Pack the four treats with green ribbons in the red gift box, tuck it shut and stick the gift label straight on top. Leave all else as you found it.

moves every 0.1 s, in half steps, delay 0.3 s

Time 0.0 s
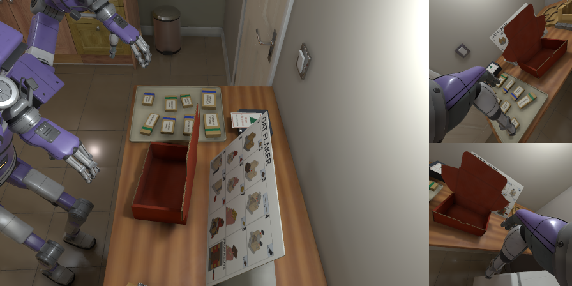C550 R428658360500600500594500467096t515488623i521606624m504606625r487607622e378634301 L443656463500600500406500533096t515512623i521394624m504394625r487393622e368642513

hold
B498500506
B494501521
B490501539
B486502553
B485502556
B486501551
B491501535
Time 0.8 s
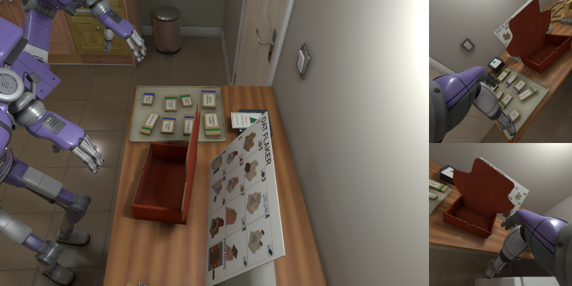C550 R428658371500600500597500476096t515488623i521606624m504606625r487607622e385634308 L433656475500600500403500524096t515512623i521394624m504394625r487393622e354642518

B496500516
hold
hold
hold
hold
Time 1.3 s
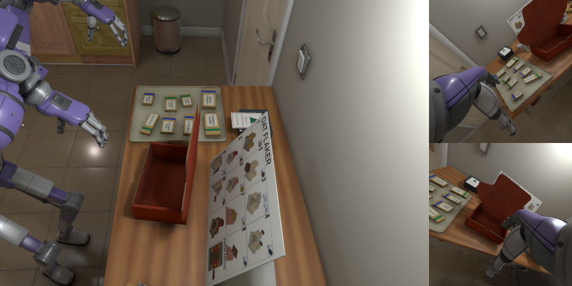C550 R427658384500600500599500487096t515488623i521606624m504606625r487607622e391633316 L421656488500600500401500513096t515512623i521394624m504394625r487393622e338642521

hold
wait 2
R500502502502500500500
R497506510507500505500
R494512517515502510500e503506496
R492516527524502513500e501508494
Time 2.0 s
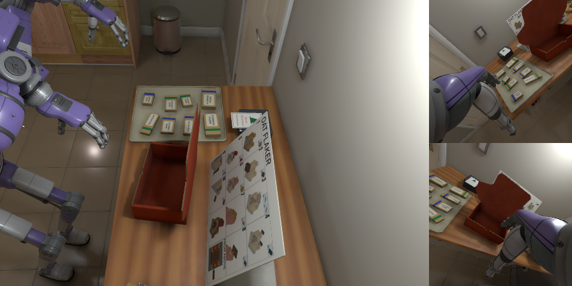C550 R428658383500600500599500487096t515488623i521606624m504606625r487607622e391634315 L421656487500600500401500513096t515512623i521394624m504394625r487393622e338642521

R487518537534504519500e503514490
R482520546543506526500e506520489
R476516555550510533500e506522487
R472508561557514542500e504524484
R469496565562518549500e504528482
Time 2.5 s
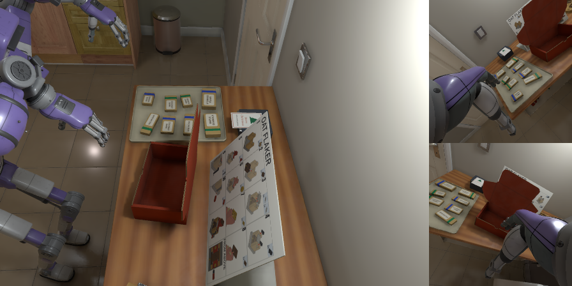C550 R425662390490598517598512486096t515488623i521606624m504606625r487607622e392636314 L421656487500600500401500513096t515512623i521394624m504394625r487393622e338642521

R469484566567524557500e505532480
R473466565572530568500e505536480
R484446558576536579500e501536478
R499428550579542591500e501542476
R522416533579546601500e501546476
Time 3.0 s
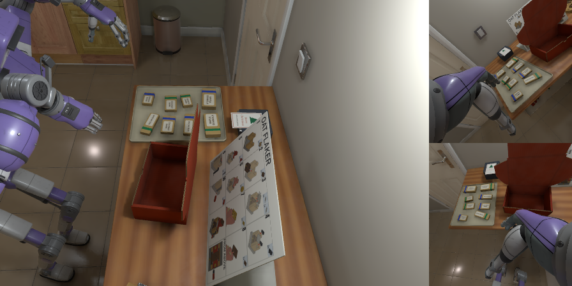C550 R416660410461559571578561492096t515488623i521606624m504606625r487607622e394644310 L421656487500600500401500513096t515512623i521394624m504394625r487393622e338642521

R547410512578548611500e499544478
R574410490577548619500e497544477
R603418465580546628500e495546477
R629436440583546634500e491544477
R642462416581544634500
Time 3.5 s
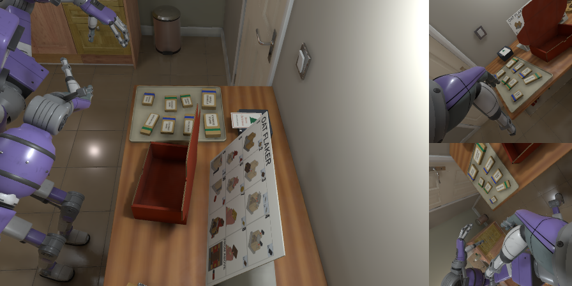C550 R422636420488467594505594534096t515488623i521606624m504606625r487607622e394655304 L421656487500600500401500513096t515512623i521394624m504394625r487393622e338642521

R649488397583540634500
R642514388582538628500
R624536387577536617500
R606552389574534609500e488520486
R582566400569530600500e488520486
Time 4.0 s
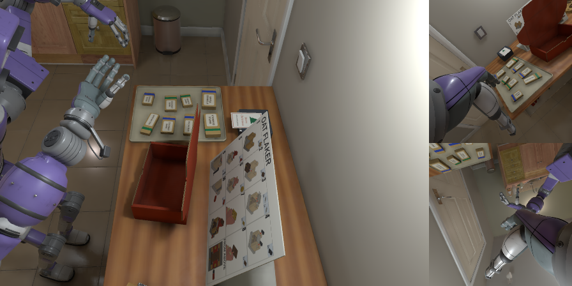C550 R461625399579456543457510590096t515488623i521606624m504606625r487607622e391665298 L421656487500600500401500513096t515512623i521394624m504394625r487393622e338642521

R562576411564526595500e489516489
R543580421559524591500e491516491
R523580436553522584500e493512493
R507576448548520577500
R495574459545518573500
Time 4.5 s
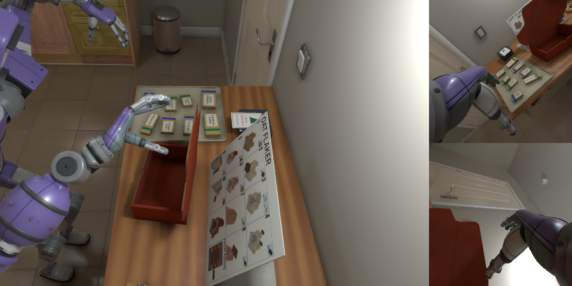C550 R484644371594531511513434574096t515488623i521606624m504606625r487607622e388669295 L421656487500600500401500513096t515512623i521394624m504394625r487393622e338642521

R486570470541514568500
R479562479536512561500
R474552484529510554500
R473540490524508546500
R474532495521506539500
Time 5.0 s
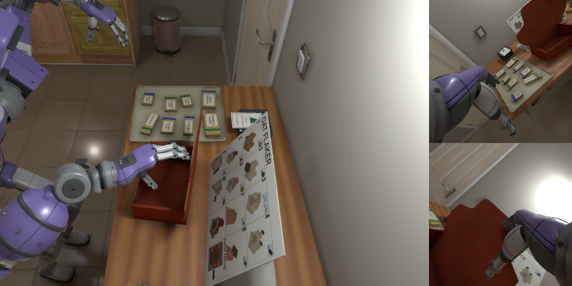C550 R483665360558579523568438539096t515488623i521606624m504606625r488607622e386671293 L421656487500600500401500513096t515512623i521394624m504394625r487393622e338642521

R478528497518504533500
R482518498513502524500
R486512498508502517500
hold
R498500500502500502500
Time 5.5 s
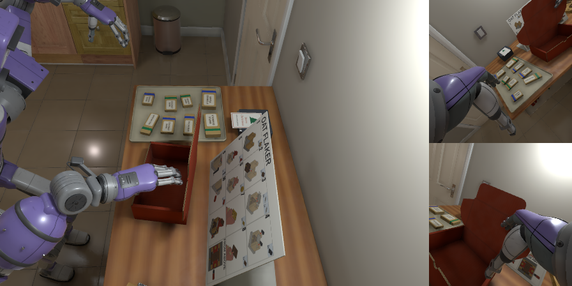C550 R475675358530588536588460525096t515488623i521606624m504606625r488607621e385671292 L421656487500600500401500513096t515512623i521394624m504394625r487393622e338642521

hold
R500500500
hold
R498500498t500504501i500497501m500496500r500496500 L500510500500504500500t500497501i500503501m500504500r500504500
R494500487t500509501i500491501m500490500r500490500 L500542500500518500500t500491501i500509501m500509500r500510500
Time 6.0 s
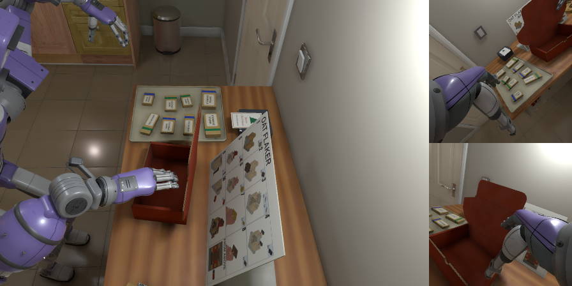C550 R473676358523589540591466522096t515488623i521606624m504606625r488607622e384672292 L421656487500600500401500513096t515512623i521394624m504394625r487393622e338642521

R491500477t500511501i500489501m500488500r500488500 L500572502500530500500t500495501i500503501m500501500r500506500
R490500472t500512500i500488500m500488500r500488500 L500584500500536500500t500499500i500501500m500501500r500502500
R488500472t500506501i500498500m500499500r500495500 L500584498500538500500t500497500i500503500m500504500r500503500
R488500472t500501500i500500499m500499500r500499500 L504582499500538500500t500489502i500506501m500504500
R488500472t500502500i500499500m500499500r500498500 L508580499500536500500t500499500i500499500m500501500r500501500
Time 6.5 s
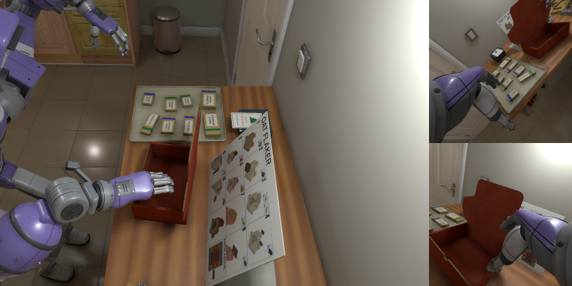C550 R472676354523589540591466522079t515500624i521594626m504594625r488594622e381672290 L421669487500600500405500531093t515506624i521399625m504398625r487400622e339653526

R490502472498500502500t500515500i500491501m500494500 L518576500500536500500t500501500i500500499m500501500r500501500
R489502474t500499500i500498500m500499500r500499500 L531570498502536500500t500491501i500506501m500504500
R490500472t500502500i500498500m500499500r500499500 L549564498502536500500t500500499i500501500m500503500
R490500472t500495499i500502499m500499500 L565554497500536500500t500496500i500502500
R490500472 L583540497500534500500t500506499i500496499
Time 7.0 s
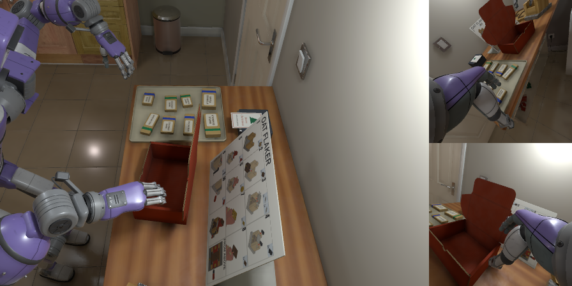C550 R468676347523589539591467523064t515510625i521588626m504590625r488591622e376673287 L425690487500600500421500562083t515501625i521404626m504403625r488403622e341662528

R488500472 L598530495500532500500i500499499
R488500472 L605522496500528500500
R490502472 L603516496502526500500i500501500
R488500472 L605514496502526498500
R488500470 L608514494500528498500
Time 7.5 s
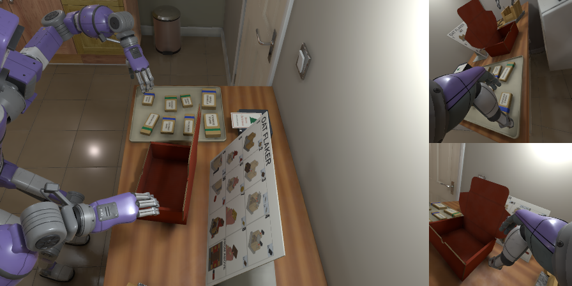C550 R465676340523589539591467523070t515505624i521590625m504589625r488590622e371674285 L448700486500600499444500583083t515502625i521404625m504404625r488404622e370674529

R490500472 L606514494500526498500e616518431
R490500472 L600512495502524498500
R491500479 L585508497502522498500
R490500481 L575508498502518498500
R492500485 L563506498502514498500
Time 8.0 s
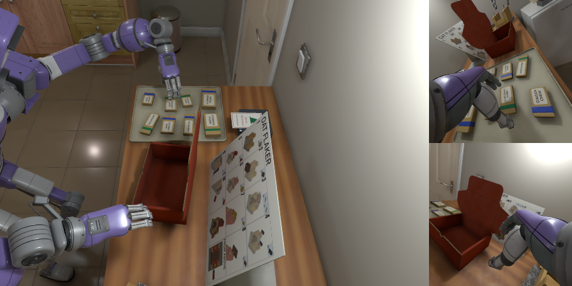C550 R462676332523589539591467523070t515505624i521590625m504589625r488590622e366674283 L476704485500600499466501594083t515502625i521404626m504404625r488404622e403683512

L534502499502508498500
R499500496
hold
hold
L502498502500500500500
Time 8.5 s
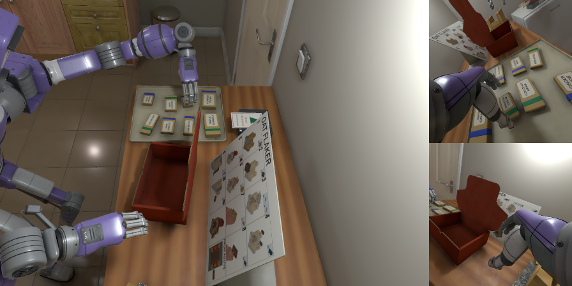C550 R461677329523589539591467523070t515505624i521590625m504589625r488590622e364675282 L488706483500600500477500597083t515502625i521404626m504404625r488404622e417677497

hold
L500516500
L500546500
L500554502
L500540500
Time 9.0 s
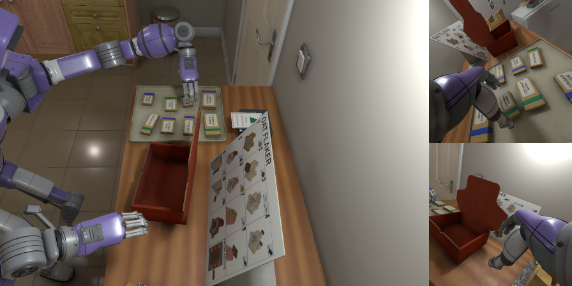C550 R461677329523589539592467523070t515505624i521590625m504589625r488590622e364675282 L488707484500600500477500597083t515502625i521404626m504404625r488404622e417677497

R500500500 L500522500
hold
hold
Lt500501500
Lt500495500i500505500m500506500r500506500
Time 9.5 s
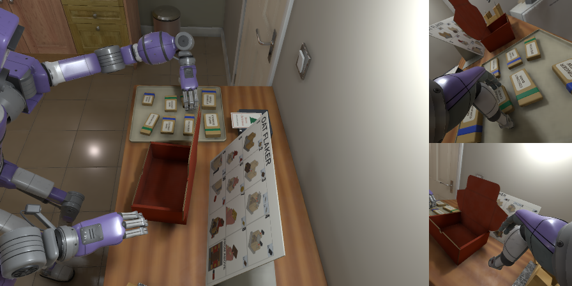C550 R461676329523589539591467523070t515505624i521590625m504589625r488590622e364675282 L488715484500600500477500597083t515502625i521404626m504404625r488404622e416682498

Lt500489500i500511500m500512500r500512500
Li500511500m500512500r500512500
Lt500491500i500504500m500505500r500505500
Lt500502500m500505500r500504500
Lt500499500i500501500m500501500r500503500
Lt500494500i500505500m500503500
Lt500488500i500507500
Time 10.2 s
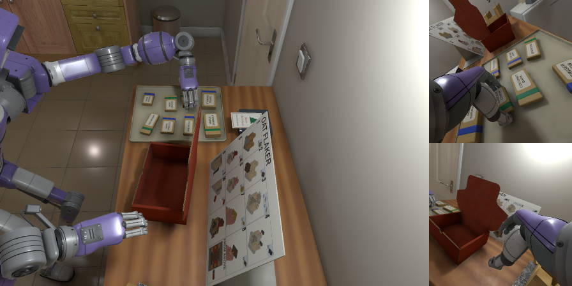C550 R461677329523589539591467523070t515505624i521590625m504589625r488590622e364675282 L488715484500600500477500597065t515494625i521413626m504413625r488415622e416682498

hold
Li500506500m500504500r500502500
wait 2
L499458496500498500500m500505499
L498420488500494500500
L494418457500486500500
L490444424502476500500e481502524
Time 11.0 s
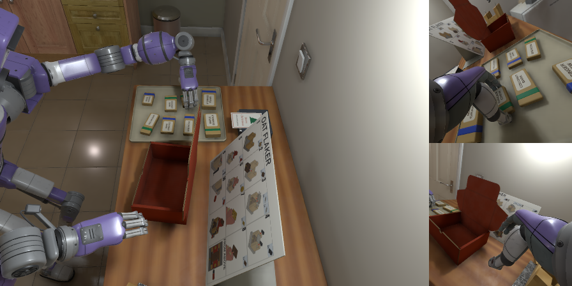C550 R461677329523589539591467523070t515505624i521590625m504589625r488590622e364675282 L488715484500600500477500597064t515493625i521415626m504414625r487419622e416681498

L486468405500468500500e478512529
L483480399498466500500
L483486397498466500500
L484484395498466500500
L486484395498466502500
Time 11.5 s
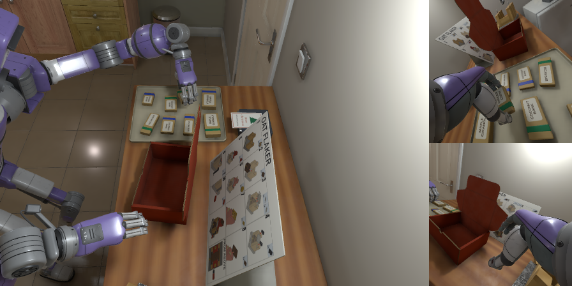C550 R461677329523589539592467523070t515505624i521590625m504589625r488590622e364675282 L486699468500600501458499591063t515493625i521415626m504415625r487419622e413681503

L485486397498466502500
L486488395498466500500
L488488395500466500500t501489500i499506500m500503500e527490461
L488490393500466500500e533480452
L490492394498466500500e536482440
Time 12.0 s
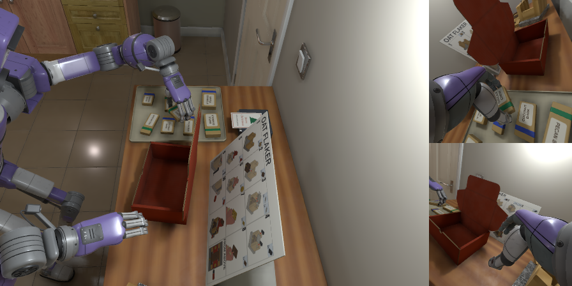C550 R461677329523589539592467523070t515505624i521590625m504589625r488590622e364675282 L482695440500600500432500573063t515493625i521415626m504415625r487419622e416681498

L492494394498466500500
L492496394498468500500
L492498394500468500500
L492498396500468500500
L494496394500468500500
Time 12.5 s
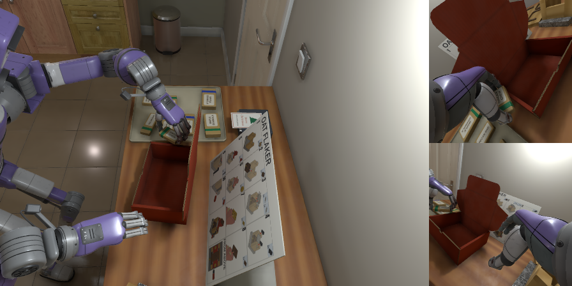C550 R461677329523589539592467523070t515505624i521590625m504589625r488590622e364675282 L479693415500600500414500552063t515493625i521415626m504414625r487419622e424678485

L494496394500468500500
L492498394500466500500e507474386
Re498494500 L493498402500470498500e498470393
L494498439500482498500
hold
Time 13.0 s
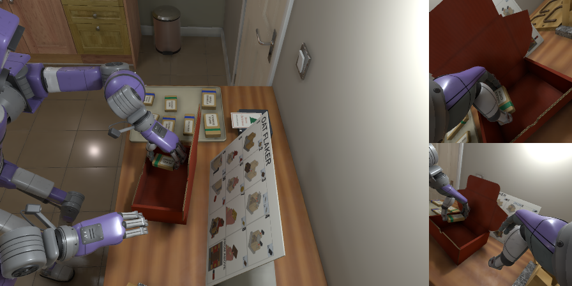C550 R461677329523589539592467523070t515505624i521590625m504589625r488590622e364675282 L477692384499600500402499521063t515493625i521415626m504414625r487419622e431672452

L502500502498498500500
L502500502
hold
hold
Lt499490499m500504499
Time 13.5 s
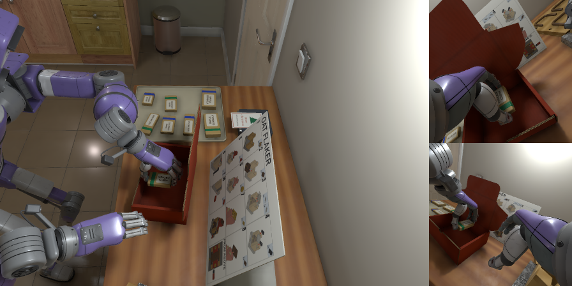C550 R461677329523589539592467523070t515505624i521590625m504589625r488590622e364674282 L476692373500600500400500509063t516493625i521415626m504414625r487419622e430670444

L502522500
L504562499
L506590497500502500500
L506596497
L504578499
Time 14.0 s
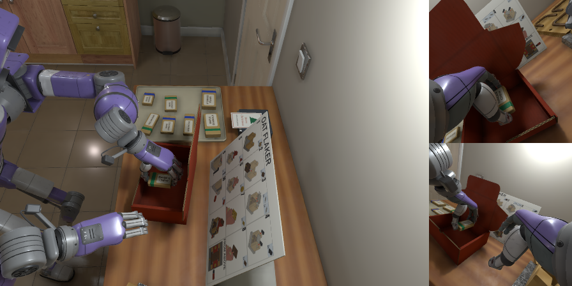C550 R461676329523589539591467523070t515505624i521590625m504589625r488590622e364674282 L476696373500600500400500510063t515493624i521415626m504415625r487419622e431673444

L502554500
L500526500t500495500i500503500m500502500
L500510500t500499500i500500501m500501500
Lt500501500i500499500m500499500r500499500
Lt500502500i500498500m500498500r500498500
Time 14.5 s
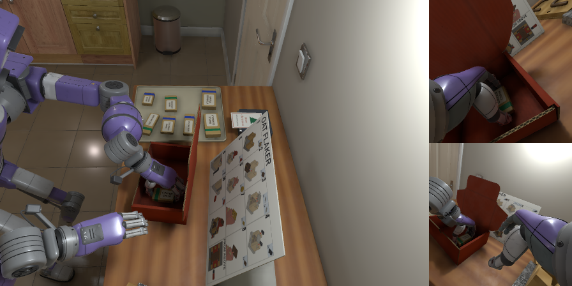C550 R461677329523589539592467523070t515505624i521590625m504589625r488590622e364674282 L478715372500600500401500510063t515493624i521415626m504415625r487419622e431683446

Lt500502500i500497500m500497500r500497500
Lt500503500i500497500m500497500r500496500
Lt500503500i500497500m500497500r500496500
Lm500497500r500497500
Lr500493500
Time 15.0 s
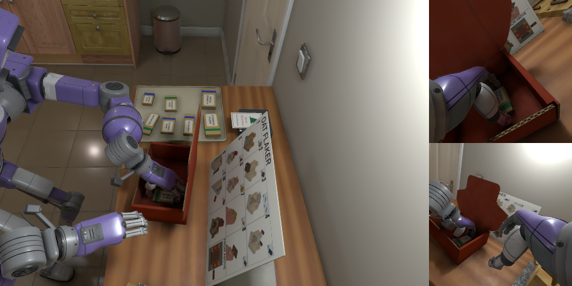C550 R461677329523589539591467523070t515505624i521590625m504589625r488590622e364674282 L478716372500600500401500510069t515496624i521412626m504412625r487417622e431684446

Li500499499
hold
hold
Li500499500
L500476502t500499500e502478500
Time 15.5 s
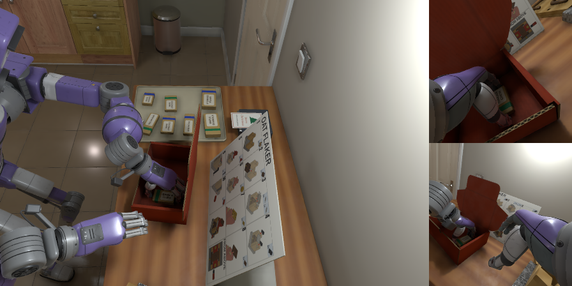C550 R461677329523589539591467523070t515505624i521590625m504589625r488590622e364674282 L478716372500600500401500510074t515498624i521410626m504409625r487409622e431684446

L498432502
L497400508
L496390512
L499410534500498500500
L501440569500496500500
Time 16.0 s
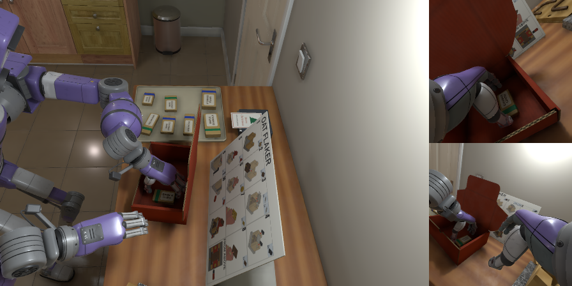C550 R461677329523589539591467523070t515505624i521590625m504589625r488590622e364674282 L477703373500600500401500510074t515498624i521409625m504409625r487408622e431676446

L505476596500496500500e499494583
L506496608500494500500e496506594
L508508610502494500500e489512595
L506512610502494502500
L508508610500494502500
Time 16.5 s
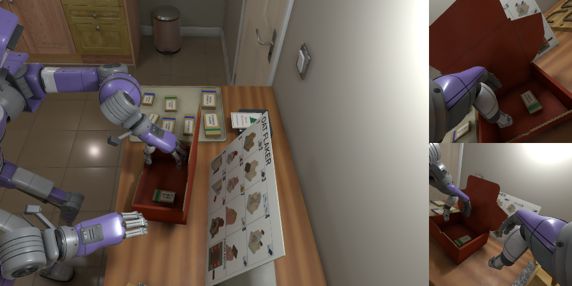C550 R461676329523589539591467523070t515505624i521590625m504589625r488590622e364673282 L478690392501600499400501507074t515498624i521409625m504409625r487408622e431671460

L510512608500494502500
L520516608500494500500
L533518603502494500500
L550524595502492500500e477508549
L564526581500492500500
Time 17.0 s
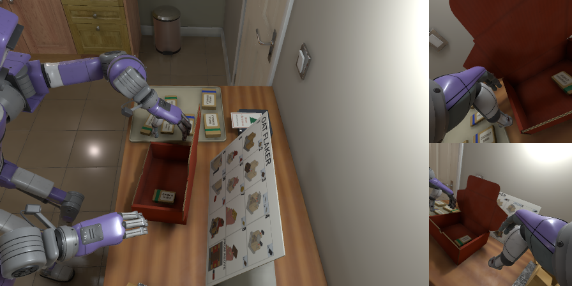C550 R461676329523589539591467523070t515505624i521590625m504589625r488590622e364674282 L481693421500600499400500502074t515498624i521409625m504409625r487408622e425676483

L577530573500492500500
L582530563500492500500
L585534558500492500500
L588534554500492498500
L571528544502492498500
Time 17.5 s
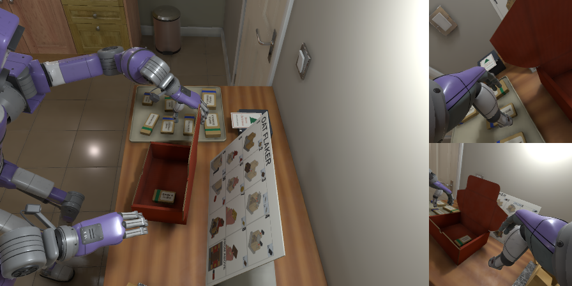C550 R461676329523589539591467523070t515505624i521590625m504589625r488590622e364674282 L498700442499600500400499495074t515498624i521409625m504409625r487408622e422678489

L534514521
L510502503
hold
hold
L501522496
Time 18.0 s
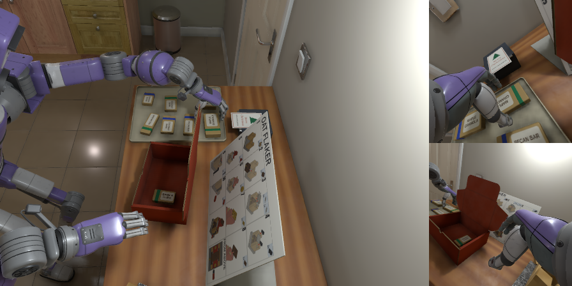C550 R461677329523589539591467523070t515505624i521590625m504589625r488590622e364674282 L512705451499600500401499490074t515498624i521409625m504409625r487408622e424679484

L501542496
L496534497500502500500
L492512499
L488500498i500501500
L488502500m500501500e494494513
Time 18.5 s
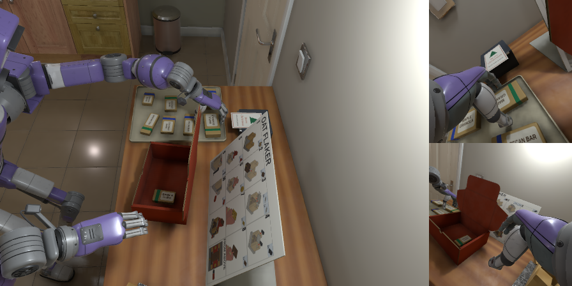C550 R461677329523589539592467523070t515505624i521590625m504589625r488590622e364674282 L512711450500600500400500490074t515498624i521408625m504409625r487408622e424682485

L496508499e497498506
L504516501
L510522501m500502500
L510522501i500502500
L506510499
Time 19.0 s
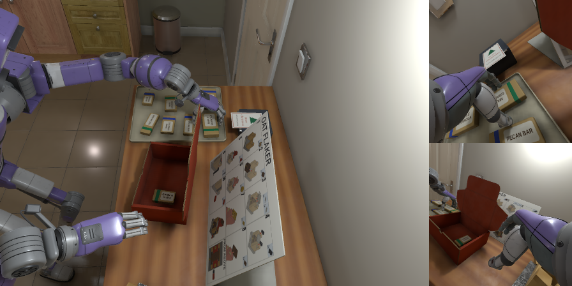C550 R461676329523589539591467523070t515505624i521590625m504589625r488590622e364674282 L510712450500600500400500491075t515498624i521408625m504408625r487408622e423682487

Li500500501m500499500
Li500499500m500499500
Lt500497500i500504500m500503500r500503500
Lt500491500i500510500m500509500r500508500
L502500500t500488500i500512500m500512500r500512500
Lt500493500i500506500m500507500r500507500
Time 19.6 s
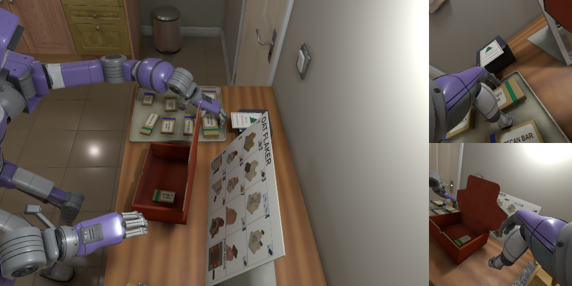C550 R461677329523589539591467523070t515505624i521590625m504589625r488590622e364674282 L512715450500600500400500491074t515497624i521409626m504409625r487408622e424683485

L500500500t501499500i500499500m500497500
Lt501496500i500499500m500496500
Lt501493500i500502500m500498500
hold
Lt500490499i500508499m500506499r500505500
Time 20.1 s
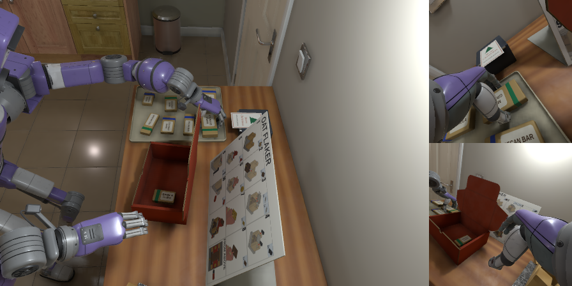C550 R461677329523589539591467523070t515505624i521590625m504589625r488590622e364674282 L512715450500600500400500491057t515489624i521418626m504417625r487418622e424683485

Lt500490499r500502500
Li500509499m500505500r500502500
Lt500489499r500502500
hold
L500492500
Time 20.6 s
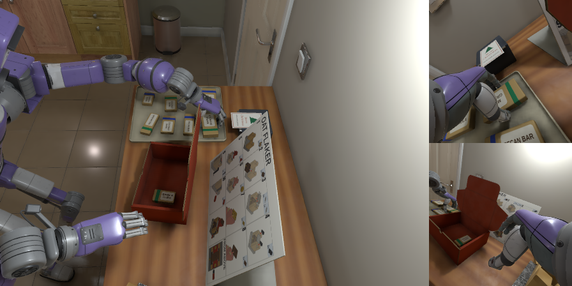C550 R461677329523589539591467523070t515505624i521590625m504589625r488590622e364674282 L512715451500600500400500491053t516487625i521419625m504419625r487419622e424683485

L498458498
L491422495
L468416480500502500500
L446432465500504500500
L431452457500506500500e489484523
L424462452500508500500e489486523
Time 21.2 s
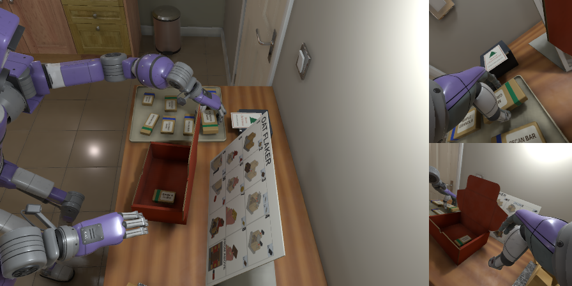C550 R461677329523589539592467523070t515505624i521590625m504589625r488590622e364674282 L510705450500600500400500491053t516487625i521419625m504419625r487420622e424678485

L419466445500508502500
L423470439500508502500
L431474426500508502500
L442482418500508502500
L458492408500508502500
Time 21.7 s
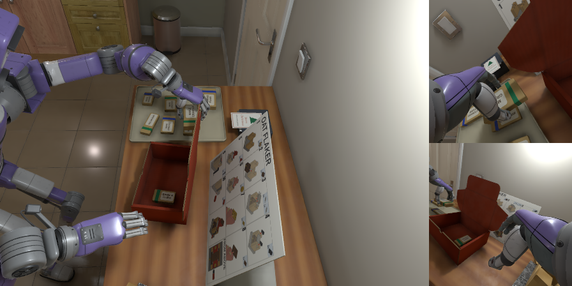C550 R461677329523589539592467523070t515505624i521590625m504589625r488590622e364674282 L491693437500600500400500497053t516487625i521419625m504419625r487420622e422675489

L471498401500508500500e524490441
L483504399500508500500e523490434
L489508400498508502500e522492428
L493510400498508502500e518496428
L494510406500508500500
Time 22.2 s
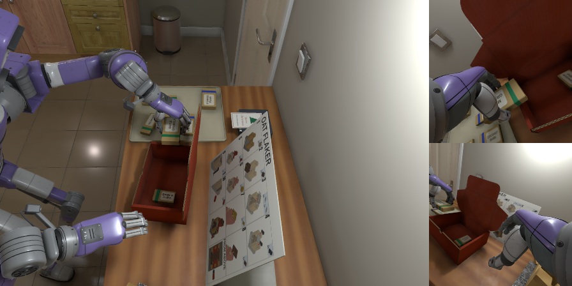C550 R461676329523589539592467523070t515505624i521590625m504589625r488590622e364674282 L479690414500600501400500504053t516487625i521419625m504419625r487420622e428673476

L496506441
hold
hold
hold
hold
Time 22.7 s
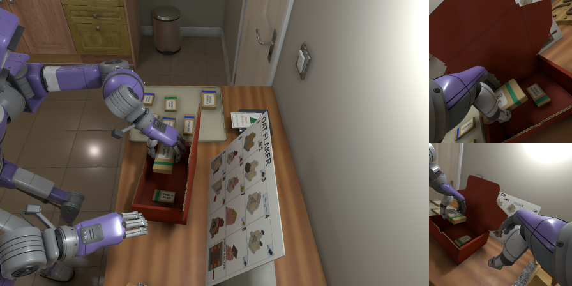C550 R461677329523589539592467523070t515505624i521590625m504589625r488590622e364674282 L478692392499600500400499510053t516487625i521419625m504419625r487420622e431672461

hold
L504540501500502500500
L506580501
L506598501500504500500t499488499r501502499
L504590499e496544514
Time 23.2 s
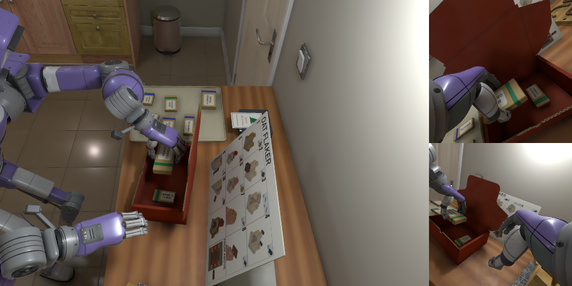C550 R461677329523589539591467523070t515505624i521590625m504589625r488590622e364674282 L478692393500600500400500510053t516487625i521419625m504419625r487420622e431674462

L502564500
L500536500t499491499i500505500m500502500
L500514500t500497500i500502500m500501500r500501500
L500504500t500501500i500499500m500499500r500499500
Lt500501500i500499500
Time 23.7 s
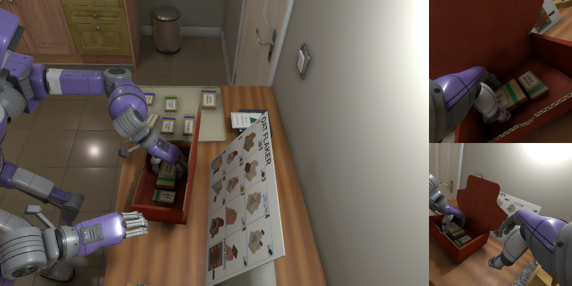C550 R461677329523589539592467523070t515505624i521590625m504589625r488590622e364674282 L479714393500600500401500512053t515487625i521419625m504419625r488420621e430685465

Lt500501500i500498500m500498500r500498500
Lt500502500i500497500m500497500r500497500
Lt500505500i500496500m500495500r500495500
Lt500504500m500497500
hold
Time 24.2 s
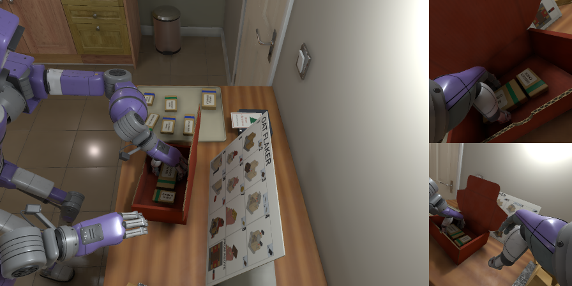C550 R461676329523589539591467523070t515505624i521590625m504589625r488590622e364674282 L479715393500600500401500512057t515489625i521417625m504417625r488418621e430685465

hold
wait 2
L500454502
L497406506
L494386511
L495398526e499442508
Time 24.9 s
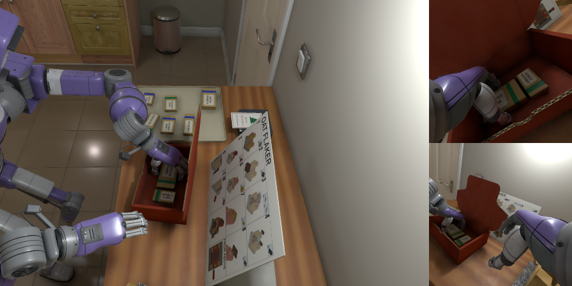C550 R461677329523589539592467523070t515505624i521590625m504589625r488590622e364674282 L479714393500600500401500512064t515493625i521414625m504414625r488414621e430683465

L494436558500496500500
L494474592500494500500
L493504612500492500500t500499500
L495516616500492500500
L495524612500492502500e462518590
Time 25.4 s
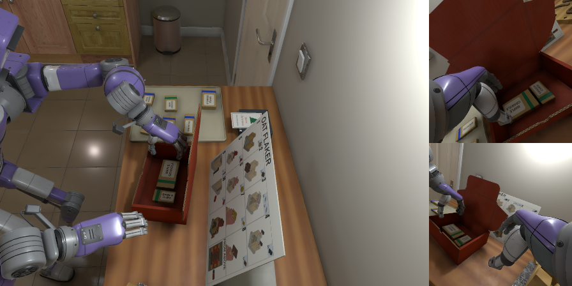C550 R461677329523589539591467523070t515505624i521590625m504589625r488590622e364674282 L478691402500600500401500510064t515493625i521414625m504414625r488413621e429673472

R500500500 L494524608500492502500e456512585
L493522610502492500500e451514582
L493522614500492500500e443514581
L493522612500492500500e440510575
L493522612500490500500e436508568
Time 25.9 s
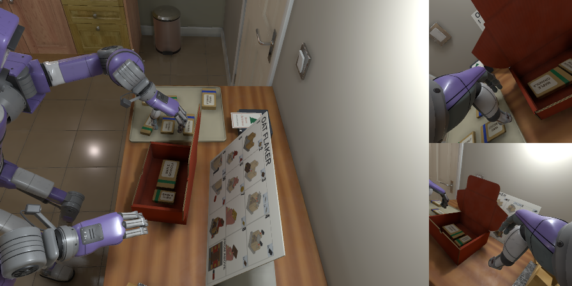C550 R461677329523589539592467523070t515505624i521590625m504589625r488590622e364674282 L476696432500600500400500503064t515492625i521414625m504414625r488413621e418678496

L493522612502492500500e433506564
L495522610500492502500e434500556
L495522610500492502500
L494520604500492500500
L495512566
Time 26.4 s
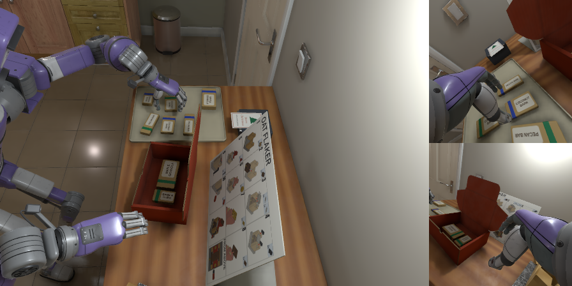C550 R461676329523589539591467523070t515505624i521590625m504589625r488590622e364674282 L474702461500600500400500496064t515492625i521414625m504414625r488413621e400680514

L497506524
hold
hold
L500500500
hold
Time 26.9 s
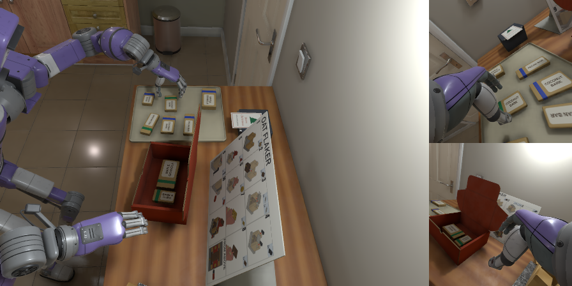C550 R461676329523589539591467523070t515505624i521590625m504589625r488590622e364674282 L473705479500600499400500491064t515492625i521414625m504414625r488413621e391680520

L500514500
L500542500
L500554500
L500542500
L500524500
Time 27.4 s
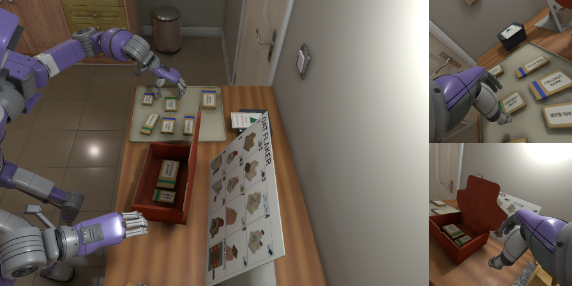C550 R461677329523589539591467523070t515505624i521590625m504589625r488590622e364674282 L473709479500600500400500491064t515492625i521414625m504414625r488413621e390681521

hold
hold
L500500500t500499500i500503500m500503500r500503500
Lt500493500i500508500m500508500r500509500
Lt500490500i500512500m500512500r500512500
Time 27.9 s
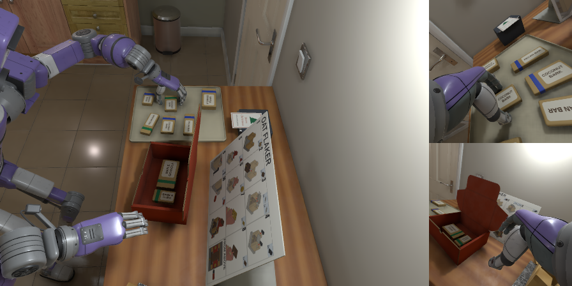C550 R461677329523589539591467523070t515505624i521590625m504589625r488590622e364674282 L473715479500600500400500491064t515492625i521414625m504414625r488413621e389682521

Lt500490500i500511500m500511500r500511500
Lt500492500i500505500m500505500r500505500
Lt500500499i500501500m500500499r500504500
Lt500494499i500502499m500500499r499500500
Lt500490498i500504499m500502499r500501500
Lt500488498i500505499
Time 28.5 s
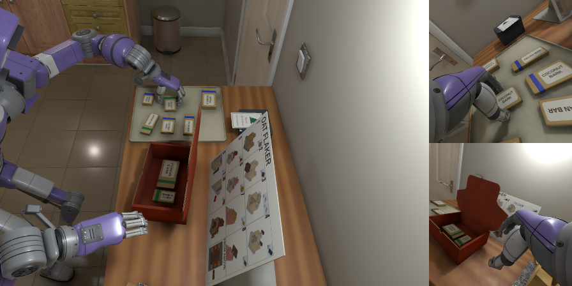C550 R461677329523589539591467523070t515505624i521590625m504589625r488590622e364674282 L473715479500600500400500491045t515485625i521425626m504425626r488426621e389682521

Lt500488498i500507499m500504499
Lm500505499
hold
Lt500489499
hold
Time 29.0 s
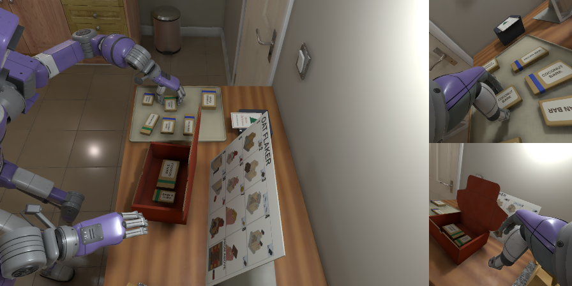C550 R461677329523589539591467523070t515505624i521590625m504589625r488590622e364674282 L473715479500600500400500491044t515484624i521425625m504425625r488425622e389682521

hold
L500458498
L502420488
L501418460500502500500e539482479
L503442430500506500500
L504460408502508500500
L505472400500508500500
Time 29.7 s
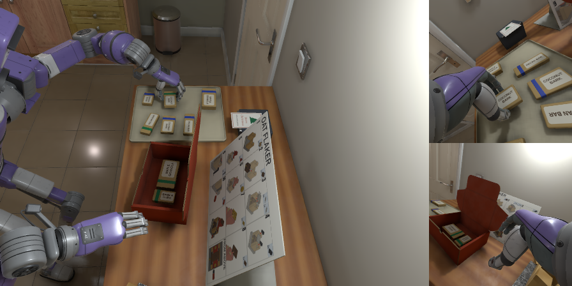C550 R461677329523589539591467523070t515505624i521590625m504589625r488590622e364674282 L473705477500600500400500491044t515484624i521426625m504426625r488425622e394680519

L505480400500506500500
L505480398500506500500
L504484396500508500500e557488437
L506486398500508500500e551486436
L506490398500506500500e550488430
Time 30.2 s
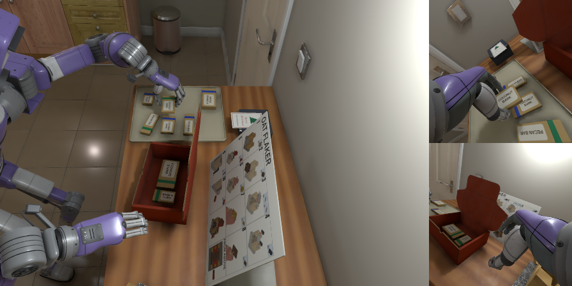C550 R461676329523589539591467523070t515505624i521590625m504589625r488590622e364674282 L474696452500600500400500497044t515484624i521426625m504426625r488425622e411679505

L506494396500506500500e548494424
L506496396498506500500e543492423
L506496398498506500500e536490424
L505496400500506498500e533488418
L506498398500506498500e527488417
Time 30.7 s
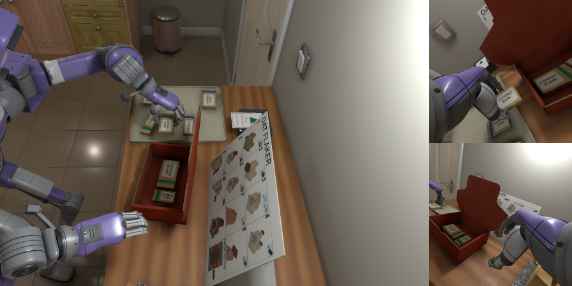C550 R461677329523589539592467523070t515505624i521590625m504589625r488590622e364674282 L476693428500600500400500503044t515484624i521426625m504426625r488425622e421676490

L506498398500506500500t499488498r500502499
L507496402498506500500
L504498440
L501498478
hold
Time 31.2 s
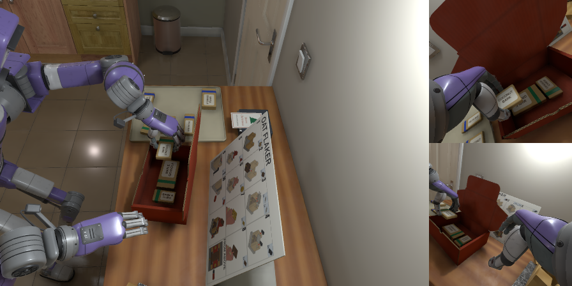C550 R461676329523589539592467523070t515505624i521590625m504589625r488590622e364674282 L477692398499600500400499509044t515484624i521426625m504426625r488426621e430673464

hold
L504534501
L506566499
L508576499
L506566501
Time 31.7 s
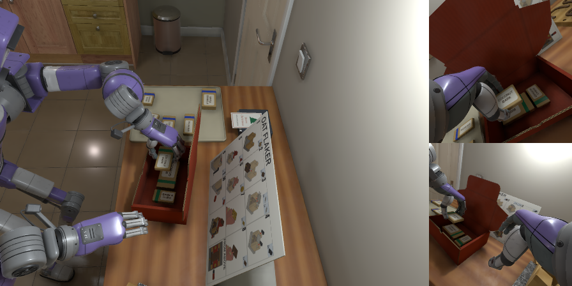C550 R461677329523589539591467523070t515505624i521590625m504589625r488590622e364674282 L478692393500600499400500510044t515484624i521426625m504426625r488426621e430674462

L502546500500502500500e499518508
L500528500t500491499i500505500m500503500r500501500
L500512500t500497500i500502500m500501500
L500504500t500501500i500499500m500499500r500499500
Lt500501500i500499500m500499500r500499500
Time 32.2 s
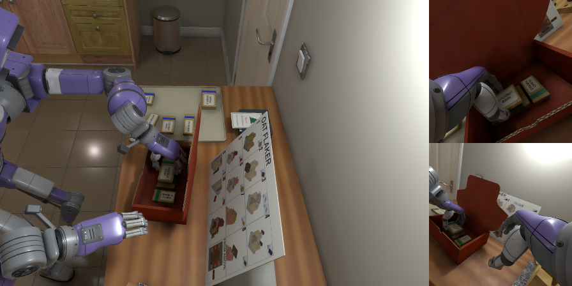C550 R461677329523589539592467523070t515505624i521590625m504589625r488590622e364674282 L479708393500600500401500510044t515484624i521426625m504426625r488426621e430681464

Lt500502500i500498500m500498500r500498500
Lt500502500i500497500m500497500r500497500
Lt500504500i500496500m500496500r500496500
Lt500502500i500496500m500496500r500495500
Lm500497500
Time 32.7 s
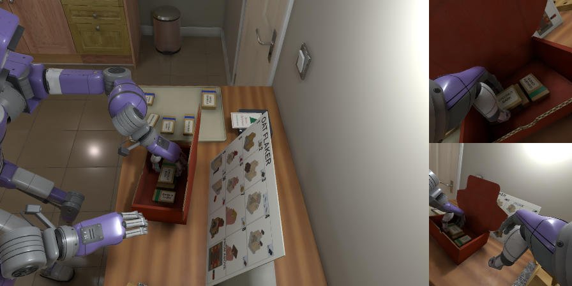C550 R461677329523589539591467523070t515505624i521590625m504589625r488590622e364674282 L479710393500600500401500511048t515487624i521424625m504424625r487424621e430682464

Lt500499500i500498500
hold
hold
L498454502r500499500
L497410510
L492396531
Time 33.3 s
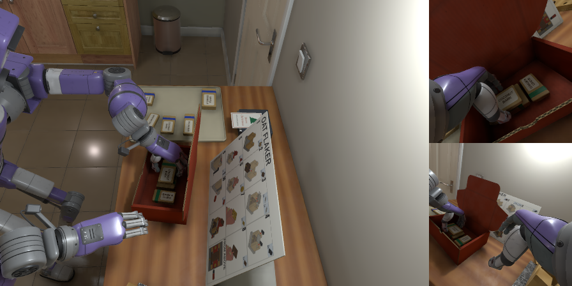C550 R461677329523589539591467523070t515505624i521590625m504589625r488590622e364674282 L479709393500600500401500511055t515488624i521419625m504419625r487419621e430682464

L490420557500502500500
L489458583500504500500e485484569
L489494601502506500500t500499500r500501500e473504595
L485512613502506500500
L480518608500506502500
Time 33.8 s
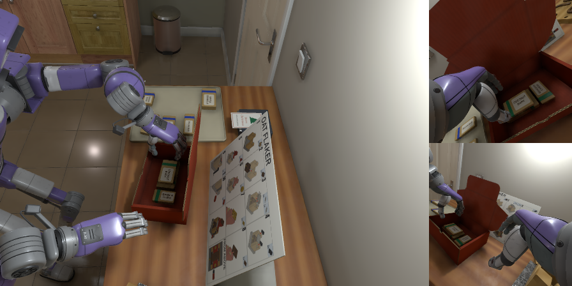C550 R461677329523589539591467523070t515505624i521590625m504589625r488590622e364674282 L478690401500600499401500512055t515488624i521419625m504419625r487418621e429673472

L470524605500508502500
L459528599500508500500
L448534590500508500500
L437542582500508502500
L429544575500508502500e410506583
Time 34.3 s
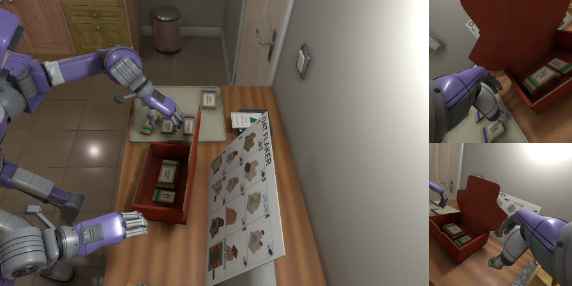C550 R461677329523589539591467523070t515505624i521590625m504589625r488590622e364674282 L472694429500600500402500518054t515487624i521419625m504419625r487419621e416679498

L431542567502508502500e405498578
L454526542
hold
hold
L502500500
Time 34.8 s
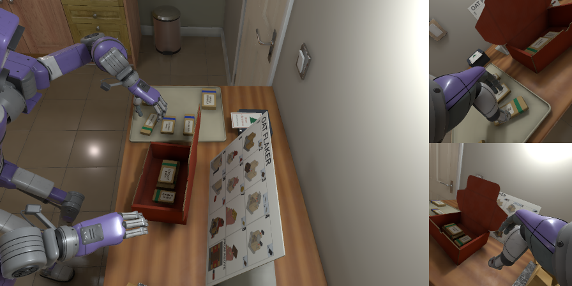C550 R461676329523589539591467523070t515505624i521590625m504589625r488590622e364674282 L455705450500600500403500525054t515487624i521419625m504419625r487419621e395681518

hold
L500502500
L502520498
L504538499
L502538502
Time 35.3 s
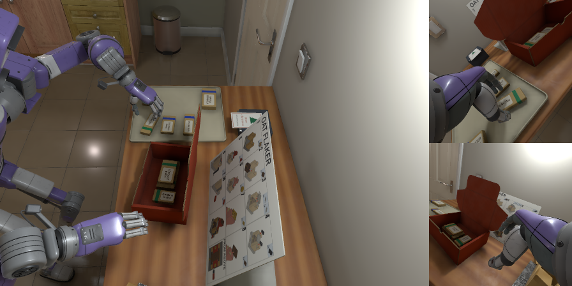C550 R461677329523589539591467523070t515505624i521590625m504589625r488590622e364674282 L454705450500600500403500525054t515487624i521419625m504419625r487419621e395681518

L500528502
L494514501
L490504501
L488500502i500501500
L487502504
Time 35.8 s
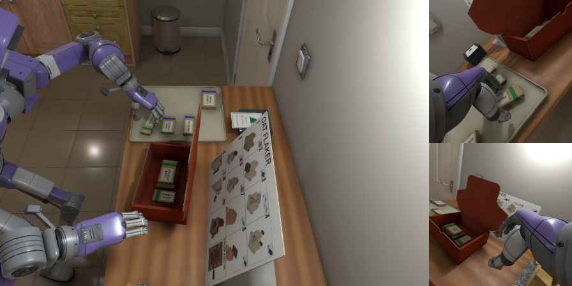C550 R461677329523589539591467523070t515505624i521590625m504589625r488590622e364674282 L454712450500600500403499525054t515487624i521419625m504419625r487419621e393683519

L496506501
L506508499
L510512497
L510510497
L508506497
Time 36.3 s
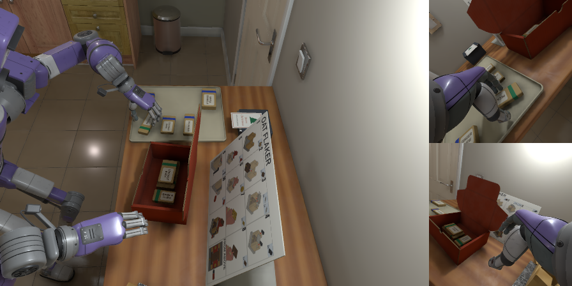C550 R461677329523589539591467523070t515505624i521590625m504589625r488590622e364674282 L452713451500600500403500525054t515487624i521419625m504418625r487419621e391683520

hold
L500500500
Lt500497500i500503500m500503500r500503500
Lt500492500i500508500m500508500r500508500
Lt500488500i500512500m500512500r500512500
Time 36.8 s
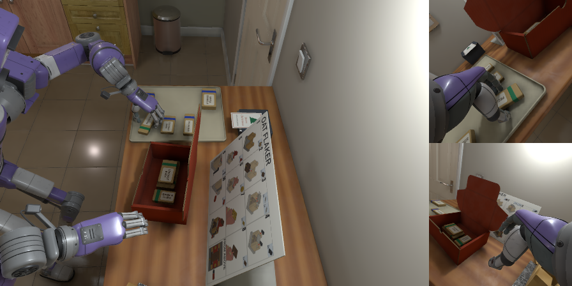C550 R461677329523589539592467523070t515505624i521590625m504589625r488590622e364674282 L454715450500600500403499525054t515487624i521419625m504419625r487419621e392684519

Lt500489500i500511500m500511500r500511500
Lt500497500i500502500m500500499r500505500
Lt501494498i499501499m500498499r500501500
Lt501490497i499503498m500498499r500501500
Lm500501500
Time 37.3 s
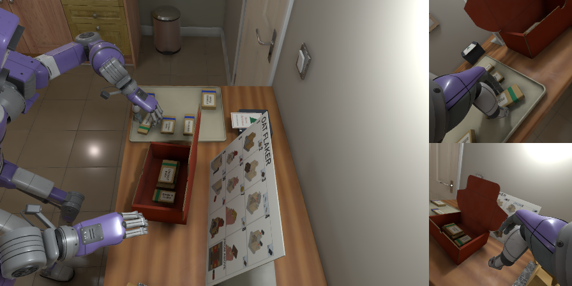C550 R461677329523589539591467523070t515505624i521590625m504589625r488590622e364674282 L454715450500600500403500525035t515479625i521429626m504429625r487430622e392684519

Lt500490498i500508499m500504500
Lt499491499
Lr501503499
hold
Lm500501500
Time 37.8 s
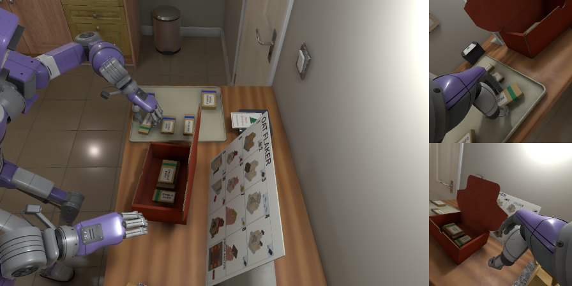C550 R461677329523589539591467523070t515505624i521590625m504589625r488590622e364674282 L454715450500600500403500525034t516477624i521428625m504428625r487429622e392684519

L500492500t500489498i500506499r500501500
L502456498
L509420491
L528414473500498500500e555476465
L548424454500494500500e578480442
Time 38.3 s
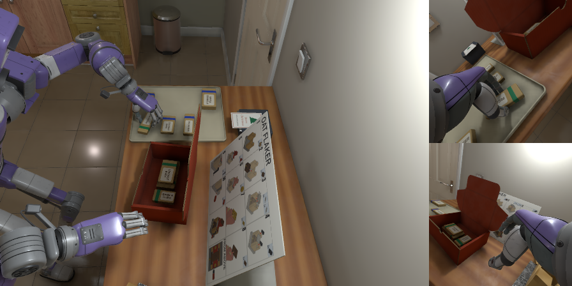C550 R461677329523589539592467523070t515505624i521590625m504589625r488590622e364674282 L454711450500600500403500525034t515477624i521429626m504429625r488430622e393683519

L561444439500492500500e584482426
L564456430500492500500
L559464419500492498500
L550474412500492498500
L539486402500492498500
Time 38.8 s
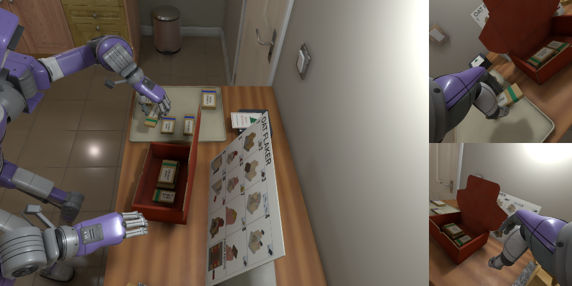C550 R461676329523589539592467523070t515505624i521590625m504589625r488590622e364674282 L467693438499600500402499520034t515477624i521429626m504429625r488430622e412678503

L528496397500492498500
L516504397500494498500
L512508395500494500500e532488409
L510510392500494500500e524486410
L509510400498494498500
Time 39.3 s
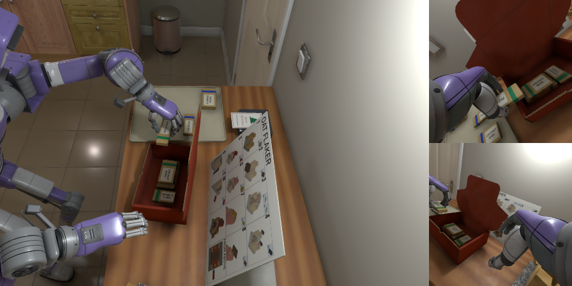C550 R461677329523589539592467523070t515505624i521590625m504589625r488590622e364674282 L476690415500600500401500514034t515477624i521429626m504429625r488430622e425675484

L506506438498496498500
L501506478
Lt499490498m500502499r500502499
hold
L502506500
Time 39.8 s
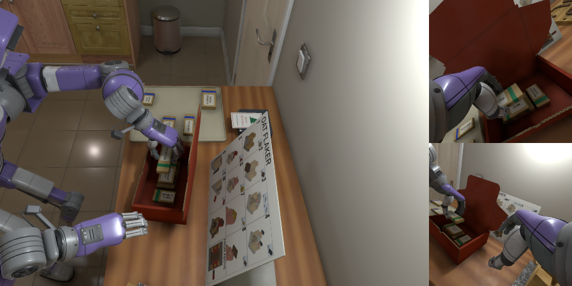C550 R461677329523589539592467523070t515505624i521590625m504589625r488590622e364674282 L478692392500600500400500509034t515477624i521429626m504429625r488430622e431672461

L506542499500504500500
L508578501500506500500
L506572503
L502542500t500492499i500504499r500501500
L500518500t500497500i500502500m500501500
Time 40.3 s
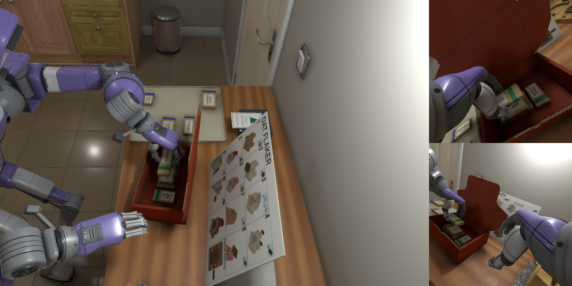C550 R461677329523589539591467523070t515505624i521590625m504589625r488590622e364674282 L479700393500600500401500512034t515477624i521429626m504429625r487430621e430678463

Lt500501500i500499500m500499500r500499500
Lt500501500i500498500m500498500r500499500
L500500500t500502500i500498500m500497500r500498500
Lt500502500i500497500m500497500r500497500
Lt500504500i500496500m500497500r500496500
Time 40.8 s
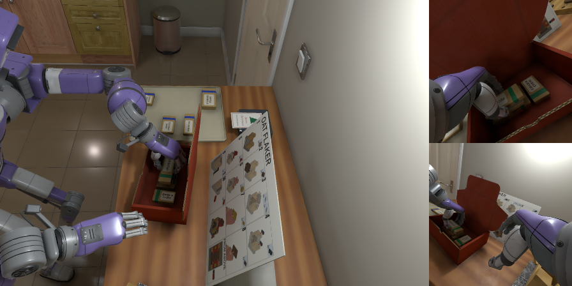C550 R461677329523589539591467523070t515505624i521590625m504589625r488590622e364674282 L479706393500600500401500512037t515479625i521428626m504428625r487429621e430681464

Lr500496500
hold
hold
hold
hold
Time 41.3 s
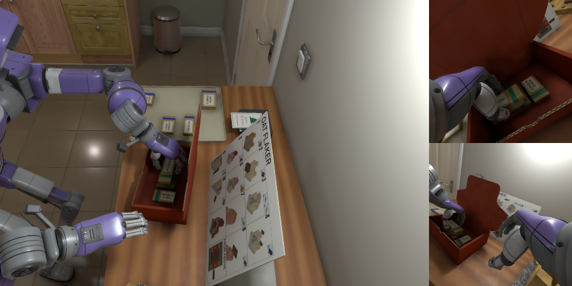C550 R461677329523589539591467523070t515505624i521590625m504589625r488590622e364674282 L479706393500600500401500512045t514483625i521423626m504424625r487423621e430681464

R507508521 L498454500e503468496
R517514543 L496408499500500498500t501500500
R521516553 L497386496501502494500
R521518555 L499384490500504488500t500502500i500498500m500498501r500498500
R519518553 L502390482499506480500i500497500m500497501r500497500
R519518553 L505388476500508472500t500502500m500497500e492440485
R519518551500498500500e530500514 L505394474500510468500
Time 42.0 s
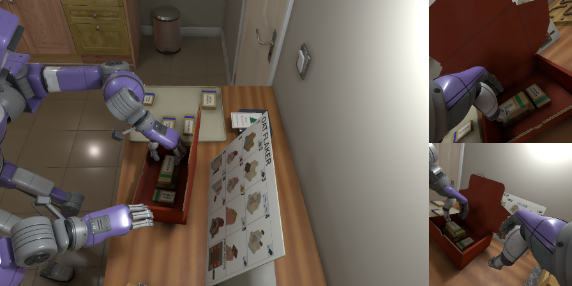C550 R464679337523589539592467523070t515505624i521590625m504589625r488590622e370675284 L479688392503600500401503513045t515483625i521423626m504424625r487423621e430669461

R521518553 L506390473499510466500
R519514551 L508394473499510466500
R519520553 L512396473501510466500
R519518551 L533410476499508474500
R519520551 L555430479499506480500
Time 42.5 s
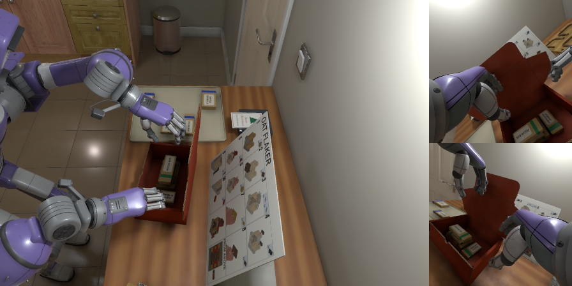C550 R469684351522589539591467524070t515505624i521590625m504589625r488590622e378675289 L481658386529596498407529521050t515485625i521421626m504421625r487421621e428655456

R517530543 L571478485
R514540532 L572528491
R508550517 L555574495e514542502
R503552508 L535594497e516550518
R500534500 L514568500
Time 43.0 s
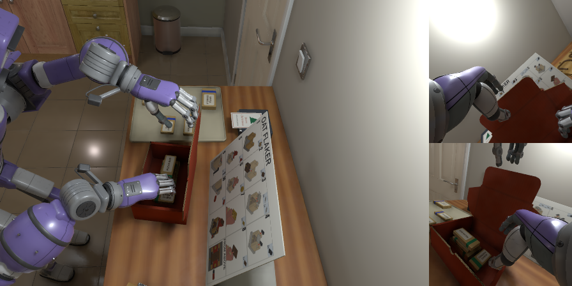C550 R474689363522589539591467524070t515505624i521590625m504589625r488590622e385677293 L492641381546589496414545526050t515485625i521420626m504421625r487421621e426649449

R498512498 L504524501
hold
hold
R490500499 L508520499498500484500
R480500497 L512536500498500469500t500502500i500498500m500498500r500498500
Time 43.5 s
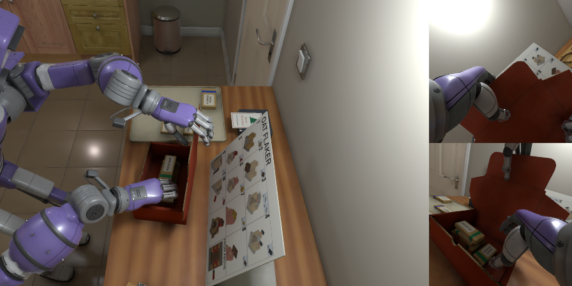C550 R475699365522589539591467524070t515505624i521590625m504589625r488590622e386681293 L500656380546589496415546525050t515485625i521420626m504421625r487421621e429658451

R482500498 L504532501497500463500t500508500i500493500m500492500r500492500
L494516501497500463500t500513500i500487500m500487500r500487500
Rt500499500 L490514501497500465500t500519499i500481499m500484500r500485500
Rt500498500 L492518501497500465500t500522497i500479497m500483500r500484500
Rt500497500 L488524500499500464500t500517497i500483496m500485500r500486500e501538522
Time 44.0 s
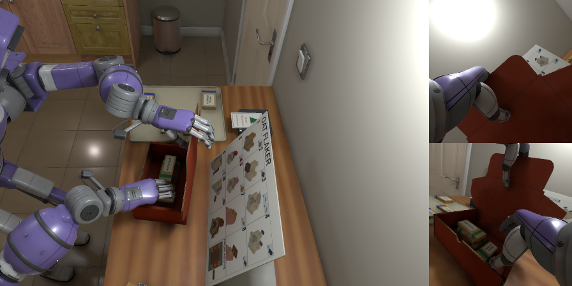C550 R472699365523589539591467524069t515506624i521590625m504589625r488590622e383681292 L502660380564577494426563524059t515490625i521415626m504416625r487416622e430666457

L484532502499500466500t500508499i500491497r500490500e499542522
L482550502499500466500t500501500e499550520
Rt500497500e500496500 L486568502500500468500i500504502
L496584501502498470500i500507503
Rt500496500 L500566500500498470500i500511505
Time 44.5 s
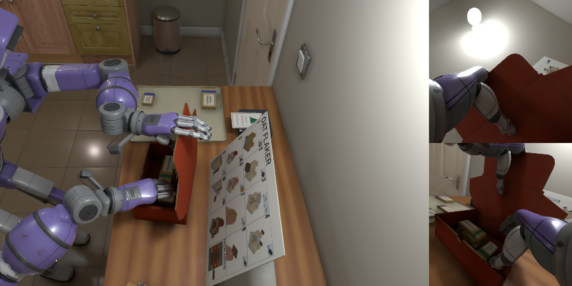C550 R471698365522589539591467524069t515505624i521590625m504589625r488590622e383681292 L497660380585551491451585521096t515514622i521386620m503394625r487394622e430675463

L500542500501500480500i500511504
Rt500498500 Li500510503
Li500508502
L504504501500498500500
Li500506502
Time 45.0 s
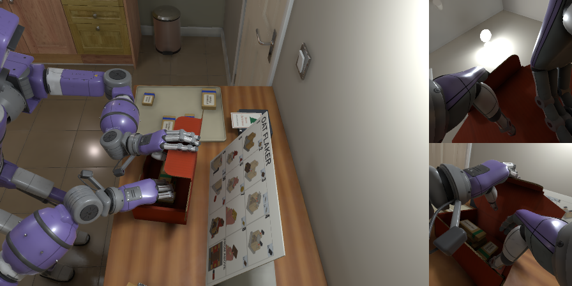C550 R472699365522589539591467524070t515504625i521590625m504589625r488590622e383681292 L495673380594532490471593520096t515512623i521395624m503393625r487393622e430686465

hold
hold
L500490502502500514500i500505501
L496476501505500527500
L492466501504500533500i500503500
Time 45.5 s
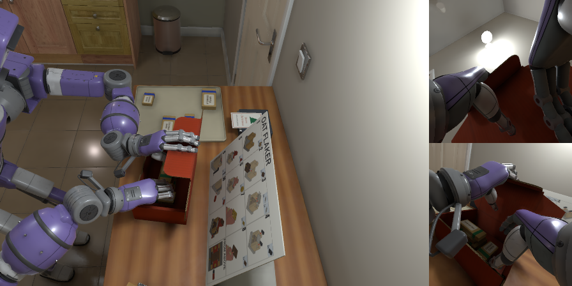C550 R472699365522589539591467524070t515504625i521590625m504589625r488590622e383681292 L495673380595531490472594520096t515512623i521400626m503393625r487393622e429686465

R502494500t501500500i500496501m500497500r500497500 L492464501504500533500e503452496
R509462495t500507500i500494501m500492500r500492500 L496464501504500533500e503448494
R514430488498502498500t500511500i500494500m500495500r500495500 L500466502504500531500i500499500e501450492
R516420468495504493500m500495500r500495500 L502468500504500533500
R515424448491506491500t500503500i500496500m500496500r500496500 L503466506502500531500t500492502i500503501m501503500r500503500
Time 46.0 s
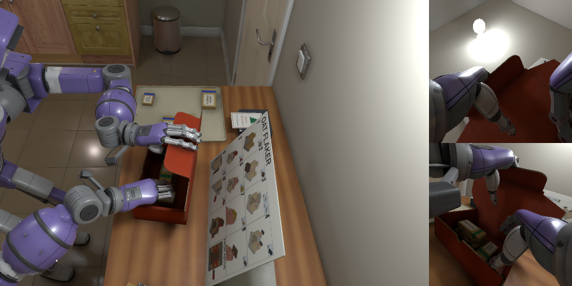C550 R472698365522589539591467524070t515504625i521589625m504589625r488590622e383680292 L494667380586550491452585522096t515512623i521404626m503393625r487393622e430678465

R515436435489506490500t500499500i500499500m500499500 L505482539501506526500t500486502i500507500m501509500r500508500
R515436431487506488500t500507499i500494500m500497499 L510490578497510520500t500485501i500507499m500512500r500512500
R515438431487506488500t500501500i500498500m500499500 L515498603496512518500t500495500m500512500r500511500e477504596
R515440433487508490500t500506500i500496500m500497500 L515498603496512518500t500496500i500500499m500512500r500511500
R527444433489508490500t500498500i500501500m500500501 L517496601495512520500t500493500i500505500m500512500r500512500
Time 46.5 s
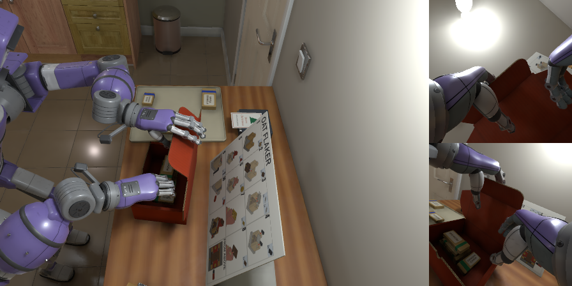C550 R476679353529590532590463522054t515513625i521581625m504581625r488581622e383672291 L494661386567573491430567526084t515503625i521408627m504399625r487399622e429669469

R542454441489506490500 L523498598495512520500t500487500i500510500m500512500r500512500
R566468458m500501500 L534496595494512517500m500505500r500505500
R582486475496502497500 L542496592494512517500t500497500i500504500m500504500r500504500
R588502488e558486550 L551504585495512520500m500501500e492500517
R579514496 L553516570495512520500t500495500i500504500m500504500e495494507
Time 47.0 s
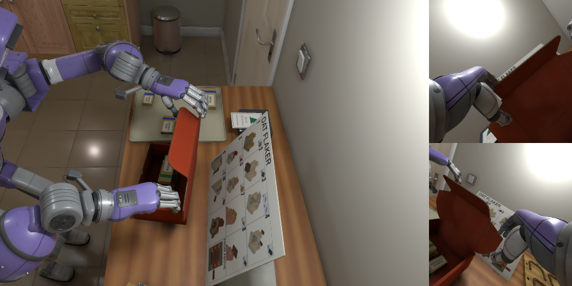C550 R484664336539590521588457522049t515515624i521579625m504579626r488580622e386667294 L498660412553583481423556531057t515490625i521417626m504418625r487417622e422670489

R554532507 L548542531496510516500t500499500i500501500m500501500
R524544515 L541560493497508510500t500495500i500503500m500502500
R507532511 L523548481499504506500t500501500i500499500m500499500
R499514504 L507520491
R498500502 Lt500501500
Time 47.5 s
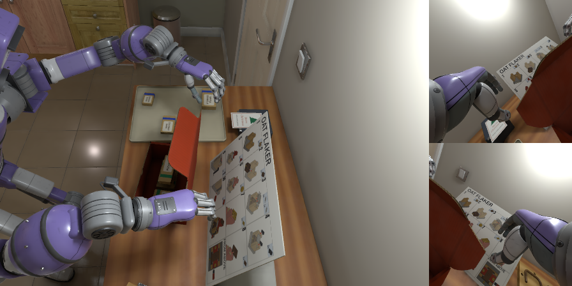C550 R503667335539590521588457522050t515515624i521579625m504580625r488580622e397667304 L510666427537589472419545537049t515485625i521422626m504421625r487420622e422671489

hold
R502500502 L501500496
R503502510 L498500488
R500500518502500500500 L492500481500500502500
R490500517506498503500 L484500486496500503500
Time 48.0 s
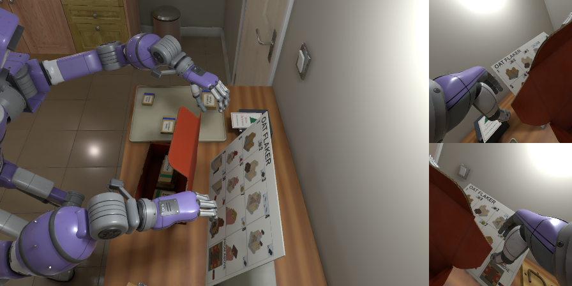C550 R503670335540589520587456521050t515515624i521579625m504580625r488580622e397668303 L512670426535589471419544538050t515486625i521421626m504420625r487420622e422672488

R478500511507498505500t501497500i500502500m500502500r500502500 L475500493493500505500t500503500i500497500m500498500r500498500
R466500516511498508500t502497500 L463502493491502509500
R459500523515498510500t503497500i500502500 L455500486488502513500t502503500
R461502533519498513500t505499501 L457500476484502516500t504501500
R468502544520496513500t508501501e489498490 L460502464482504518500t507500500
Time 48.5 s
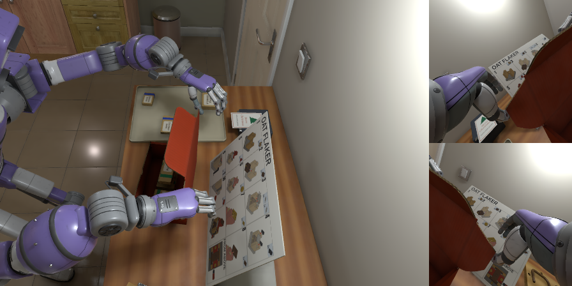C550 R500670339537590524588458520053t512512624i521580625m504581625r488581622e395669302 L508670422532589469417543537053t512487624i521420626m504419625r487419622e421673490

R477504551522494515500t510503501 L467504457482506518500t510497501
R483504550524494515500t508503500 L474506452479506519500t508497500
R495508550524494515500t506503500 L486506450479506519500t506497500
R506506545522494515500t505503500 L498506453481506520500
R508504529t504503500 L502504470488504513500t504496500
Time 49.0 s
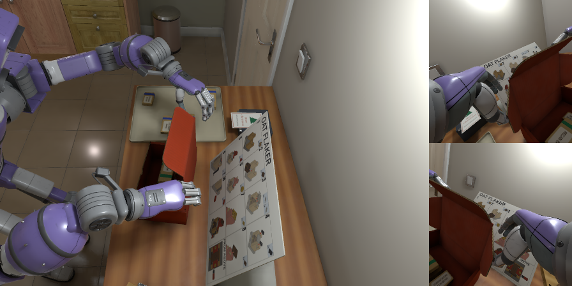C550 R491671349526588541592465517057t514509624i521582625m504582625r488582622e394670300 L497671415518587455413536534057t514491624i521418626m504419625r487418622e421675490

R503502510
R498500502502500500500t502502500
Rt501501500 Lt501497501
Rt500501500
R498500500 L498500500t500498500e495496507
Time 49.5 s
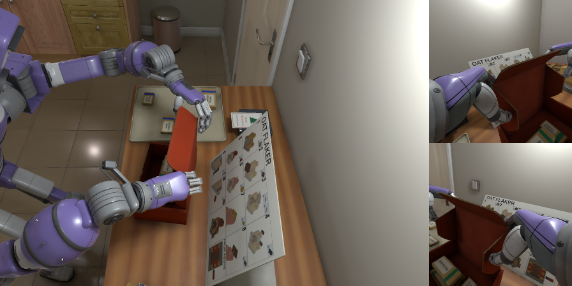C550 R491672357517584552594471517054t518512624i521582625m504582625r488582622e397671303 L496672406506583445411529534055t517488624i521418626m504419625r487418622e424676486

R482508502499500492500t500501500 L482508500499500492500
R465518503498500484500 L464518501498500484500t500499500
R457526504498500482500t500500501 L455526502498498482500t500499500
R457530504498500482500 L457530502498500482500
R461534505499500480500t500499500 L461534503498500482500t500501500
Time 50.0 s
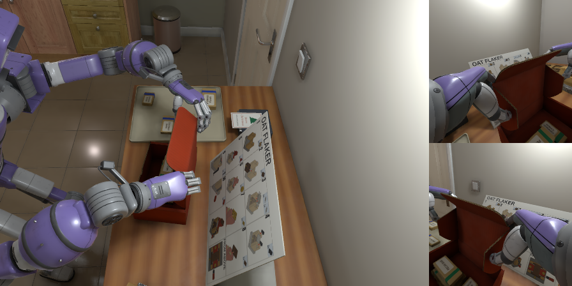C550 R489673357520583552593467517053t516513624i521582625m504582625r488582622e393674299 L494673406510583445412533534054t517487624i521418626m504419625r487418622e421678491

R463538503499500480500t500499500 L463540503497500479500
R466542501499500480500 L465542503497500479500t500502500
R470544500497500479500t500498500 L471544506499500480500t500502500
R474548497497498477500 L477546509499500478500i501502500
R481544493499498480500i500498500 L481544510497502479500t500502500
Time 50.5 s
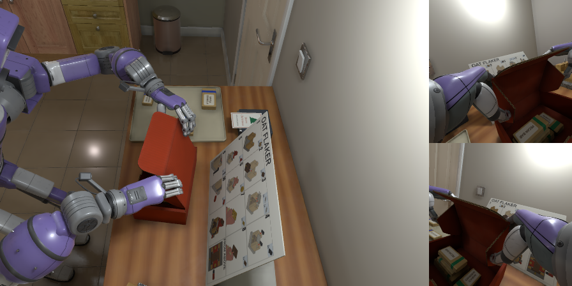C550 R480680358534579551586452517054t515513625i521583625m504582625r488582622e383680291 L484680407524579444419548533054t515486624i521417626m504419625r487418622e415685500

R489528494500500488500 L489530507498502488500
R496510497 Lt501501500i500503500
Li499503499
Ri500497500 Li499504499
R500500498500500500500t501496500i500501500m500504500r500504500e498492498 Lt502500500
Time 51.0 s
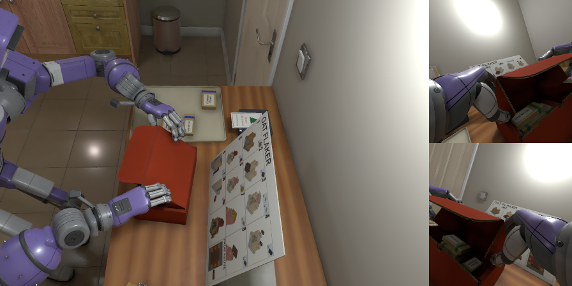C550 R474690357548573549576438518056t514511625i521583625m504582625r488582622e373687286 L479690409537572442429563532056t514488624i522417626m504418625r487418622e406694507

R499494492t502490499i500507500m500509500r500509500 Le500494502
R494482483498502502500t502490499i499509500m500508500
R478450485491506507500t502491499i500506500 Lt502500500
R459418492484512512500t500498500
R448398497480514513500t499502501 Lt502499500i499504501
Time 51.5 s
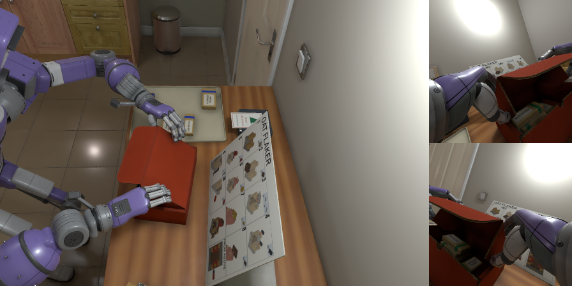C550 R474690356548573549576438518062t514508624i521584626m504586625r488586622e372685286 L479690409537572442429562532056t514489624i521418625m504418625r487418622e407693507

R449400503480516515500
R465428536480516517500e547438524
R482454572475518519500 L500502500t502499500
R499482599475518519500
R509502612478518517500
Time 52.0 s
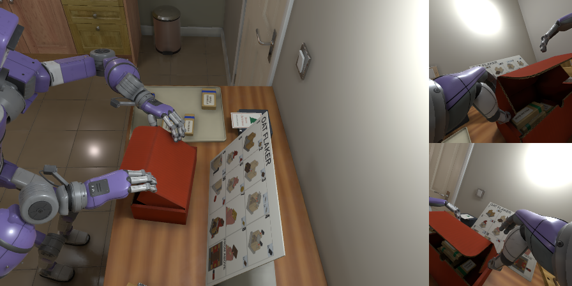C550 R464670354544583534584448518073t515502624i521590626m504590625r488591622e372675285 L479690409537572442429562532056t515489624i521418626m504418625r487418622e406693507

R513512615478518517500
R513514615478516515500e584442614
R512520609482514514500e568450614 Lt503499500i500505499
R511528596487510510500e551470600
R508540574491506507500
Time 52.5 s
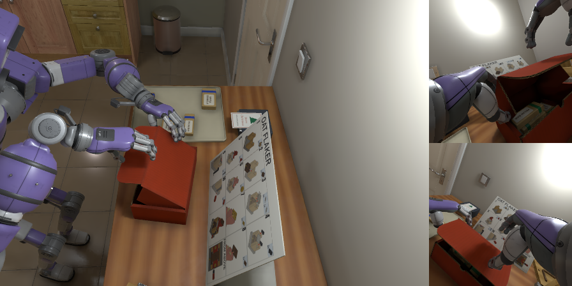C550 R462666377533594510593466512072t515503625i521590626m504590625r488591622e396659305 L479690409537572442429562532056t515489624i521418626m504418625r487418622e407693507

R506548549 L502500500502500502500t502502501i499502500m500497500r500497500
R503544525 L519494509511502510500t502509501i499495500m500492500r500491500
R503534506 L540488515519504521500t501514500i499488500m500488500r500488500
R504522501 L551498511525508525500t501514499i500488500
R504516499501500496500 L552518503525508525500t499506499
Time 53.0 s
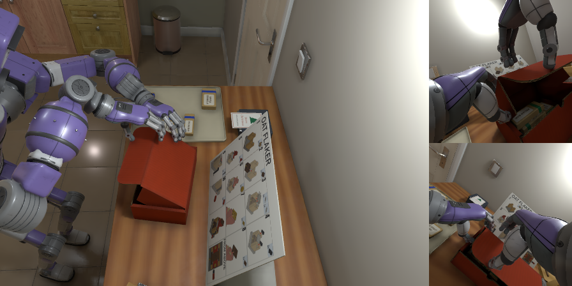C550 R465676400525597496597475508072t515503625i521590626m504590625r488591622e410654328 L479690410536574443428561533058t516490625i521418625m504417625r487416622e408691506

R504510499499500494500 L550530501525508525500t498500500
R502508498499500492500t501500499 L549534498525508525500
R502506500499500490500 L535546493523508525500e535480446
R504508501499500490500 L520556488521506521500
R506508499499500492500t501500500 L503540492515502512500t500499500
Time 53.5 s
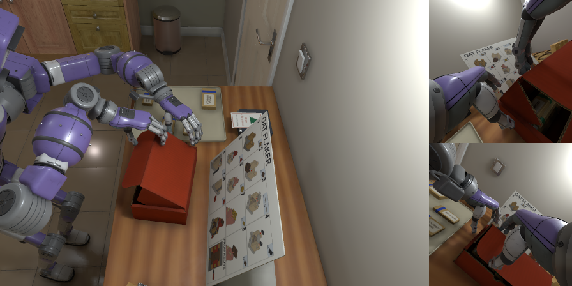C550 R465680400527596496596473508072t515503625i521590626m504590625r488591622e410657327 L490693412516589457420537548082t516503624i520406625m504406625r487406622e416683498

R508510499501498494500 L490518499
R516516498501500494500 L488504502
R527524497
R537528497501500506500 L496502499i501501500
R541528495502500518500t501502501 L496500499
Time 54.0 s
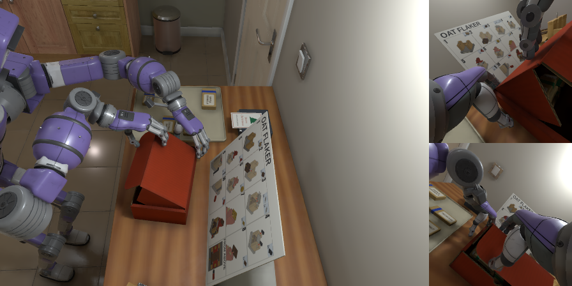C550 R467682400535594496594466509073t515502624i521590626m504590625r488591622e410659326 L493704411500596471419517555080t515501625i520406625m504406625r487405622e422681489

R539522495503500527500e508500519
R535516497502500529500t500503501 L498500500i501503501
R521510497502500516500t500504501 Li501504501
R508506499501500506500t500504501r500498500
Rt500508501i500497500m500498500r500494500 Li501505501
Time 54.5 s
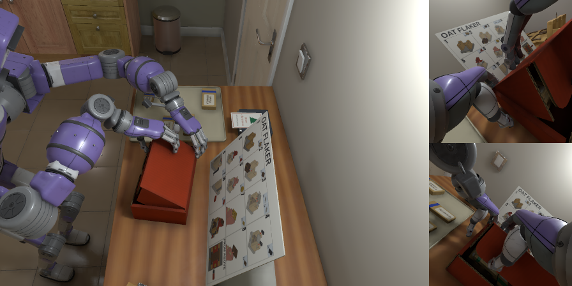C550 R476688399521598497597479508075t516500624i521591626m504590625r488591622e412661330 L492704411500596471418517555081t515500625i520403625m504406625r487405622e421681490

Rt500513500i500494500m500497499
R500502500501500496500t500520500i499490501m500495500 Li502506501
R492502501499500490500m500496500
R486502502498500484500t501509500i500492500m500496500r500498500 L498500500500502500500i501506501
R484510502498500488500t502501500i500495500m500498500r500497500 Li501505501
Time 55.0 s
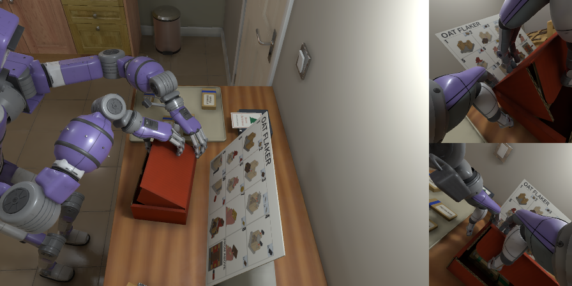C550 R477689399516599498599485508070t515504625i521589625m504588625r488586622e412661331 L492704411500596471418517555081t515500625i521404625m504406625r487405622e421681490

R488518502t502499500i500497500m500499500r500498500
R486520502501500506500t500501500i500499500m500501500r500501500 Li500502500
R482518502502500514500t499502500i500500501r500503500
R484518502501500522500t499502500i500500501m500499500r500504500 L508496501
R486518502502498529500t499501500m500498500r500503500 L514490504i500501500
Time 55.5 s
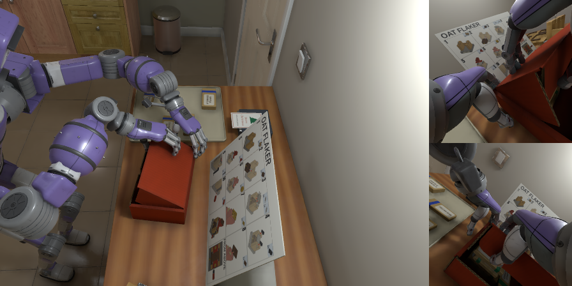C550 R475690399525597497597476508063t515509625i521589626m504587625r488583622e412662328 L492704411500596471419517555079t515500625i522408626m504406625r487405622e421681490

R488520500502498531500t499501500i500498500m501498500r500503500 L515468512i500499500
R488522500502500531500t499496500i500501500m501500500r500507500 L511450524i500497500
R490524501503500527500t500489500i500505500m501506501r500512500 L503434537
R492524501501500522500t500487499i500507500m501506501r500511500 L496436544
R496516501502500514500t501491499i500507499m501505501r500507500e501498504 L494458531
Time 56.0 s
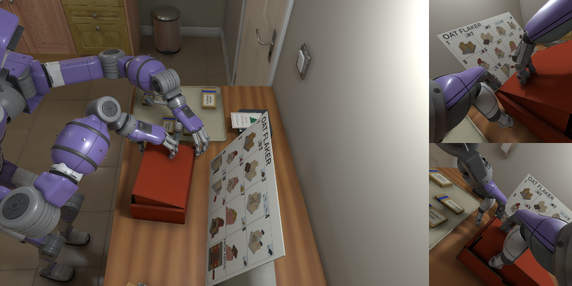C550 R471693399508600499599492508075t515505625i521595626m503595624r488588622e412663329 L494701412500596471419517556078t515500625i522409626m504406625r487405622e422680489

Rt500498500e501496504 L498486512
Rt500501500i501500500m501502501
R500506500499498504500i500497501
Ri500496501
hold
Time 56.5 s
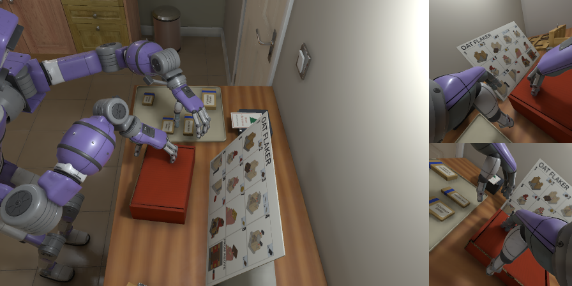C550 R469696399495600500600505507095t515492624i521604625m504601625r488600622e413663331 L494688420500596471419517556079t515500625i522406626m504406625r487405622e421675491

Rm501501501
hold
hold
Rm501501500 L502502498
hold
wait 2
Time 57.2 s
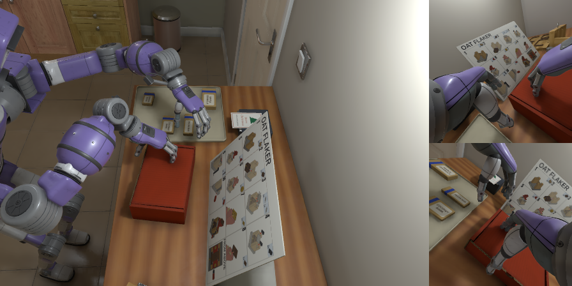C550 R469696399495600500600505508092t515494624i521600626m504601626r488601622e413663331 L494689420500596471419517556079t515500625i522406626m504406625r487405622e421675491

Rm501500501
R502498502 L511500508499494496500t500495500i499504500m500505500r500505500
R502480502 L527500522500484486500t500490500i499509500m500511500r500511500
R503466490500494502500m501500500 L538502531499476478500t500489500i500510500m500512500r500511500
R506462471500482498500m500499499 L540502534499472476500t500490500i500510500m500512500r500512500e485504524
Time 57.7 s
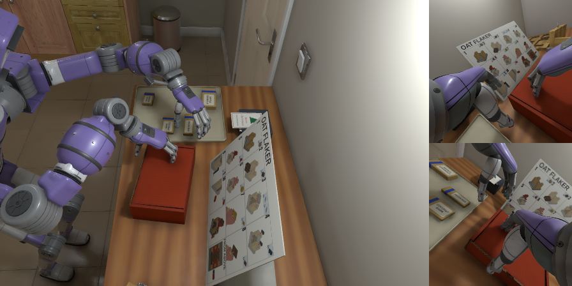C550 R469696399494600500600506508092t515494624i521600626m504601626r488601622e413663331 L495689420502595470418519554078t515500625i521407626m504407625r487406622e421675491

R510474453502472498500t500506500i500496499m499497499r500495500 L540504532499472476500t500490500i500510500m500512500r500512500e485504522
R514486443502466498500t500512500i500490499m499491499r500490500 L540502532499474474500t500490500i500511500m500512500r500512500
R516494442502466498500t500512500i500490500m499488500r500489500 L540508532499474476500t500491500i500511500m500505500r500505500
R516496438502464498500t500511500i500489500m500488500r500489500 L542510534497472473500t500496500i500507500m500504500r500504500
R514496437500462498500t500512500i500487500m500488500r500489500 L540514530497474473500t500497500
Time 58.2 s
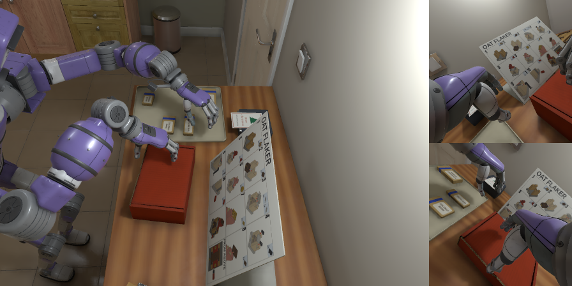C550 R471689391495600500597505525082t515499625i521595625m504597625r488596622e410663324 L506689428529592473414537534044t515483625i521424626m504426626r487426622e418677496

R514498437500462498500t500512500i500489500m500488500r500489500 L540516530499474476500t500499499i500502499
R514498439503464496500t500510500i500488500m500488500r500488500 L540520530499474476500t500494499i500504499m500502499
R514498439503464496500t500509500i500489500m500488500r500488500 L542524532499472474500t499498500i500500499m500501500
R514496439500464498500t500507500i500495500m500495500r500495500 L542524530499474474500i500499500
R516496440500462498500t500502500i500496500m500495500r500496500 L542524530499472474500
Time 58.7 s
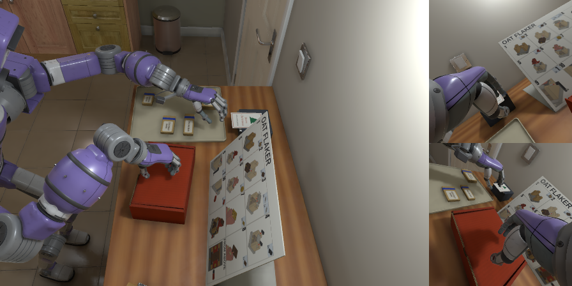C550 R475688374497600500583503556045t515517625i521577625m504578625r488578622e405668314 L518692437554582482419557513031t516477624i521432625m504430625r487430622e417684497

R516496438500462498500i500499500m501500500e500498500 L533518525499478480500
R514496437501462496500t501505499i500495499m500497500e500496502 L517510512
R514496439501464496500t500502500i500499500m500499500e507492511
R514496437500464498500t501506499i500497500m500498500e515486524
R513498451500470498500t500499500i500502500m500500501e511484524
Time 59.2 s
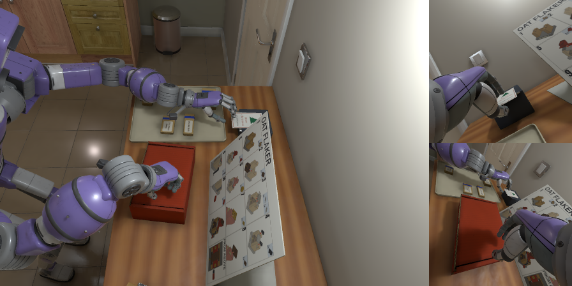C550 R479687358499600501559500580032t515523624i521569625m504570625r488570622e405669313 L528697444570571493429570497030t515476625i521431625m504431626r487430622e418693493

R505500476m500500501e505490511
Ri500502500m500501500e502496502
R500500500498500500500m500500499
hold
hold
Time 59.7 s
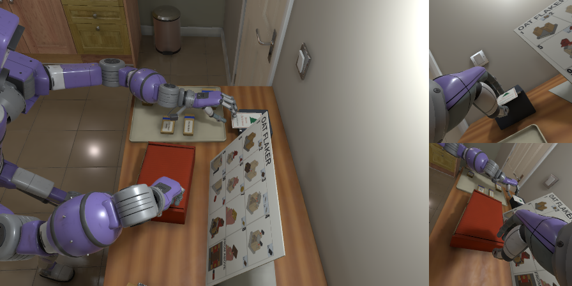C550 R481687349501600502542498591030t515525624i521569625m504569626r488570622e407667317 L528697444571571493429571497030t515476625i521431625m504431626r487430622e418694493

hold
hold
hold
L500500500500498500500
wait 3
L512508502
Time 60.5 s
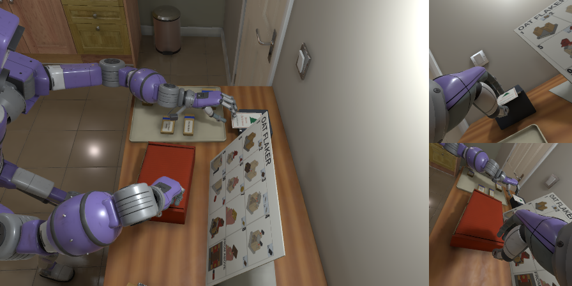C550 R481687349501600501542499591030t515524624i521569625m504569625r488570622e407666317 L528697444571571494429571497030t515476625i521431625m504431626r487430622e418694492

L526516501e508498485
L538516501e516494474
L538506501t500497500i500502500m500503500r500504500
L522500501t500494500i500504500m500506500r500506500
L504498501r500506500
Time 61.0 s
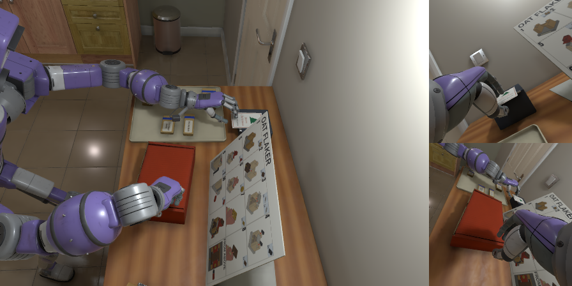C550 R481687349501600501542499591030t515524624i521569625m504569625r488570622e407666317 L531699444571571494429571497030t515476625i521431625m504431626r487430622e420693489

L494498501t500495500i500504500m500506500r500506500
L492500501t500495500i500504500m500506500r500506500
L492498499i500504500m500506500r500506500
L492498499t500495500i500504500m500506500r500506500
L494498499t500495500i500504500m500506500r500506500
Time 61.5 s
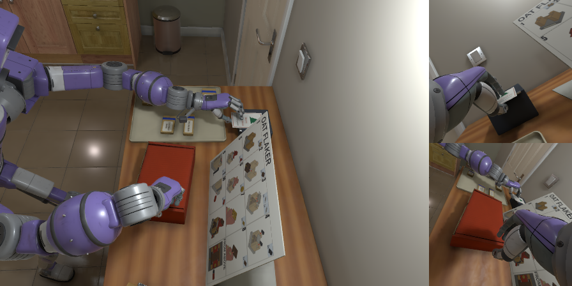C550 R481687349501600501542499591030t515524624i521569625m504569625r488570622e407666317 L535699444571571494429571497018t515470625i521436625m504438626r487437622e421693488

Lt500495500i500504500m500506500r500506500
Lt500494500i500505500m500501499r500505499
L500502500t500493499i500505500
Lt500498499i500505500
Li500505500
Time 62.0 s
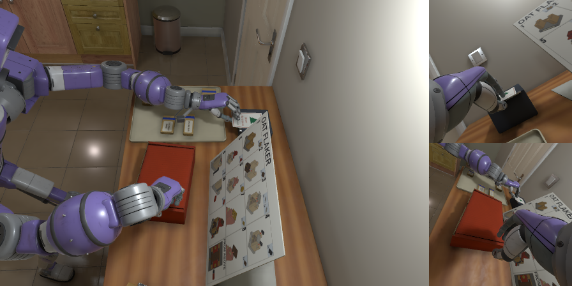C550 R481687349501600501542499591030t515524624i521569625m504569625r488570622e407666317 L533699444571570494429571497007t515465625i521441625m504444627r487446622e420693489

L502498500t501493498i500501499m500502499r501502499
L500474500t501485496i500503498m500504499
L500446500t502480494i499505497m500505498r501502499
L500424500t501486495i499507497m500505498r501503499
L498414500t501490496i499509496m500506497r500501500e508452501
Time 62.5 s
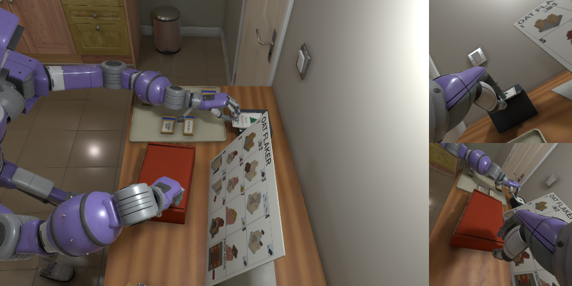C550 R481687349501600501542499591030t515524624i521569625m504569625r488570622e407666317 L533698444571571494429571497002t515462625i521446626m504445625r487447622e420692489

L496404497e506448499
L489398489500502498500e506446497
L465418461501504496500r500501500
L440450438501504496500
L427466424501504494500
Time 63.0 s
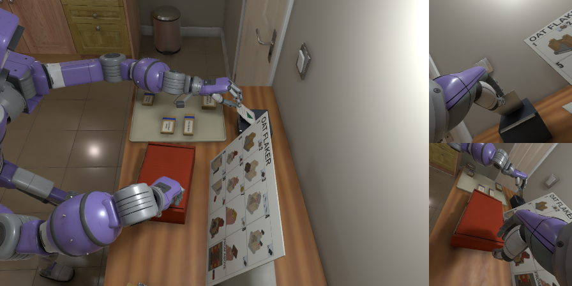C550 R481687349501600501542499591030t515524624i521569625m504569625r488570622e407666317 L533676444571570494429571497000t515457623i521446625m503446625r488449621e422680488

L426474420499504494500
L426480420499504494500e506500489
L422486417499506494500e508500483
L424494419501506494500e509504481
L424504417501506494500e512506473
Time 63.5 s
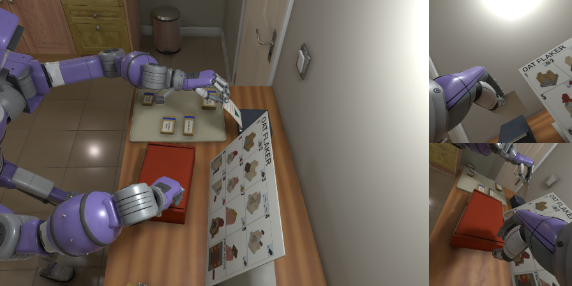C550 R481687349501600501542499591030t515524624i521569625m504569625r488570622e407666317 L516664426574567491433574499000t515457623i521446625m503446625r488450621e423679487

L424514417501504494500e515510466
L424522419499504494500e515516460
L426528422499506494500t501491497r500501500e514518455
L426532420501506494500e515520450
L426534420501506494500e514520441
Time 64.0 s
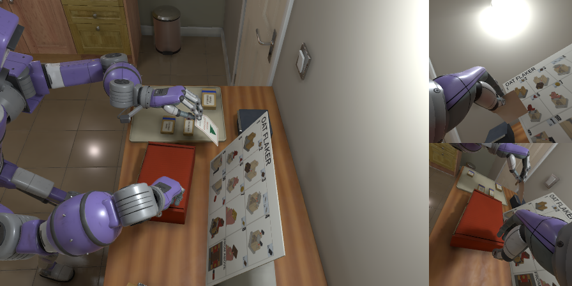C550 R481687349501600501542499591030t515524624i521569625m504569625r488570622e407666317 L496665405578562488438578502000t515457623i521446625m503446625r488450621e426681479

L431532426501504494500e512520441
L458518454e507510461
L486508484
hold
hold
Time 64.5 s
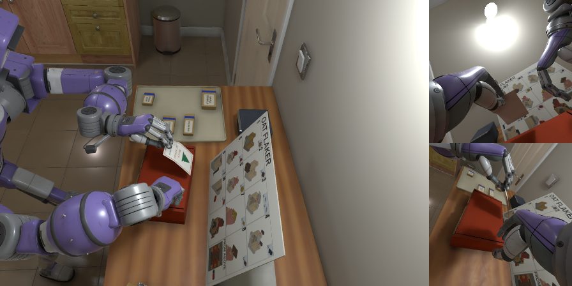C550 R481686349501600501542499591030t515524624i521569625m504569625r488570622e407666317 L478672386580558484442582505000t515457624i520446625m503446625r488451621e429686468

R499500510 L500512498502504500500
R500502518 L499524496504506499500
R501502524 L498528498504504499500
R501502524 L498526500
R501502524 L488526500t500491497i500508497m501506497r500501500
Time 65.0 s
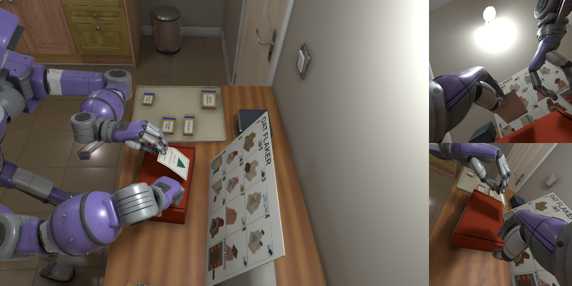C550 R481687350501600501542499591030t515524624i521569625m504569625r488570622e407667317 L477674383580557484443582507000t515457624i520446625m503446625r488451621e429687467

R501502524 L475528503
R499502524 L469536504e496516503
R499502524 L469542504e496518503
R501502524 L474544501e494526501
R500502530 L480546501e494524503
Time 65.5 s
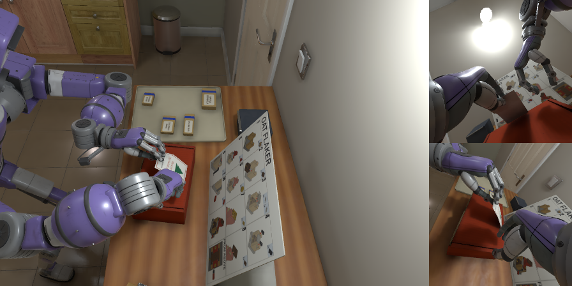C550 R481687356501600501542499591030t515524624i521569625m504569625r488570622e408667318 L473682384580557483444582508000t514458624i521446625m504447625r488452621e428692468

R497506554 L486540502
R495510582 L492534501
R495514598 L496520501
R496518592
R495526566 L500502500
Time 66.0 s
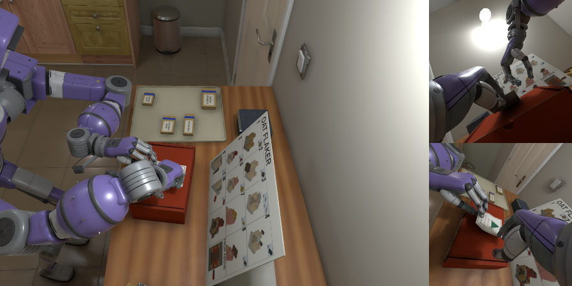C550 R481688367500600501542499591030t515524624i521569625m504569625r488570622e410669322 L467693384580557483444582508000t514458624i521447625m504447625r488452621e426698468

R495530536
R496530512
R500528502 L502500500500500502500t500493498i499506498m500504498
R506518499 L504500501501500506500t500498499i500502499m500501499
R514508498 L504498499500500512500t500500499i500499500m500499500r500500499
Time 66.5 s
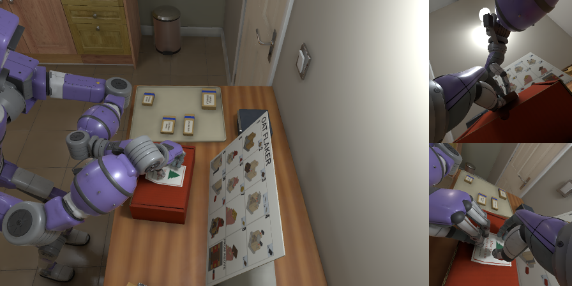C550 R479694384501600501542499591030t515524624i521569625m504569625r488570622e412673326 L467695384580557484443582509000t515458624i521447625m504447625r488451622e426698468

R521506495 L506496499501500522500t500501500i500498500m500498500r500499500
R525504491t497501500 L508494499502500529500t500501500i500497500m500497500r500498500
R526506487 L508494499504500533500t500502500i500497500m500497500r500498500
R522506487 L504498499504500533500t500507500i500494500m500494500r500493500e508478489
R516508486t498504499i500497499m500499500 L502498498502500531500t500511500i500493501m500493501r501493499
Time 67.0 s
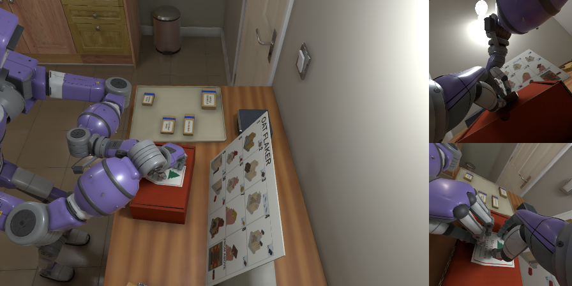C550 R481697384500600501542499591031t518523624i521569625m504569625r488570622e413673328 L467695384575564484436576509000t515460624i521446625m504446625r487449622e427697468

R510508487t499508498i500495499m500498499 L502496500501500524500t500511500r500492499
Rm500498500 L498494500502500518500t500509500r500493500
L494494499501500510500t500507500
Rt499502500 L494496499501500506500i500499500m500499500
Rt499499501i500502501m500501501 L494496499501500504500
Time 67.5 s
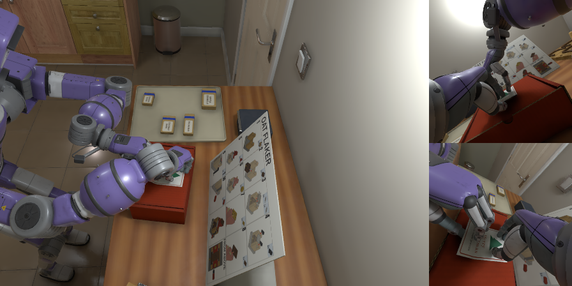C550 R486697381501600501542499591022t517529623i521566624m504568624r488570622e414672331 L468695384553584486417555511016t515469624i521438625m504438625r488440621e428693465

Rt499497501m500502501
Rt499495501i500503501 L494498499t500501501
Ri500503501 L496500501t500496501
Rt500495502i500504501 L496502501
Rm500502501 L490500501498500498500
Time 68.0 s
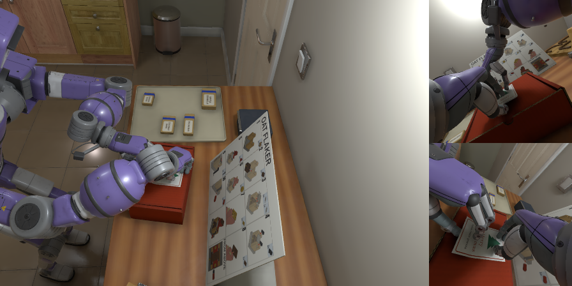C550 R486697381501600501542498591018t516532623i521564624m504567625r488570622e414672331 L467694384549586487414550511023t515474624i521437625m504437625r487436622e429692464

L484498502499500494500
Rt499495501 L478496501500500488500
L475494503498500484500
L484498502
L496500499501500496500
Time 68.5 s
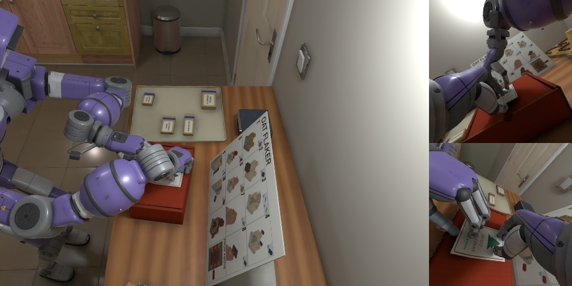C550 R486697381501600501542498591022t516531624i521567625m504568625r488570622e414672331 L464694384551585486415552511019t515470625i521437625m504437625r487436622e428693464

hold
Rt500495501
hold
hold
R488508498500502502500i500502500m500502500e493502479 L511490538t500504500i500495500m500495500r500495500e494490544
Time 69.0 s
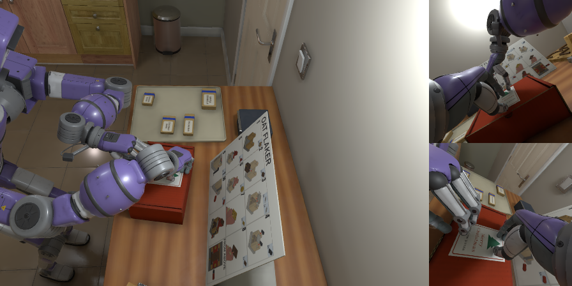C550 R486697381501600501542498591023t515530624i521567625m504568625r488570622e414672331 L461693384557581486420559511019t515470625i521437625m504437625r487436622e428693464

R474508499t499494501i500503500m500503500r500501500 L522482576t500510500i500490500m500489500r500490500e485486583
R462508501500502500500t500493501i500503500m500503500r500502500 L541478588i500490500r500490500e477488598
R453508502t501494500i500503500 L556480578r500493500e473490583
R449510501t502494500m500502500 L567482571e472490573
R449508503500500502500t502494501 L569484570e471490563
R449508505t502495501 L571484570e473490555
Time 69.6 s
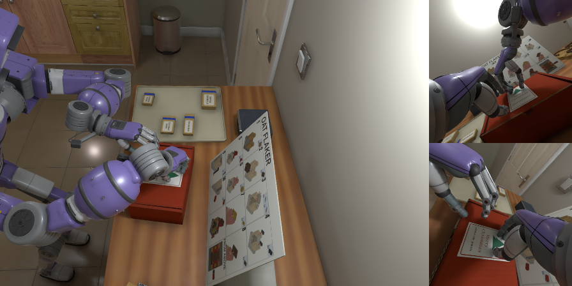C550 R482697381501600501543498590028t513527624i521570625m504570625r488571622e412673326 L465690396557581486420559511035t515478625i521428625m504428625r487428622e426691477

R451508506t502496501 L570482568e476490545
R457508504t503496501 L570484566e479490538
R467506506 L564484563e479490534
R482506512t504497501 L543490542
R496506516 L514496516
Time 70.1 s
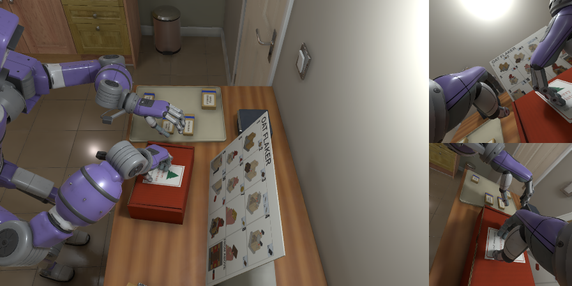C550 R468697383501600501544499590035t513522624i521572625m504572625r488572622e406676315 L486685417557581486420558511039t515480625i521426625m504426625r487425622e417688495

R515506512
R532506504t502506499i500499500
R544506500t500513498i500496500m500498500
R549506496t498519497i500493499m500497500
R547504494t499518496i500492498m500496499
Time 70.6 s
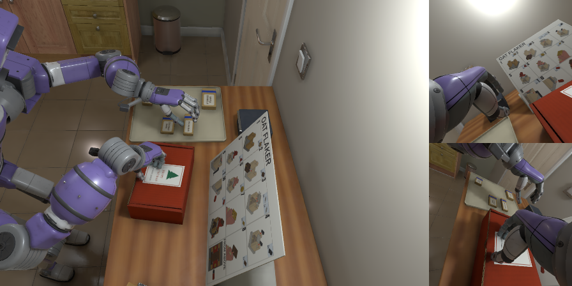C550 R466697385500600501544499590042t518515625i521572625m504572625r488572622e407675317 L493683424557581486420559511039t515480625i521426625m504426625r487425622e416687498

R539504493t499509498i500497499m500499500
R525504495t499489502i500507501m500504501
Ri500509502m499506502
Ri500510502m499507502
Rt499491501i500507501m499505502
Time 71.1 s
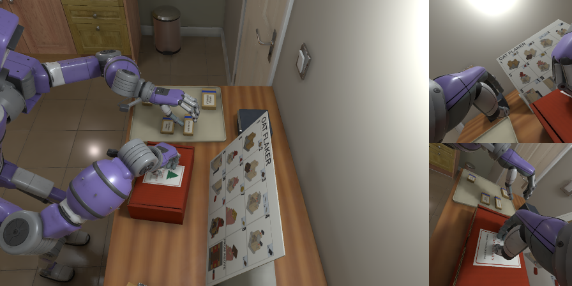C550 R477697385500600501544499590015t516535621i521564624m504567623r488572622e411674324 L493683424557581486420559511039t515480625i521426625m504426625r487425622e416687498

Rt499492501i500505501m500504502
hold
R499490492t499489501i500508500m500510501r500506500
R497460479t499483500i500513499m500516500r500511500
R491438462t500484499i500514499m500518499r500516500
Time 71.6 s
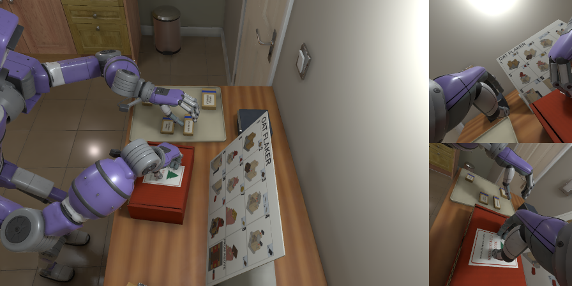C550 R477697385501600501544498590036t515522624i521574626m504572625r488572622e411674324 L493683424557581486420559511039t515480625i521426625m504426625r487425622e416687498

R484438441t501486499i500513499m500514499r500515500
R479450429t501492500i500508500r500512499
R478456424e477474461
R478454424
R477454426
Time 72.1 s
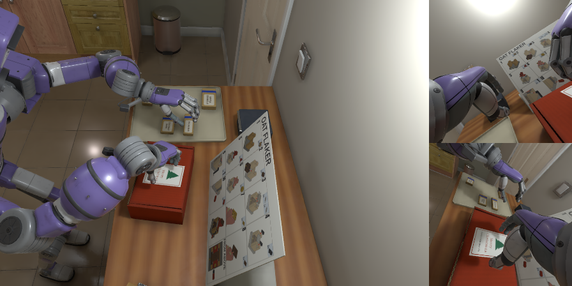C550 R475686375501600501544499590076t515502624i521592625m504593625r488590622e408669319 L493683424557581486420559511039t515480625i521426625m504426625r487425622e416687498

R483464443
R494484473
hold
hold
hold
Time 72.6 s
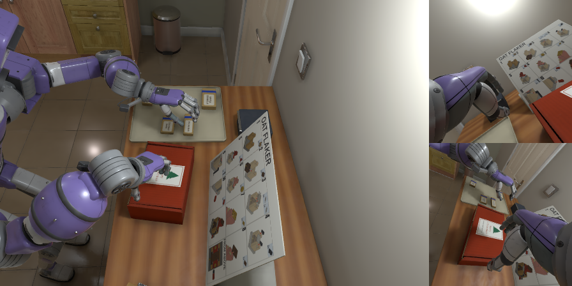C550 R470675358501600501544498590080t515499624i521594625m504594625r488594621e403664312 L493683424557581486420559511039t515480625i521426625m504426625r487425622e416687498

hold
R500500500
hold
hold
hold
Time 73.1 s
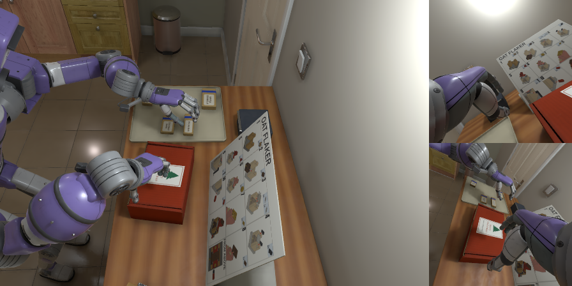C550 R470675358500600501544499590080t515499624i521594625m504594625r488594621e403664312 L493683424557581486420559511039t515480625i521426625m504426625r487425622e416687498

hold
hold
hold
hold
hold
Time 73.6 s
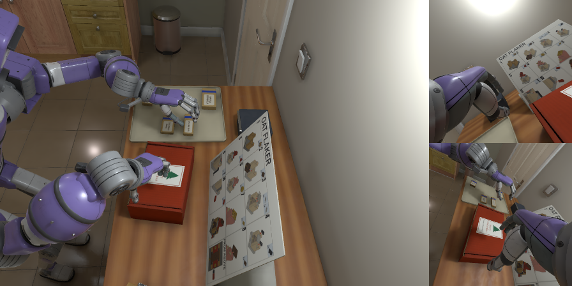C550 R470675358500600501544499590080t515499624i521594625m504594625r488594621e403664312 L493683424557581486420559511039t515480625i521426625m504426625r487425622e416687498

done
